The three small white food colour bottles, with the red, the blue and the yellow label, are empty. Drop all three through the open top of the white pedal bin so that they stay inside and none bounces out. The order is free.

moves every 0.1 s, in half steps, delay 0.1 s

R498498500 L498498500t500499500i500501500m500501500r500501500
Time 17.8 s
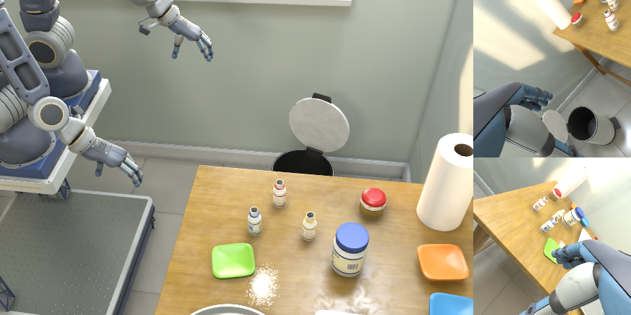C546 R421710441500600500599500485081t513490603i518589604m503590605r489590602e359598473 L457699542500600500401500515081t513510603i518411604m503411605r489410602e372598549

L501490494500502500500t500496501i500505501m500505500r500505500
L508476483498504498500i500507501
L518460467498506498500t500492501i500507501m500505500r500505500
L526448450498508498500m500505500r500505500
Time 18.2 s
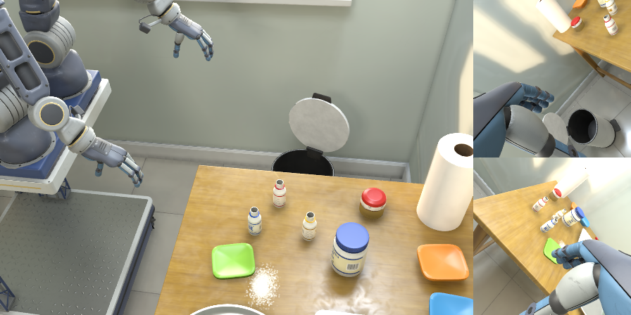C546 R421710441500600500599500485081t513490603i518589604m503590605r489590602e359598473 L459695538500600499402501518077t513506604i518418605m503415605r490415602e370598548

L534442435496510499500t500496500i500501500m500501500r500505500
L538440424492510497500t500489501i500507500m500504500
L539446416492510497500t500499500i500499500m500501500
L538452410492508497500t500488501i500506501m500505500
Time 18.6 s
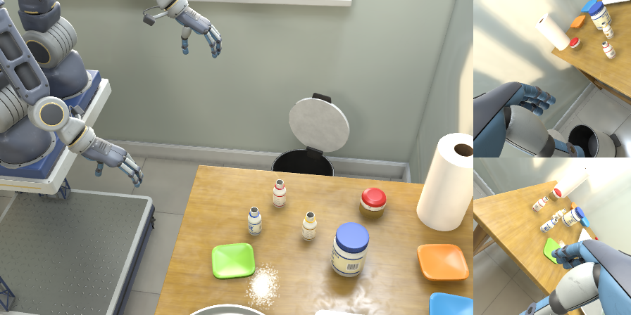C546 R421710441500600500599500485081t513490603i518589604m503590605r489590602e359598473 L468683522502600495403503525063t513497605i518423606m503419605r490420602e372598546

L540458406490508497500t500504499i500498500m500501500
L540464406488506498500
L540470404488504498500i500497499
L537474402490504497500
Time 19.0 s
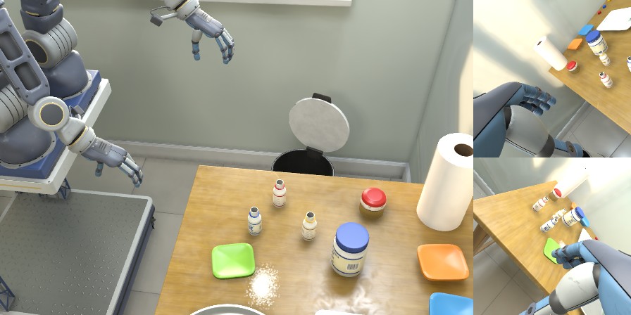C546 R421710441500600500599500485081t513490603i518589604m503590605r489590602e359598473 L475676504502599488404506528065t513499605i518422606m504421605r490420602e377599542

L537478402490504497500
L537484402488504498500
L539490400488504498500
L539492400490504499500
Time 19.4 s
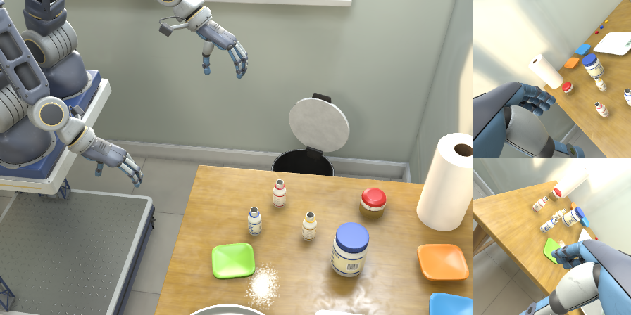C546 R421710441500600500599500485081t513490603i518589604m503590605r489590602e359598473 L485672480503598479405510531068t513500604i518421605m504420605r490420602e389604531

L537496398492504499500
L535500398492504499500
L535506400492504499500
L534510405494504499500
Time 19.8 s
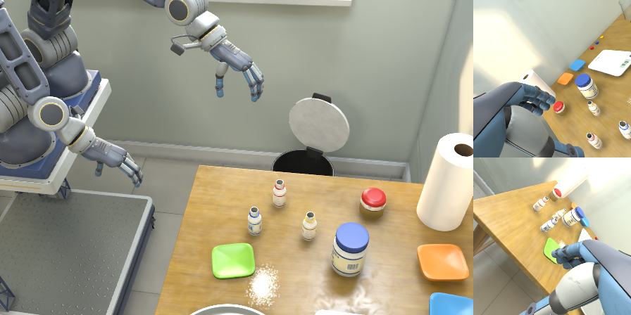C546 R421710440500600500599500485081t513490603i518589604m503590605r489590602e359598473 L493672458502596473406511533068t513501604i518421605m504420605r490420602e399613520

L529514413496506499500
L523514428498506498500
L515514448500504500500
L508512467500504500500
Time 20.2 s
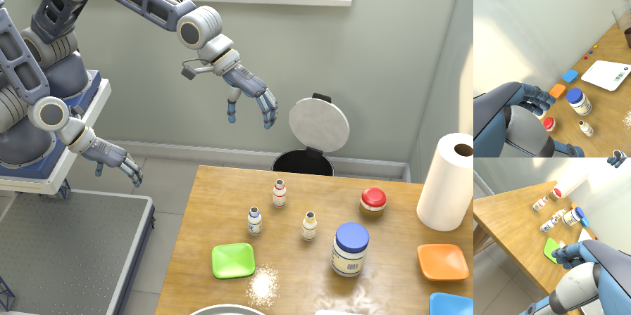C546 R421710440500600500599500485081t513490603i518589604m503590605r489590602e359598473 L499676442501596472408512536068t513501604i518421605m504420605r490420602e407623510

L504508481
hold
hold
hold
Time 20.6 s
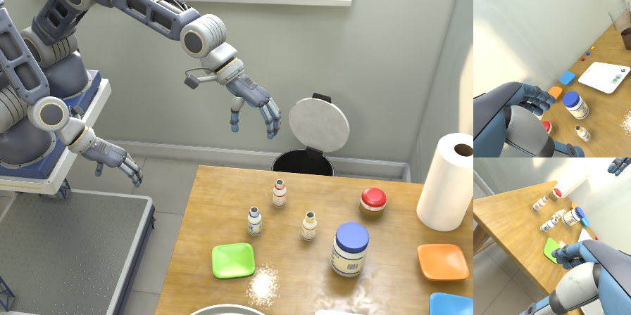C546 R421710440500600500599500485081t513490603i518589604m503590605r489590602e359598473 L499677439501596472408512538068t513501604i518421605m503420605r490420602e408625509

hold
hold
L498496502
L496494503
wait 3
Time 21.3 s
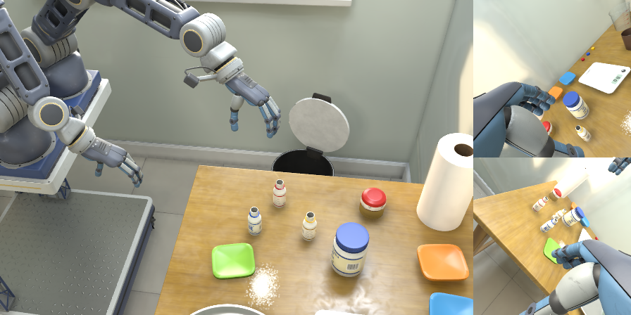C546 R421710440500600500599500485081t513490603i518589604m503590605r489590602e359598473 L499677440501596472408512538068t513501604i518421605m504420605r490420602e408625509

R498502500 L498502502
R498510500e500512500 L498510502e497512494
R498520502e498524500 L498520500e497526494
R498530502e498534502 L498530498e500536498
R498540500e504540499 L498538502e502540500
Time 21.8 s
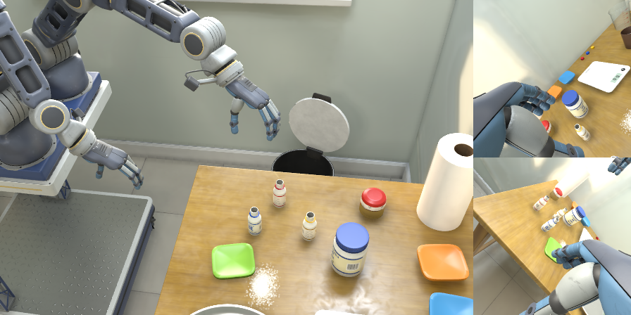C546 R421714440500600500599500485081t513490603i518589604m503590605r489590602e359602473 L499680440501596472408512538068t513501604i518421605m504420605r490420602e408629508

R498550500e509544495 L498550502e502544500
R498552502e511546492 L498550500e502544500
R498546502e506542497 L498544500e502544500
R498540500e500542500 L498540502e500542500
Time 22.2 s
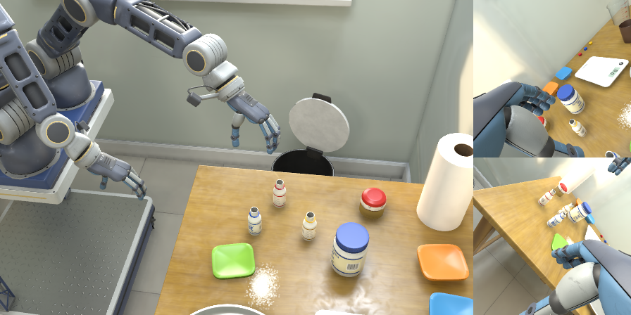C546 R421725441500600500599500485081t513490603i518589604m503590605r489590602e361612472 L499691440501596472408512538068t513501604i518421605m504420605r490420602e408638508

R498538500e500542500 L498540502e500542500
R498536500e498540500 L498536500e500542500
R498538500e500540500 L498538500e500542500
R498538500e500542500 L498536502e500542500
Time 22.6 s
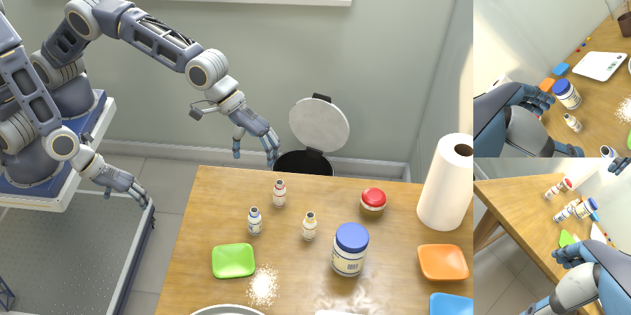C546 R421733441500600500599500485081t513490603i518589604m503590605r489590602e361621472 L499700440501596472408512538068t513501604i518421605m504420605r490420602e408647508

R498540502e502542500 L498538502e500542500
R498540502e502542500 L498538500e500542500
R498538500e500542500 L498538500e500542500
R498540500e502542500 L498540500e500542500
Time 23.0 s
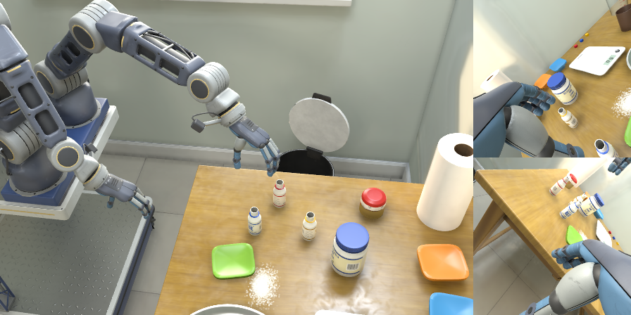C546 R421742441500600500599500485081t513490603i518589604m503590605r489590602e361629472 L499709440501596472408512538068t513501604i518421605m504420605r490420602e408656508

R500540500e502542500 L498538500e500542500
R500540502e500542500 L498540500e500542500
R498538500e498542500 L498538502e500542500
R498540500e500542500 L498538502e500542500
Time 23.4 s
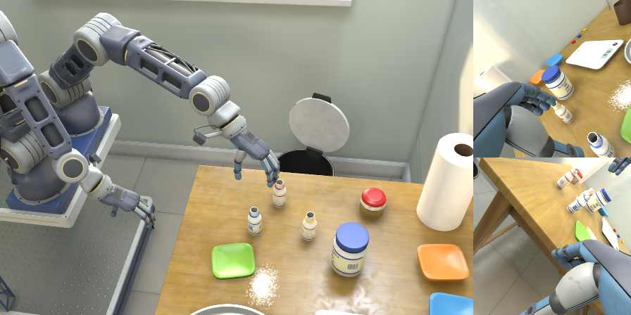C546 R421751441500600500599500485081t513490603i518589604m503590605r489590602e361638472 L499718440501596472408512538068t513501604i518421605m504420605r490420602e408665508

R498540500e500542500 L498538500e500542500
R498534502e494540503 L498534500e500542500
R498524500e487536508 L498524500e500538502
R498512500e491522505 L498512502e500524502
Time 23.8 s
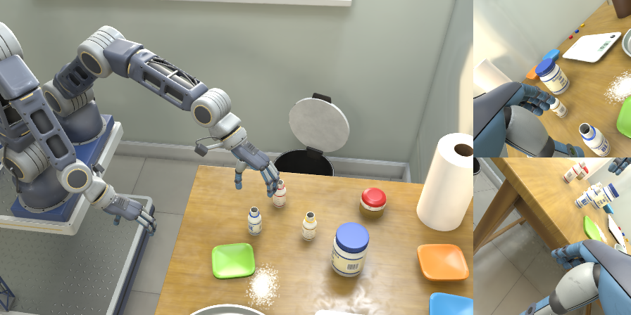C546 R421759441500600500599500485081t513490603i518589604m503590605r489590602e359647473 L499726440501596472408512538068t513501604i518421605m504420605r490420602e408674508

hold
L498498500
hold
hold
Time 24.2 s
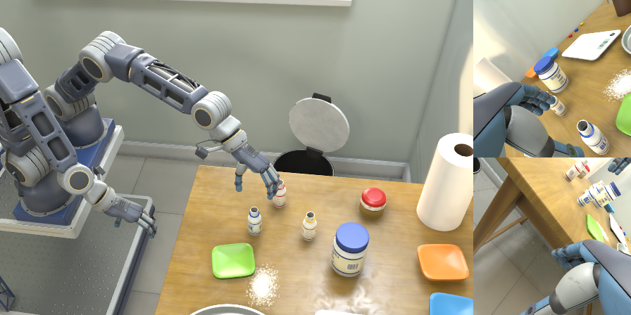C546 R421760441500600500599500485081t513490603i518589604m503590605r489590602e359648473 L499727440501596472408512538068t513501604i518421605m504420605r490420602e408675508

hold
L497516496t500494500i500505500m500505500r500505500
L497534492
L496556484t500494500i500505500m500505500r500505500
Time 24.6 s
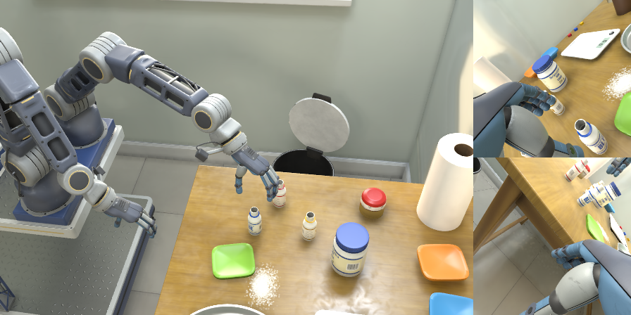C546 R421760441500600500599500485081t513490603i518589604m503590605r489590602e359648473 L499731439501596472408512538060t513497604i518424605m504424605r490423602e408676507

L497570480t500494500i500505500m500505500r500505500
L497572480t500495500i500505500m500505500r500505500
L498562484t500495500i500505500m500505500r500505500
L496546488t500495500i500505500m500505500r500505500
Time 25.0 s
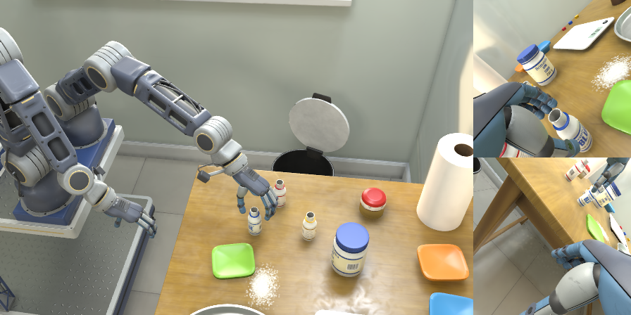C546 R421760441500600500599500485081t513490603i518589604m503590605r489590602e359648473 L499745435501596472408512538049t513491604i518430605m504429605r490429602e411681504

L497528490t500495500i500505500m500505500r500505500
L499512496i500505500m500505500r500505500
L500502500t500496500i500505500m500505500r500505500
Lt500496500i500505500m500505500r500505500
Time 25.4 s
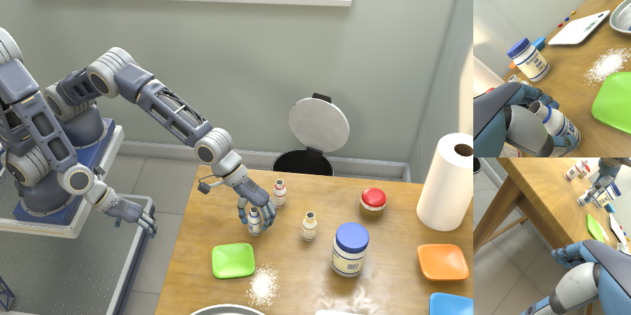C546 R421760441500600500599500485081t513490603i518589604m503590605r489590602e359648473 L499749434501596472408512538038t513486604i518436605m504435605r490435602e412683503

L498498500i500505500m500505500r500505500
Lt500496500i500505500m500505500r500505500
Lt500496500i500505500m500505500r500505500
Li500505500m500505500r500505500
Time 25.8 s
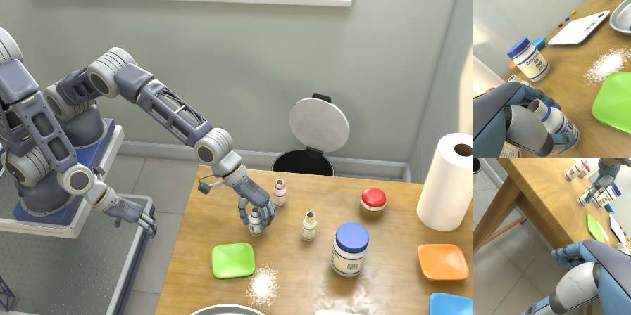C546 R421760441500600500599500485081t513490603i518589604m503590605r489590602e359648473 L499749433501596472408512538029t513483604i517442605m504440605r490441602e412683503

Lt500501500i500505500m499500500r500505500
Li500503500r500505500
Lt500494499i500502499m500502499r500504500
L498496502t501487498i500503499m501504499r500503500
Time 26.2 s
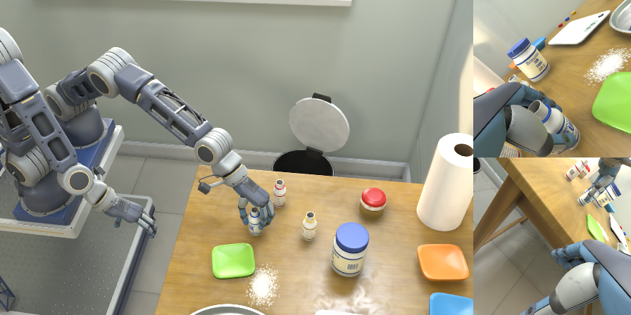C546 R421760441500600500599500485081t513490603i518589604m503590605r489590602e359648473 L499749433501596472408512538028t513484604i518444606m503441605r490447602e412683503

L499480504t500491499i500502499m501503499
L499458506i500503499m500503499
L501436520500496498500t500491498i500505499m500504499
L501424538500494500500
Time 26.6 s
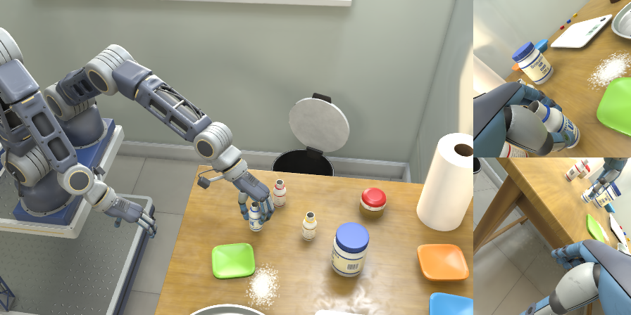C546 R421760441500600500599500485081t513490603i518589604m503590605r489590602e359648473 L499742435502596472408512537026t513481605i518444605m503441605r490448602e410680504

L502424562498490500500t500489498i500506499m500505499r500501500
L505434582498486500500
L507452596498484500500
L510468604498480500500
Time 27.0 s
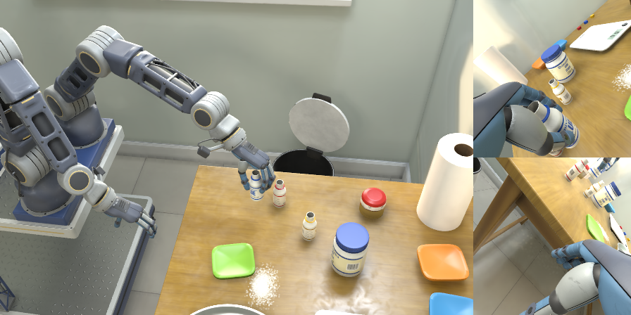C546 R421760441500600500599500485081t513490603i518589604m503590605r489590602e359648473 L500728451504595471405513528026t513481605i518445605m503442606r490448602e405670513

L513484609498478498500
L513496609498476498500
L514510607496476499500
L516520607496476499500
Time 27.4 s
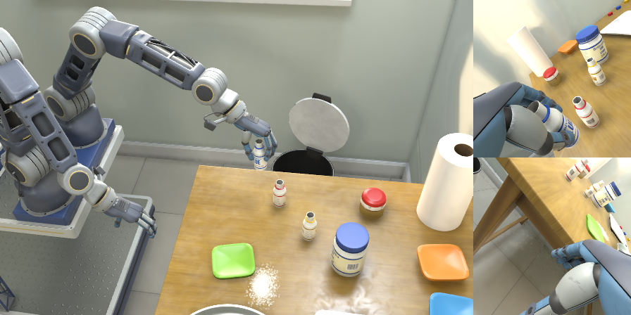C546 R421760441500600500599500485081t513490603i518589604m503590605r489590602e359648473 L504727474510595469402514510026t513481605i518445605m503442606r490448602e401663522

L518528605496474499500
L520532602496474499500
L519540598496474499500
L519546596496474499500
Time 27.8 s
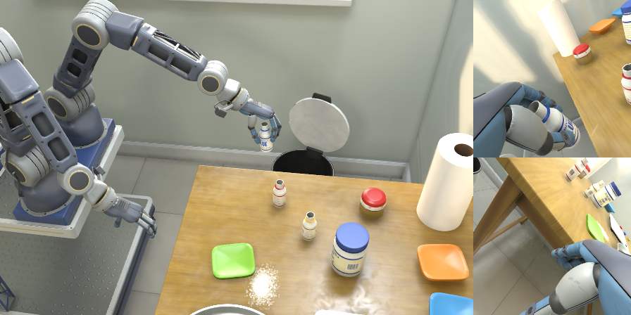C546 R421760441500600500599500485081t513490603i518589604m503590605r489590602e359648473 L508735496517593469402515491025t513481605i518445605m503442606r490448602e403662528

L520552592496474499500
L522556590496474497500
L522560588496474497500
L522562586496474497500
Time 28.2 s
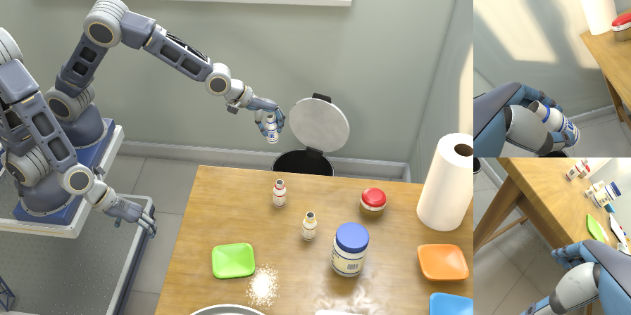C546 R421760441500600500599500485081t513490603i518589604m503590605r489590602e359648473 L513745514524592469405516474025t513481605i518445605m503442606r490448602e407664532

L523564582496474497500
L523570578496476497500
L523572578496476497500
L522574576496476497500
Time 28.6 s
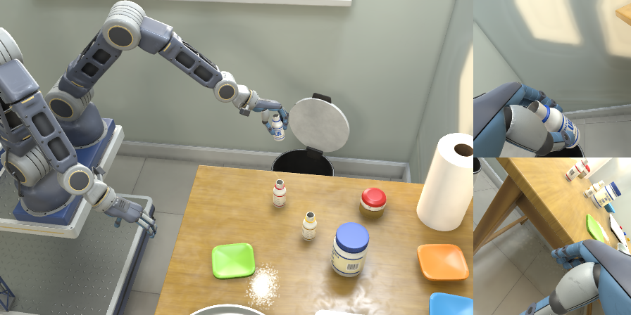C546 R421760441500600500599500485081t513490603i518589604m503590605r489590602e359648473 L518760531531591471412517456025t513481605i518445605m503442606r490448602e416670537

L524576571495478495500
L523578568495480495500
L523580566496480497500
L523582564496480497500
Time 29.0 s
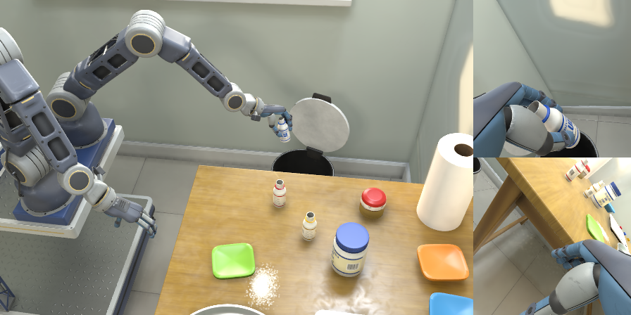C546 R421760441500600500599500485081t513490603i518589604m503590605r489590602e359648473 L524777546538589474420517442025t513481605i518445605m503442606r490448602e427681543

L524584561497480496500
L524586559497482496500
L524588555497484496500
L524588555497484496500
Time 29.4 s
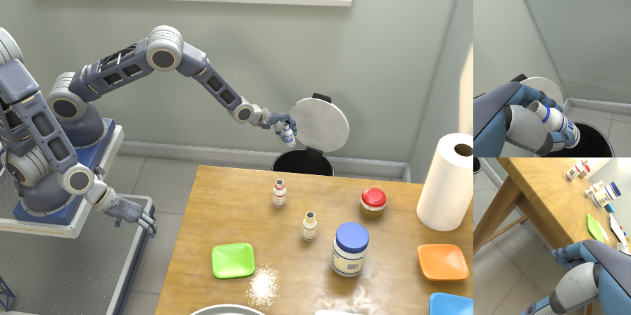C546 R421760441500600500599500485081t513490603i518589604m503590605r489590602e359648473 L530796560544587477430517431025t513481605i518445605m503442606r490448602e437696548

L525590551497486496500
L523592549497488496500
L522594545497488496500
L522594541500490498500
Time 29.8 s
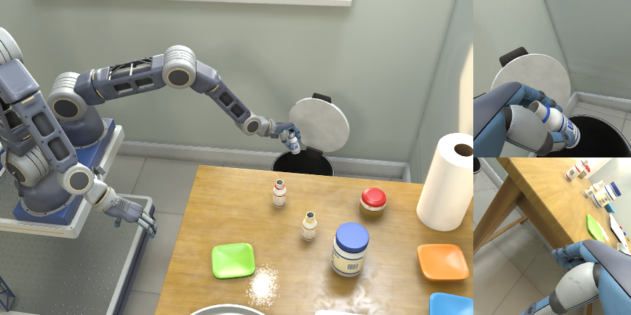C546 R421760441500600500599500485081t513490603i518589604m503590605r489590602e359648473 L536818572548585481438517423025t513481605i518445605m503442606r490448602e446721554

L521596538500492498500
L518592532t501488497i499506498m500506498
L513580522500496500500t501486497
L508566517t501488497
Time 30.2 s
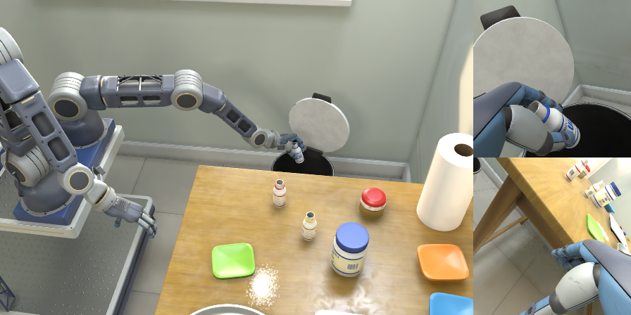C546 R421760441500600500599500485081t513490603i518589604m503590605r489590602e359648473 L540838579549585483442517421025t513481605i518445605m503442605r490448602e447744556

L505548507t501490498i500505499m501505499r500502499
L501532506
L500514500
Lm500505498
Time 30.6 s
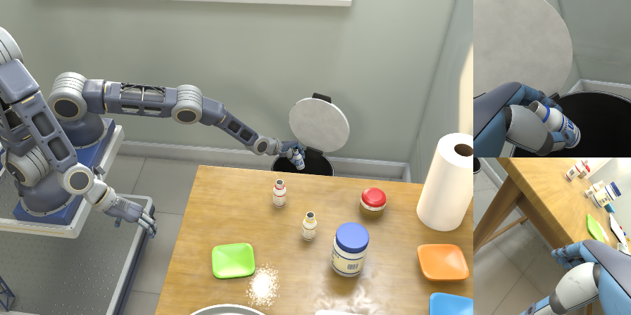C546 R421760441500600500599500485081t513490603i518589604m503590605r489590602e359648473 L541847580549585483442517421025t514481605i518445605m504442606r489449602e445755556

hold
hold
Lt500495499i500503499m500502499r500499500
Lt499500500i500499500m500500501r500499500
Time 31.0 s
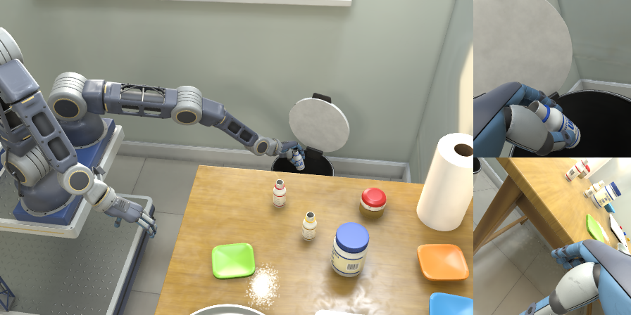C546 R421760441500600500599500485081t513490603i518589604m503590605r489590602e359648473 L541846580549585483442517421026t514481605i518445605m503442605r489450602e445755556

L500496500t500502500i500498500m500498500r500498500
Lt500504500i500496500m500496500r500496500
L498496500t500510500i500488500m500489499r500484500
Lt499520500i500478500m500480500r500476501
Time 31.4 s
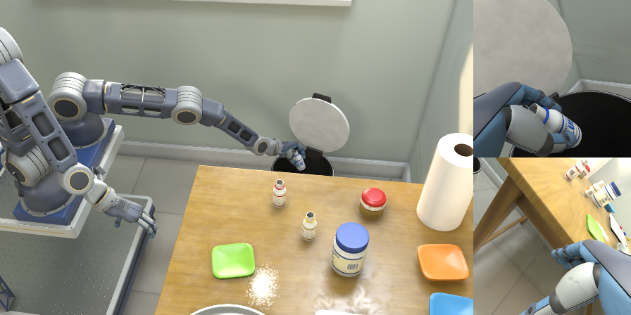C546 R421760441500600500599500485081t513490603i518589604m503590605r489590602e359648473 L541846580549585483442517421035t514486605i518440605m503437606r489444602e445755556

Lt499516500r500479501
Lr500485500
hold
hold
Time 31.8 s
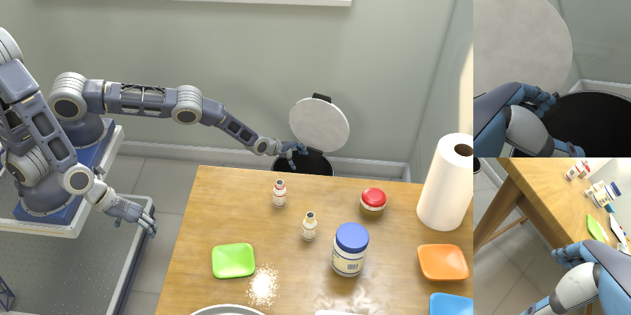C546 R421760441500600500599500485081t513490603i518589604m503590605r489590602e359648473 L541846580549585483442517420068t513501605i518421605m503420606r489421602e445755556

hold
L500498498t500499500
Lt500499500
hold
hold
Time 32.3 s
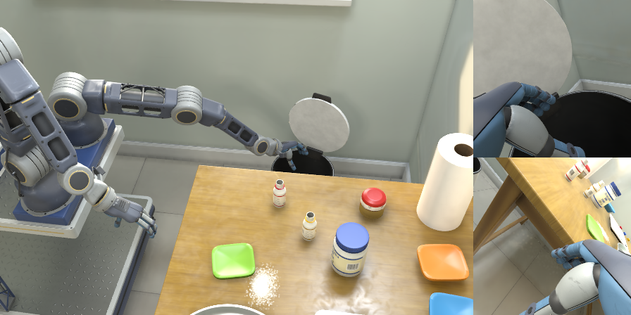C546 R421760441500600500599500485081t513490603i518589604m503590605r489590602e359648473 L541846580549585483442517420068t513501605i518421605m503420606r489420602e445755555

L498480502
L496460503
L492434499500502500500
L487418494500504500500
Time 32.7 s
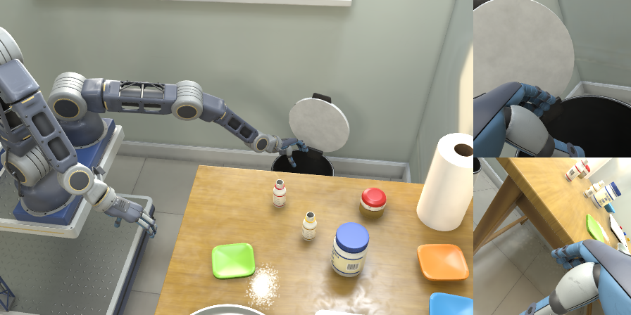C546 R421760441500600500599500485081t513490603i518589604m503590605r489590602e359648473 L540839580549585483442518421068t513501605i518421605m503420606r489420602e446745556

L484402484498506500500
L480398474498508500500
L479398464500510500500
L478402457500512502500
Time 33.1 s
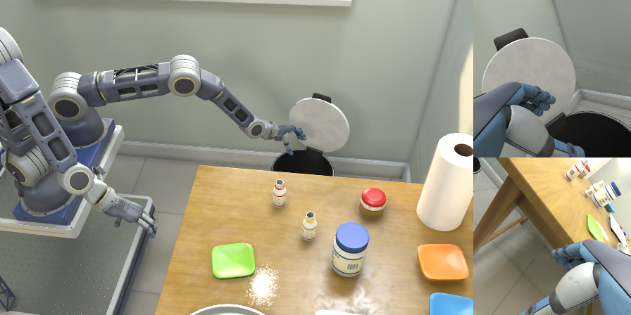C546 R421760441500600500599500485081t513490603i518589604m503590605r489590602e359648473 L536818575548585480437517424068t513501605i518421605m503420606r489420602e445721557

L477406449498514502500
L478408444498514502500
L480412440498516500500
L479414436500518500500
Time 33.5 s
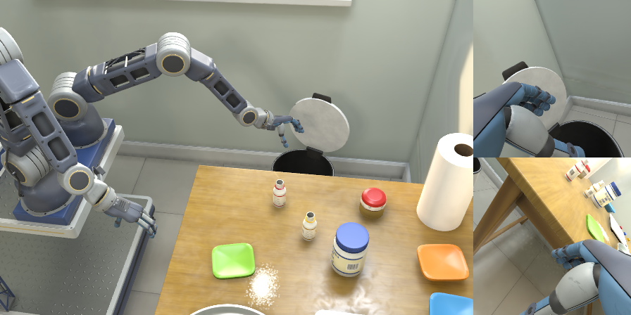C546 R421760441500600500599500485081t513490603i518589604m503590605r489590602e359648473 L532798562545585474429516431068t513501605i518421605m503420606r489420602e440701554

L479416434500518502500
L479418430498520502500
L480422428498520502500
L480422428498520500500
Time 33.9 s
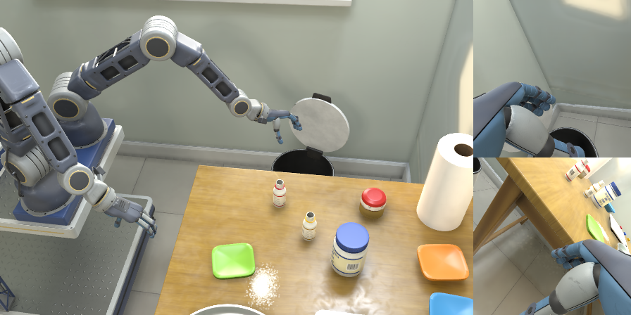C546 R421760441500600500599500485081t513490603i518589604m503590605r489590602e359648473 L527781548540586468420515442068t513501605i518421605m503420606r489420602e432687551

L482424424498522500500
L482426424500522502500
L483428422500522502500
L483428420498522500500
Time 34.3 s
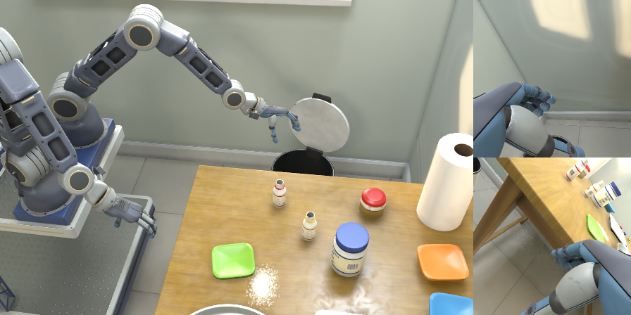C546 R421760441500600500599500485081t513490603i518589604m503590605r489590602e359648473 L523766531533586461412514455068t513501605i518421605m503420606r489420602e424677547

L483430420498522500500
L483430418500522502500
L485432415500522502500
L485434415498522500500
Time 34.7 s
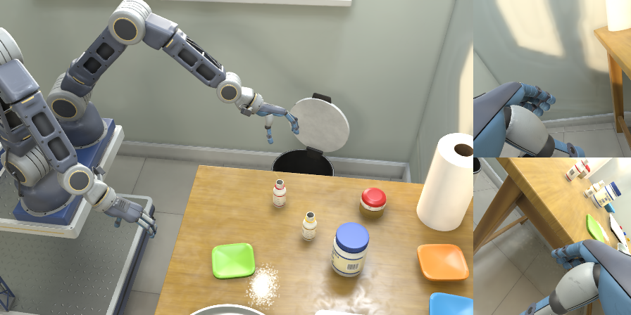C546 R421760441500600500599500485081t513490603i518589604m503590605r489590602e359648473 L520751513526586456405513470068t513501605i518421605m503420606r489420602e417670543

L485436415498520500500
L484436413500520500500
L486438411500520500500
L486438413498520500500
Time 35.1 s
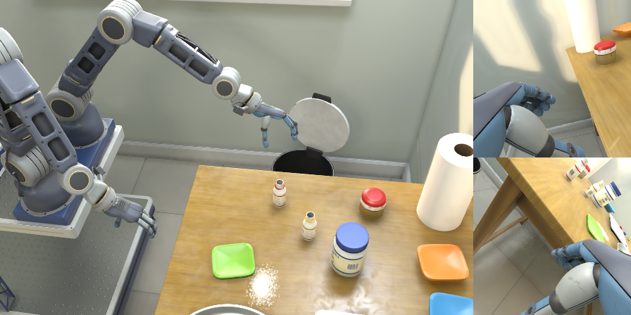C546 R421760441500600500599500485081t513490603i518589604m503590605r489590602e359648473 L517738494519586452402513485068t513501605i518421605m503420606r489420602e413667538

L486442413498518500500
L487448417500514500500
L488458425500512500500
L492466439500510500500
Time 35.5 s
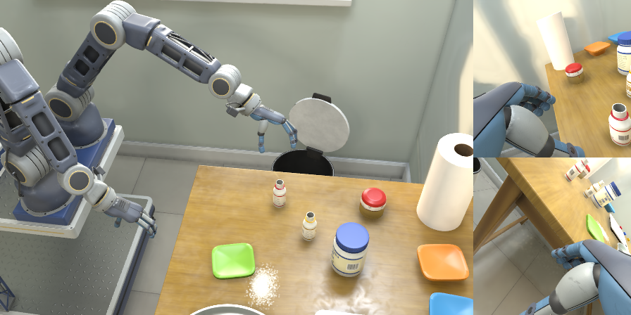C546 R421760441500600500599500485081t513490603i518589604m503590605r489590602e359648473 L514727476513586450401512496068t513501605i518421605m503420606r489420602e411667531

L494480456500508500500
L496490470
L498494486
L497496496
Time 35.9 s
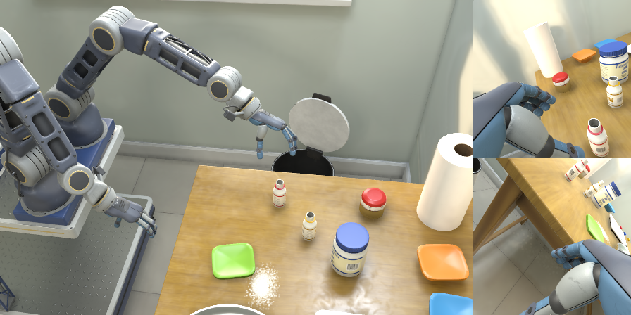C546 R421760441500600500599500485081t513490603i518589604m503590605r489590602e359648473 L513725469511586450401512499068t513501605i518421605m503420606r489420602e411668528

hold
hold
L499510494t500496500i500505500m500504500r500505500
L500524486500502500500
L501542476i500505500m500504500
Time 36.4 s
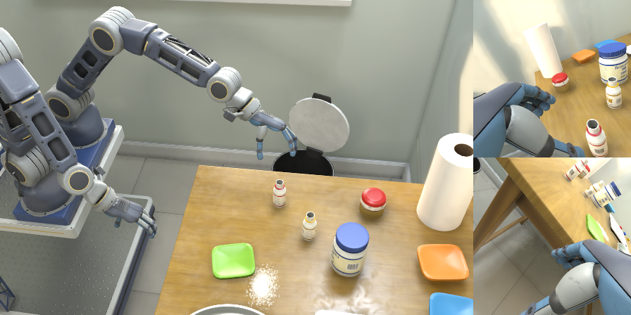C546 R421760441500600500599500485081t513490603i518589604m503590605r489590602e359648473 L513726468511586450401512499067t513500605i518421605m503421606r489421602e411668527

L504552469500498500500t500496500i500505500m500505500r500505500
L503560463i500505500m500505500r500505500
L503562463t500496500i500505500m500505500r500505500
L504556469t499496500i500505500m500505500r500505500
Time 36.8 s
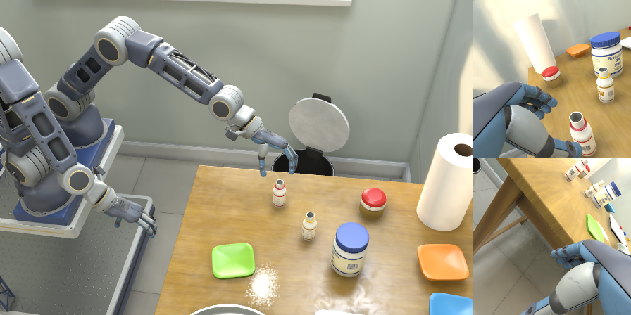C546 R421760441500600500599500485081t513490603i518589604m503590605r489590602e359648473 L514738461511586450401512499054t513495605i518429605m503428606r489429602e416675520

L505544475i500505500m500505500r500505500
L502530482500502498500t500496500i500505500m500505500r500505500
L500520488t500496500i500505500m500506500r500505500
Lt500496500i500505500m500506500r500505500
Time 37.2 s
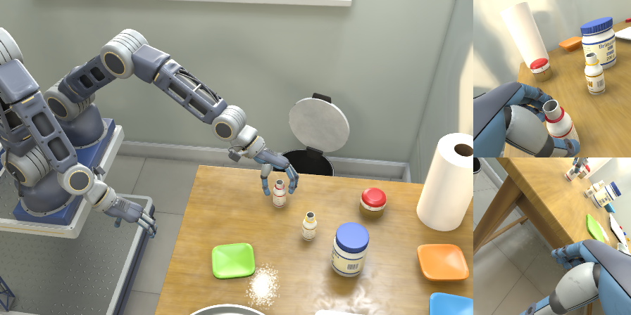C546 R421760441500600500599500485081t513490603i518589604m503590605r489590602e359648473 L515747456511586450401513500044t513491605i518435605m503433606r489434602e419680517

L500502498t500496500i500505500m500506500r500505500
Lt500496500i500505500m500506500r500505500
Lt500495500i500505500m500506500r500505500
Lt500495500i500505500m500506500r500505500
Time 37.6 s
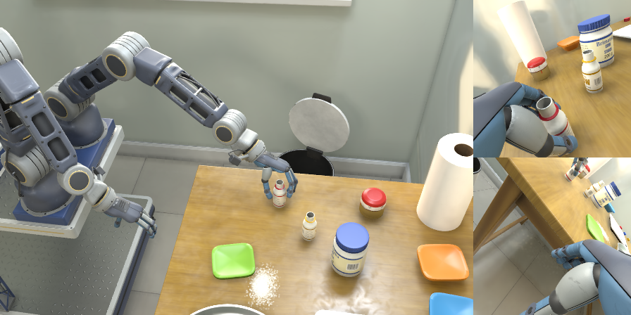C546 R421760441500600500599500485081t513490603i518589604m503590605r489590602e359648473 L515748456511586450401513500034t513487605i518440605m503440606r489440602e419680517

Lt500495500i500505500m500506500r500505500
Lt500499500i500505500m500501499r500505500
Li500506500r500506500
L498494500t500495499i500502500m500503499r500506500
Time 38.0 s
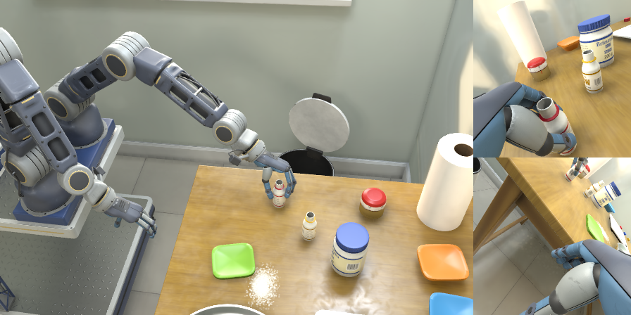C546 R421760441500600500599500485081t513490603i518589604m503590605r489590602e359648473 L515748456511586450401513500028t513485605i518446606m503444606r489446602e419680517

L499478504t501488498i499503499m500505499
L499458508t501485497i499504498m500506499
L505438526500496500500
L510432545500492500500i500506498r500503499
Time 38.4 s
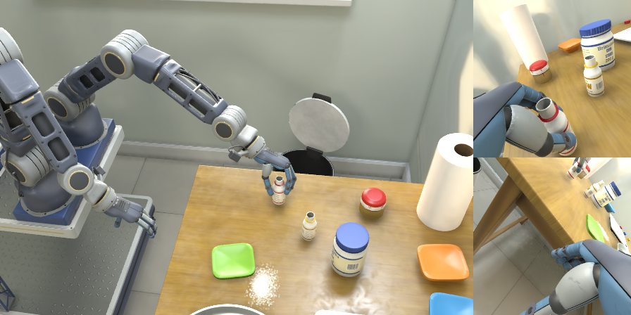C546 R421760441500600500599500485081t513490603i518589604m503590605r489590602e359648473 L516743457511586450401513500025t513483605i517446606m503444606r489450603e417677518

L514442571500488500500m501506498
L518460592500484500500t499488498
L522482606500480500500
L523500610500480500500
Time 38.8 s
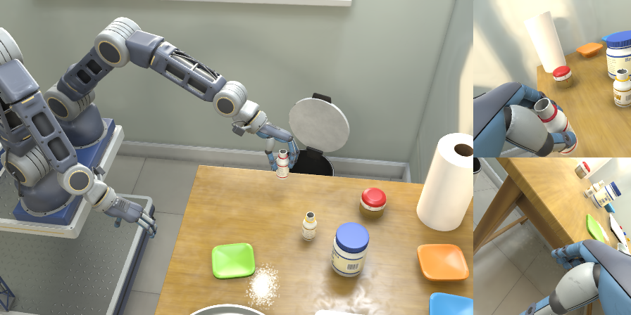C546 R421760441500600500599500485081t513490603i518589604m503590605r489590602e359648473 L520732473516586451401513490025t514483605i518446605m503444606r489451602e414672525

L521518608500478500500
L520528606502478498500
L520538602502478498500
L520544602500478500500
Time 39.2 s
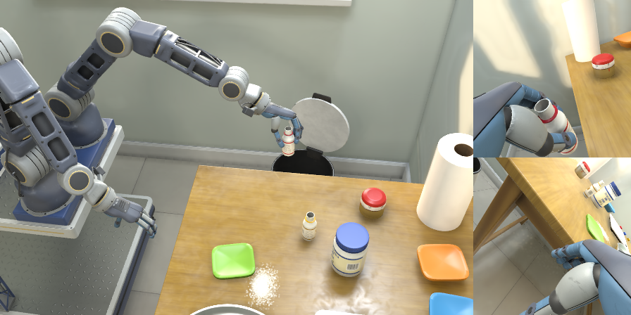C546 R421760441500600500599500485081t513490603i518589604m503590605r489590602e359648473 L525737496524586455404514474025t513483605i518447605m504445606r489451602e415671531

L519552598500478500500
L519556596502478498500
L516560593502478498500
L516564591500478498500
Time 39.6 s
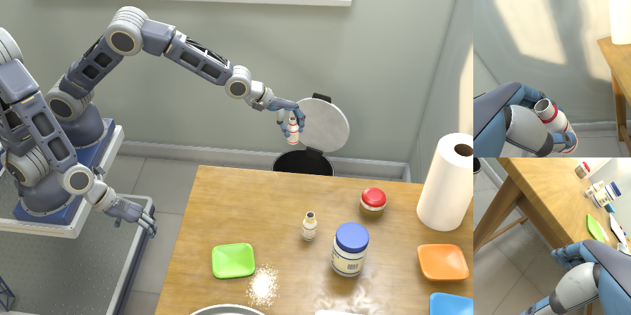C546 R421760441500600500599500485081t513490603i518589604m503590605r489590602e359648473 L530749517532586460410514459025t513483605i518447605m504445606r489451602e421674535

L516568587500480498500
L513572585502480500500
L513576581502480500500
L512578577502480498500
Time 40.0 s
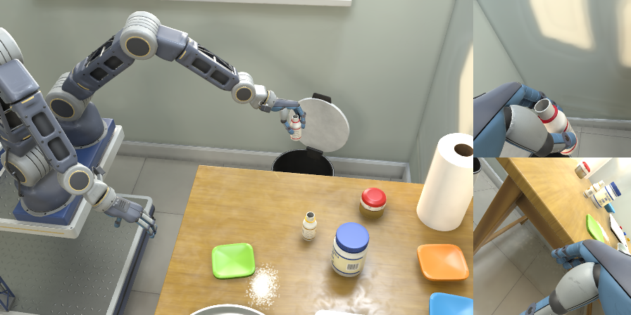C546 R421760441500600500599500485081t513490603i518589604m503590605r489590602e359648473 L533762534537586465416515447025t513483605i518447605m504445606r489451602e426680539

L512582575500482498500
L512584571500482498500
L511586569502482498500t498487498m500506498
L509588567502484500500
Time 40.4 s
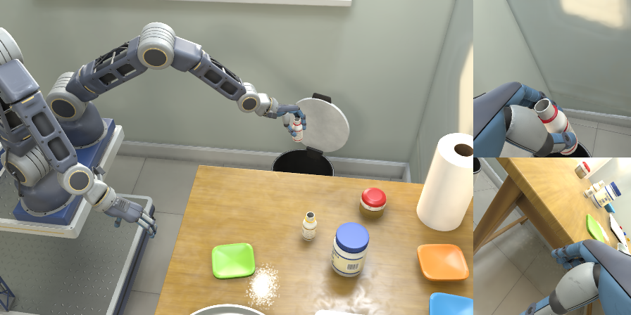C546 R421760441500600500599500485081t513490603i518589604m503590605r489590602e359648473 L536782552543585471426516435025t513483605i518447605m504445606r489451602e437695543

L509590565500484500500
L508594561500486498500
L507596556502488498500
L505598554502488500500
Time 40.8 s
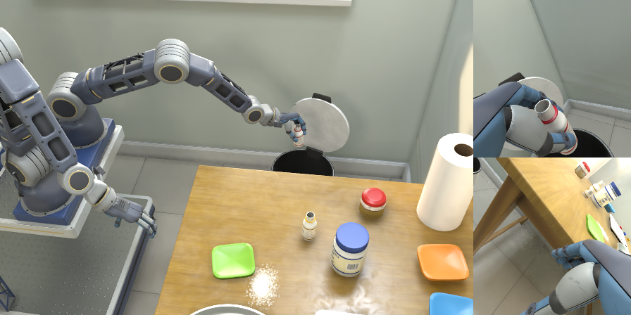C546 R421760441500600500599500485081t513490603i518589604m503590605r489590602e359648473 L539803566546585477433517427025t512484605i518447605m503445606r489451602e444712547

L506598548500488500500
L504600546500490498500t499486497m500507498
L503602540500492498500
L502600532500494500500t499485497
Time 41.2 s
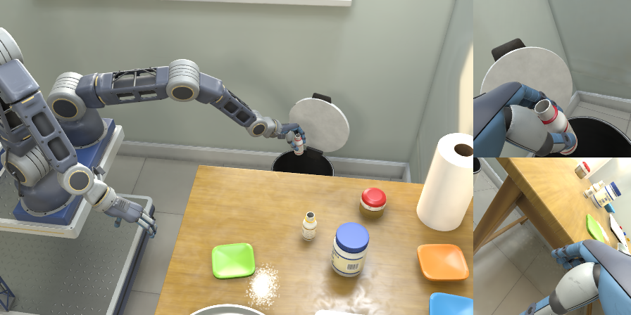C546 R421760441500600500599500485081t513490603i518589604m503590605r489590602e359648473 L540824576548585481439517422025t512484605i518447605m503445606r489451602e447734551

L501588524500496500500m501507497
L500572516
L499552508
L498534502500498500500
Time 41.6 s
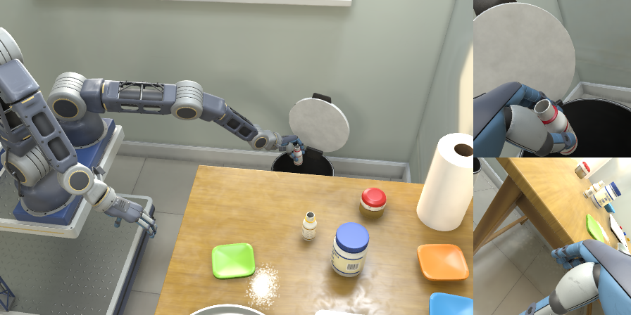C546 R421760441500600500599500485081t513490603i518589604m503590605r489590602e359648473 L541843581549585482441517421025t513483605i518447605m503445606r489451602e446752553

L500516500
Lt499484496
hold
Li500506498r501503499
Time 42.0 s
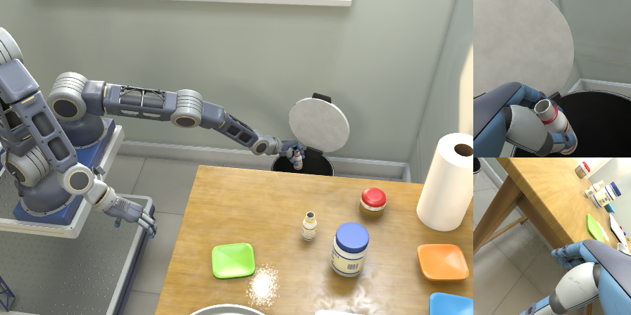C546 R421760441500600500599500485081t513490603i518589604m503590605r489590602e359648473 L541846581549585482442517420025t513483605i518447605m503445606r489451602e445756553

Lt499488498i500505499m500506498r501502499
Lt500496500i500501500m500502500r500501500
L498496502t500501500i500499500m500499500r500499500
Lt500503500i500496500m500497500r499496500
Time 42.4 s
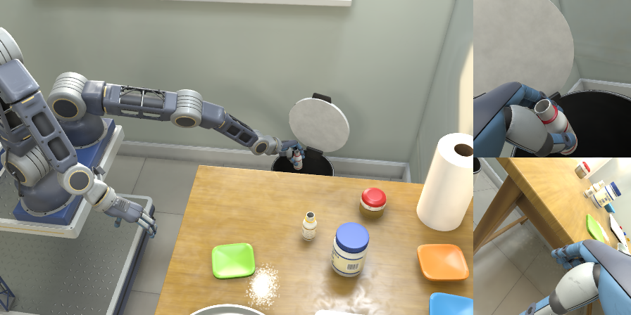C546 R421760441500600500599500485081t513490603i518589604m503590605r489590602e359648473 L541846581549585482442517420026t513485605i518447605m503445606r489451603e445756553

Lt500504500i500495500m500495500r500495500
Lt500514499i500481500m500483499r500481500
Lt500517499i500476500m500481500r501475500
L500494498t500513499m500482499
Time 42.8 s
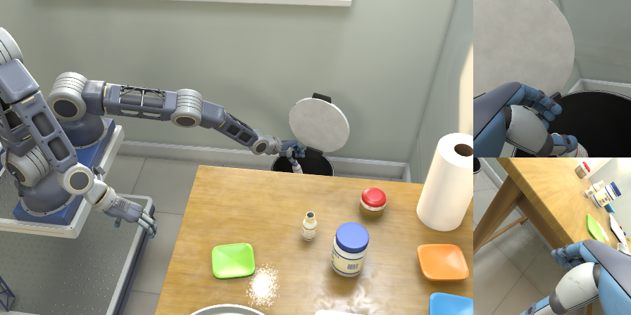C546 R421760441500600500599500485081t513490603i518589604m503590605r489590602e359648473 L541846581549585482442517420045t513493605i518435606m503434606r489440603e445755553

L499480496t500506500r500486499
L497460494t500501500r500493499
L495434491500502498500
L492416485500504498500t500499500
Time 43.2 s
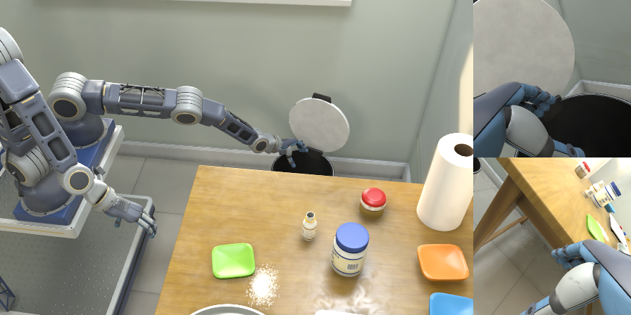C546 R421760441500600500599500485081t513490603i518589604m503590605r489590602e359648473 L540841580549585482442517421069t512502604i518420605m503421605r489421602e447746552

L489402477500506498500
L486398470499508496500
L485396462497510496500
L486400455497512496500
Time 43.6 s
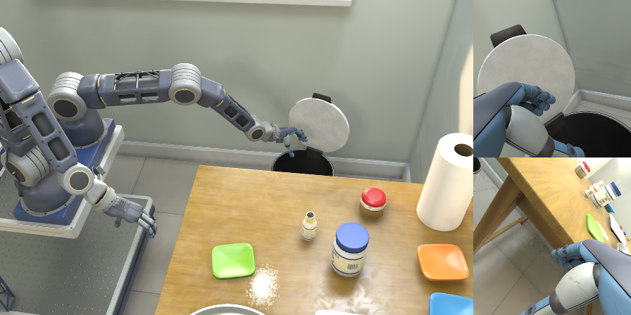C546 R421760441500600500599500485081t513490603i518589604m503590605r489590602e359648473 L538820575550584479438518423069t512501604i518420605m503420605r489420602e446722552

L485402452497512496500
L485406448497512496500
L486406441497514496500
L486410439495516495500
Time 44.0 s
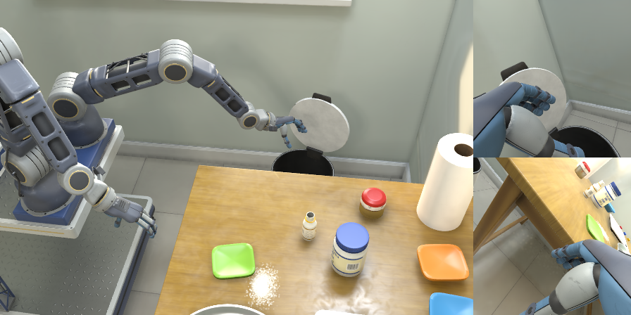C546 R421760441500600500599500485081t513490603i518589604m503590605r489590602e359648473 L535800564550582474432519429069t512501604i518420605m503420605r489420602e440703550

L488412437495516495500
L487414435497516494500
L486416427497518494500
L486420427495518495500
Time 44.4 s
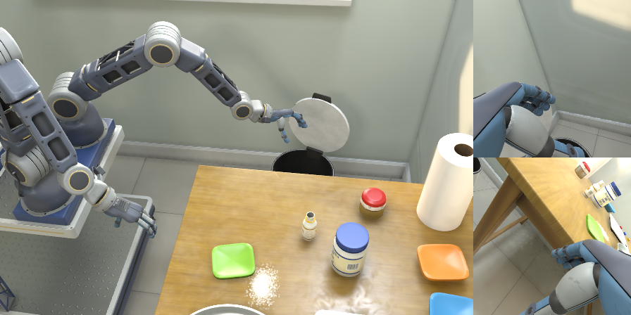C546 R421760441500600500599500485081t513490603i518589604m503590605r489590602e359648473 L532781549550579465425520437069t512501604i518420605m503420605r489420602e433689549

L488424425495520495500
L490426423495520495500
L489428421495520495500
L491428418495520495500
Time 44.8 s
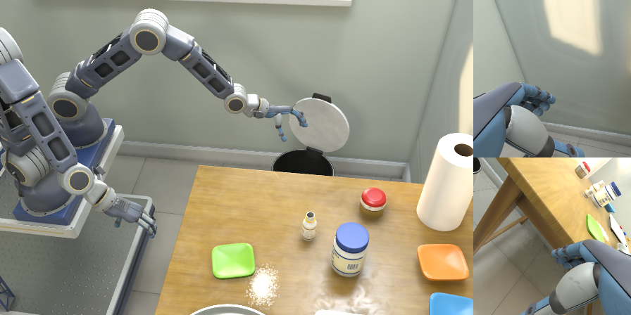C546 R421760441500600500599500485081t513490603i518589604m503590605r489590602e359648473 L530765533548576456417521448069t512501604i518420605m503420605r489420602e427680548

L491432416496520497500
L491434415496520497500
L490436413496520497500
L492438410495520495500
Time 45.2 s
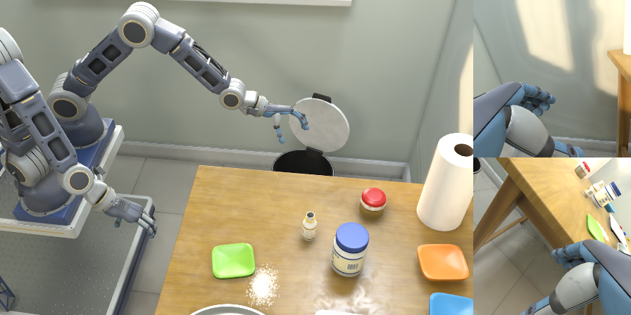C546 R421760441500600500599500485081t513490603i518589604m503590605r489590602e359648473 L528751514543573447411522460069t512501604i518420605m503420605r489420602e422674546

L494442408496520497500
L493444406496520497500
L493446406496518497500
L493448404496518497500
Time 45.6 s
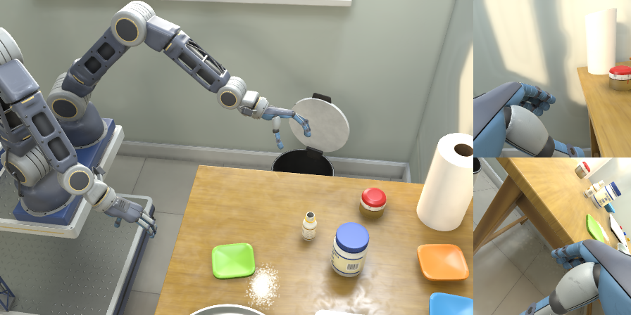C546 R421760441500600500599500485081t513490603i518589604m503590605r489590602e359648473 L527739494536570439407524472069t512501604i518420605m503420605r489420602e420673543

L495452402498518498500
L497456404498518498500
L497458404498516498500
L498464407498514498500
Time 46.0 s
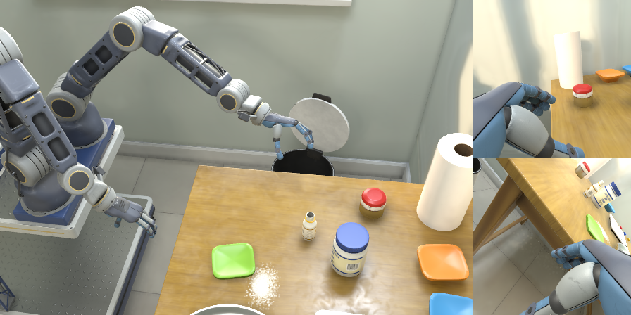C546 R421760441500600500599500485081t513490603i518589604m503590605r489590602e359648473 L526729473528569433404524484069t512501604i518420605m503420605r489420602e421675536

L497472418500512500500
L499480434500510500500
L500488452
L500494468500504498500
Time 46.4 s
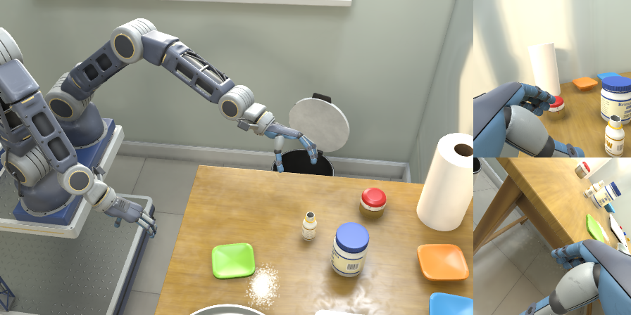C546 R421760441500600500599500485081t513490603i518589604m503590605r489590602e359648473 L526724456523569431403524492069t512501604i518420605m503420605r489420602e423679528

L498498484
hold
hold
hold
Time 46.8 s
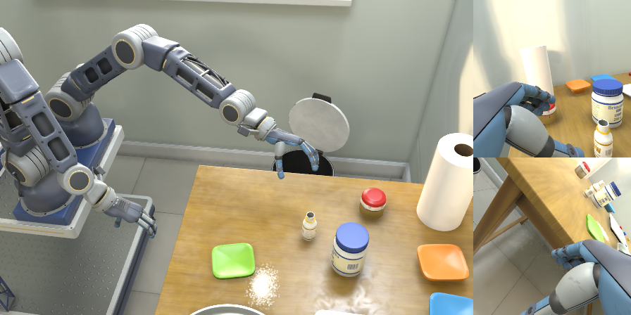C546 R421760441500600500599500485081t513490603i518589604m503590605r489590602e359648473 L525724453522569431403525493069t512501604i518420605m503420605r489420602e423680527

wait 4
L503508490t500495500i499505500m500505500r500506500
L507524475
L511544458498500502500t500495500i500505500m500505500r500506500
L513554446t500495500i500505500m500505500r500505500
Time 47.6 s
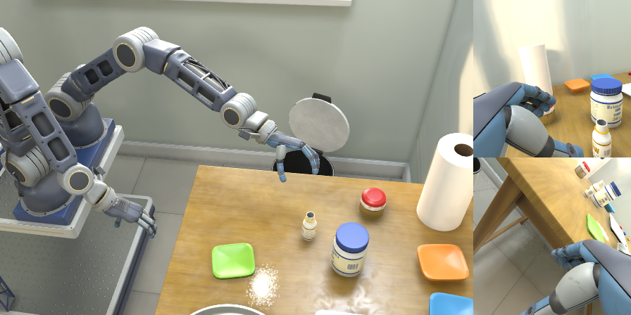C546 R421760441500600500599500485081t513490603i518589604m503590605r489590602e359648473 L526727451522569431403525493062t513498604i517424605m503424605r490424602e424682525

L514562436500498500500t500495500i500505500m500505500r500505500
L515564433500496500500t500495500i500505500m500505500r500505500
L514556442500498500500t500495500i500505500m500505500r500505500
L512544454500502500500t500495500i500505500m500505500r500505500
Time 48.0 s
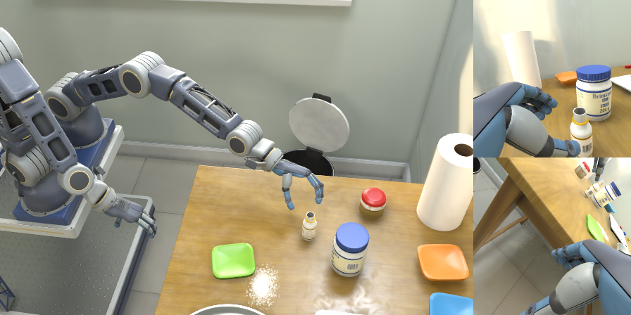C546 R421760441500600500599500485081t513490603i518589604m503590605r489590602e359648473 L530741436522569431403524492050t513492604i518430605m503430605r490431602e428699509

L510530468t500495500i500505500m500505500r500505500
L505522479t500496500i500505500m500505500r500505500
R500498500 L501510490t500496500i500505500m500505500r500505500
Lt500496500i500505500m500505500r500505500
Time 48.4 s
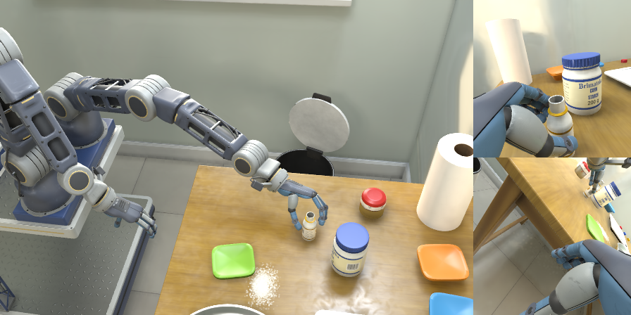C546 R421760441500600500599500485081t513490603i518589604m503590605r489590602e359648473 L532748429521569431403523493038t513487604i517436605m503436605r490437602e430708505

L500496502t500496500i500505500m500505500r500505500
Lt500496500i500505500m500505500r500505500
Lt500496500i500505500m500505500r500505500
Lt500501500i500506500m500505500r500505500
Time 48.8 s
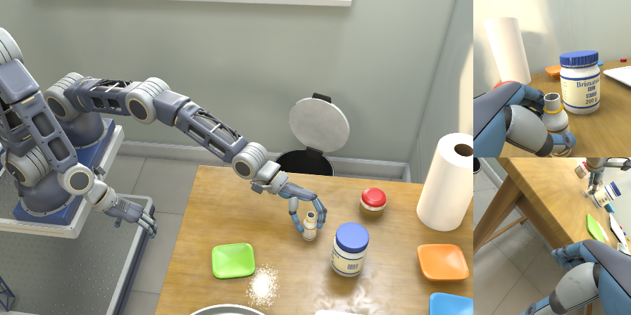C546 R421760440500600500599500485081t513490603i518589604m503590605r489590602e359648473 L532748429522569431403524493029t513483605i517441606m503441605r490443602e430708505

Lt500497500i500502500m500501500
Lt500491498i500503499m500501499
L498494500t501484497i500505498m500501499
L498478502t501484497i500507498m500503499
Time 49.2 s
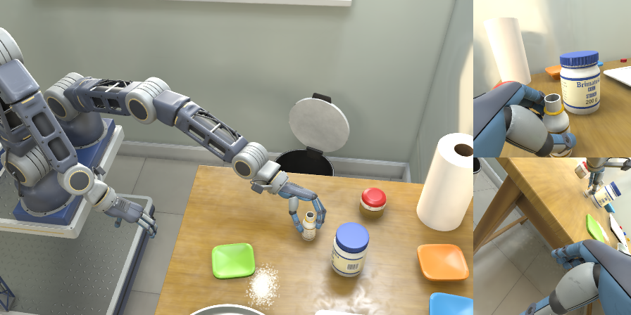C546 R421760441500600500599500485081t513490603i518589604m503590605r489590602e359648473 L532748429522569431403524493027t513482604i518443606m503442605r490447602e430708505

L499456508t501485497i500508498m500506499r500502499
L500434526500498500500
L500424546500496500500t500487497i499508498m500507498r500503499
L499426571500492500500
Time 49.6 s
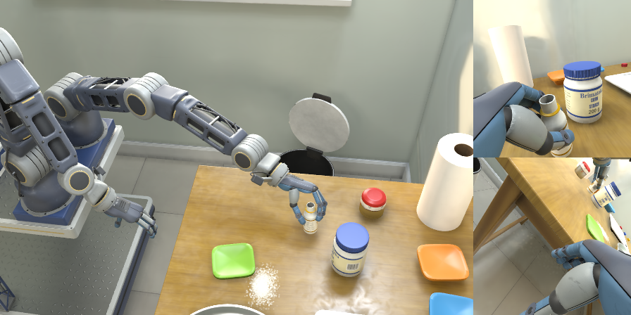C546 R421760441500600500599500485081t513490603i518589604m503590605r489590602e359648473 L532740432522569431403523492024t513480604i518445605m503442606r489447602e429703507

L500440591502490500500
L502460605502488500500
L503478611504488501500
L501494613504486501500
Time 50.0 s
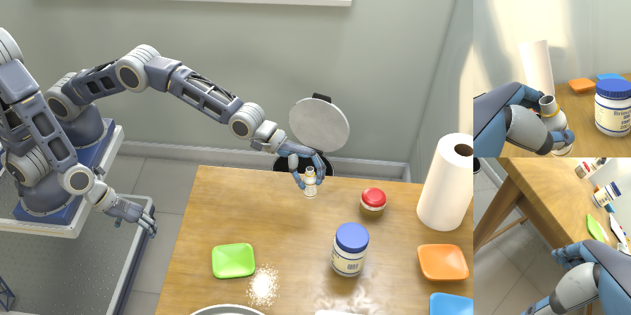C546 R421760441500600500599500485081t513490603i518589604m503590605r489590602e359648473 L533728453528569433404524485024t513480604i517445605m503443605r489448602e425685520

L501506613504486501500
L503518613504486501500
L503526611504488501500
L502532607504488503500t499486496m501506498
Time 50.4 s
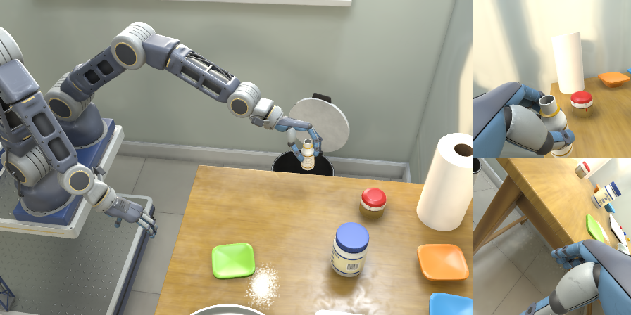C546 R421760441500600500599500485081t513490603i518589604m503590605r489590602e359648473 L534730477534572439406523476024t513480605i517445605m503443605r489448602e423678532

L504538604504486503500
L503546600504486503500
L503552600506488503500
L503556596506488503500
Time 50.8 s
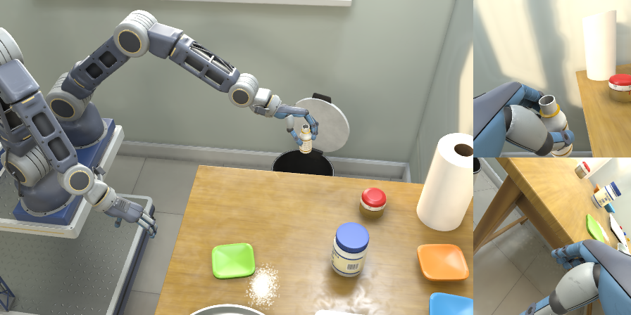C546 R421760441500600500599500485081t513490603i518589604m503590605r489590602e359648473 L535739499537574445408522467024t513481604i517445605m503443605r489447602e424677541

L503560594504488503500
L502562593504488503500e518518526
L502566591504488503500
L504570586504488503500
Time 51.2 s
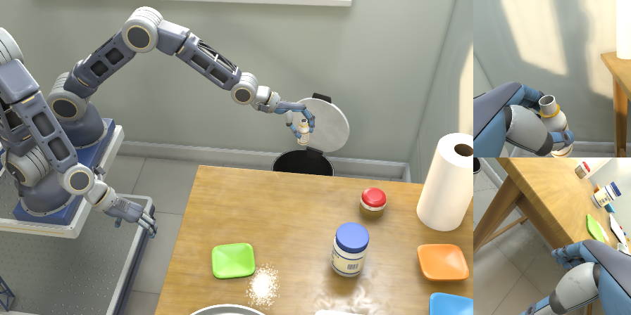C546 R421760441500600500599500485081t513490603i518589604m503590605r489590602e359648473 L536753520540577451411521460024t513481604i517446605m503443605r489447602e427680547

L504572586504488503500
L503576580504490503500
L502578578505490505500
L504580576505490505500
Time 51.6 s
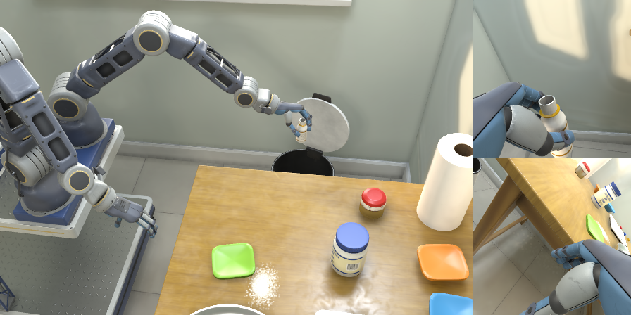C546 R421760441500600500599500485081t513490603i518589604m503590605r489590602e359648473 L537770538541580457414520454024t513481604i517446605m503443605r489447602e433688554

L504582574504490503500
L503586570504490503500
L503588568504490503500
L503590564502492502500
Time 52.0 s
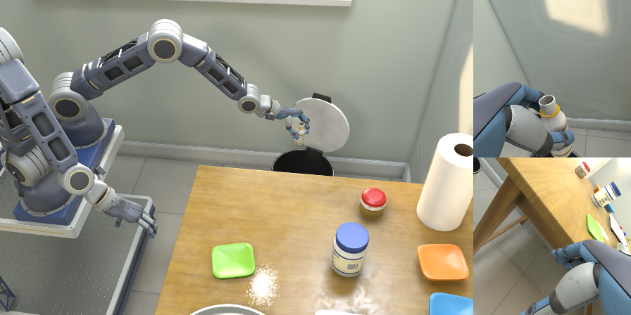C546 R421760441500600500599500485081t513490603i518589604m503590605r489590602e359648473 L539788554542583463416519448024t513481604i517446605m503443605r489447602e439701559

L503592564502492502500
L504594560503492504500
L503594556503492504500
L501598552502492502500t498486496i500506498
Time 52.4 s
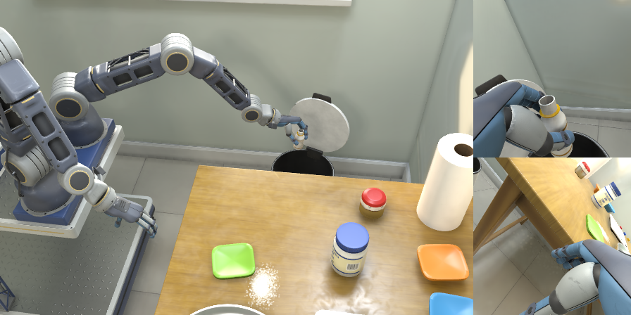C546 R421760441500600500599500485081t513490603i518589604m503590605r489590602e359648473 L540809567542584466419517444024t513481604i517446605m503443605r489447602e444718565

L502600548502494502500
L502600544502494500500
L501596538500494500500
L500586528
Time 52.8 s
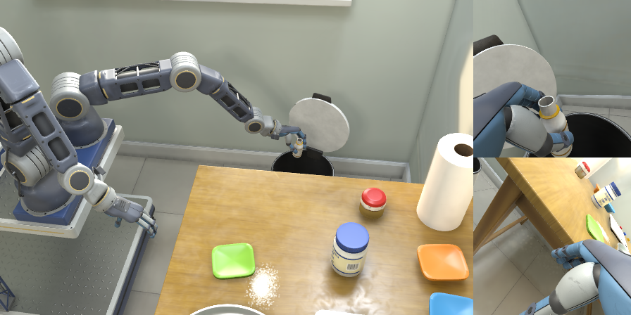C546 R421760441500600500599500485081t513490603i518589604m503590605r489590602e359648473 L540831577542585469422518440024t511481604i517446605m503443605r489447602e445739570

L500570518500496500500
L499552510t501485497i500505499
L499534506
L500516502
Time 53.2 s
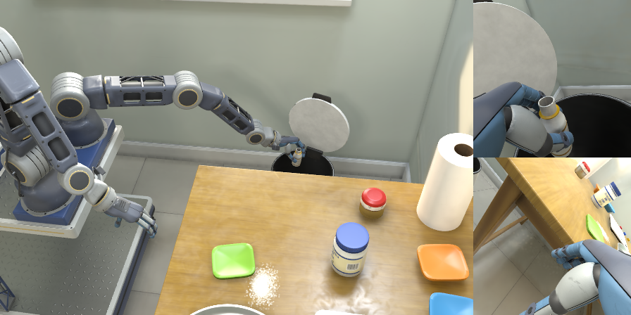C546 R421760441500600500599500485081t513490603i518589604m503590605r489590602e359648473 L540845581543585470423517439024t512481604i518446605m503443605r489447602e443754570

L500502500
hold
hold
hold
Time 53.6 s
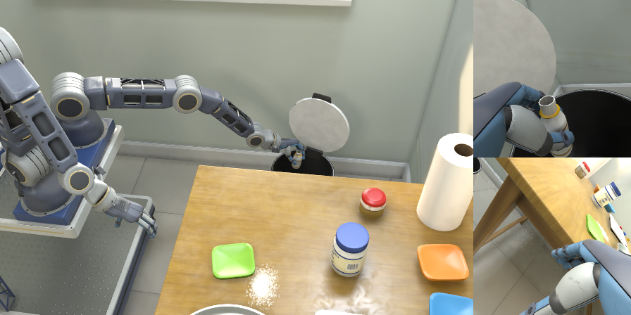C546 R421760441500600500599500485081t513490603i518589604m503590605r489590602e359648473 L541846581543585470423517438024t512481604i518446605m503443605r489447602e443755570

hold
hold
L500498498
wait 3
Lt500493498i500503499m500503499r500501500
L500496500t500501500i500501500m500501500r500501500
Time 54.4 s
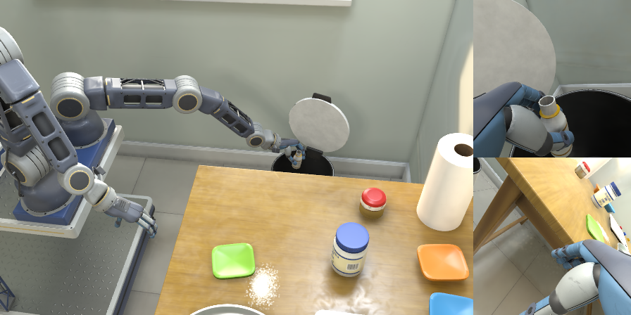C546 R421760441500600500599500485081t513490603i518589604m503590605r489590602e359648473 L541846581543585470423517438024t512481604i518446605m503443605r489447602e443755570

L500494500t500502500i500498500m500498500r500498500
Lt500503500i500495500m500496500r500495500
L498494500t500509500i500487500m500489500r500489500
L498494500t500521500i500476500m500480500r500476500
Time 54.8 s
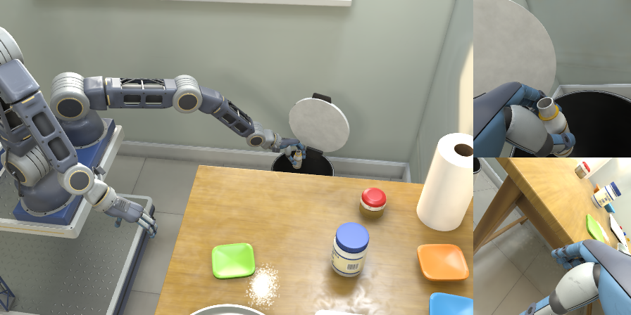C546 R421760441500600500599500485081t513490603i518589604m503590605r489590602e359648473 L541846581543585470423517438033t512485604i518440605m503438605r489442602e443754570

L498482500t501522499i500474500m500478500r501476501
L496468501t501516500m500482500
L496444499r500488499
L492424499
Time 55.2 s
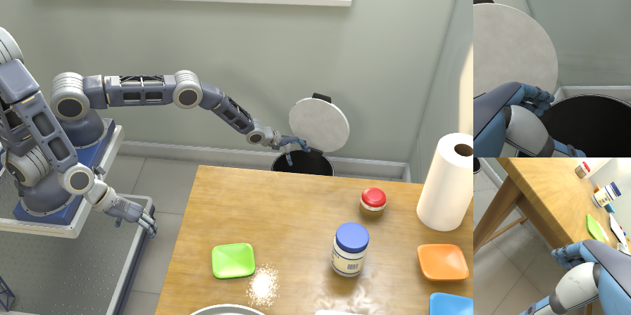C546 R421760441500600500599500485081t513490603i518589604m503590605r489590602e359648473 L540841581543585470423517438077t513506604i518415605m503417606r490419603e444750570

L488406498
L481400496
L477402495e493396491
L477410497
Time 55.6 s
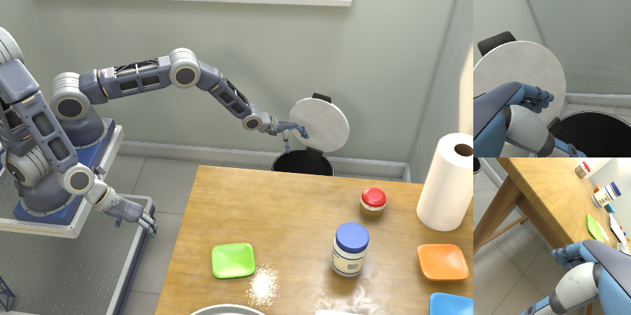C546 R421760441500600500599500485081t513490603i518589604m503590605r489590602e359648473 L537819580543585470423517438080t513507604i518414605m503415606r489414602e444723570

L481422496
L486436498
L490454497
L492468499
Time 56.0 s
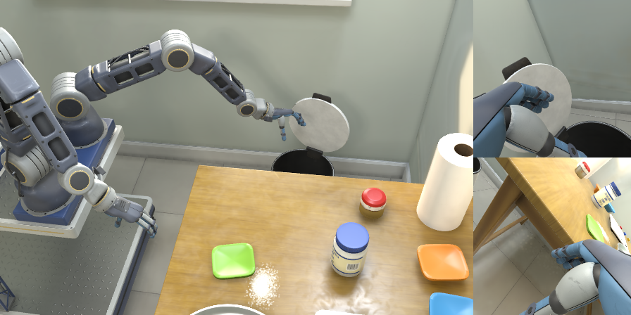C546 R421760441500600500599500485081t513490603i518589604m503590605r489590602e359648473 L534806580543585470423517438080t513507604i518414605m503415606r489414602e441710569

L496482499
hold
hold
hold
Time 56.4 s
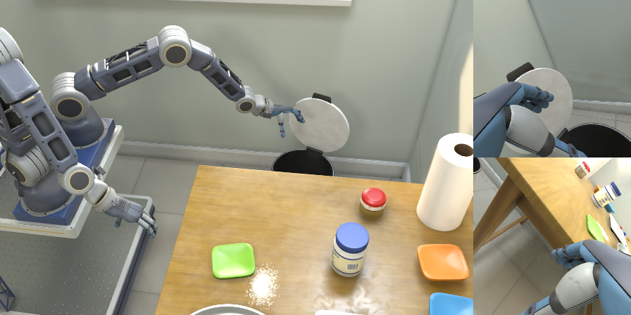C546 R421760441500600500599500485081t513490603i518589604m503590605r489590602e359648473 L533804579543585470423517438080t513507604i518414605m503415606r489414602e440708569

hold
hold
hold
hold
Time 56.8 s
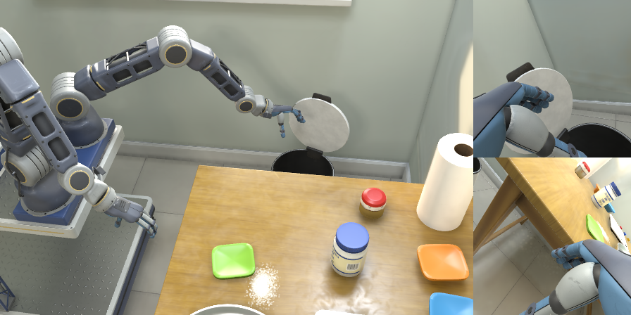C546 R421760441500600500599500485081t513490603i518589604m503590605r489590602e359648473 L533804579543585470423517438080t513507604i518414605m503415606r489414602e440708569

hold
hold
hold
hold
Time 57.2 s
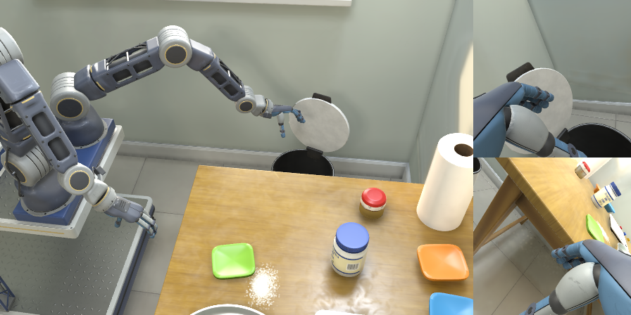C546 R421760441500600500599500485081t513490603i518589604m503590605r489590602e359648473 L533804579543585470423517438080t513507604i518414605m503415606r489414602e440708569

done
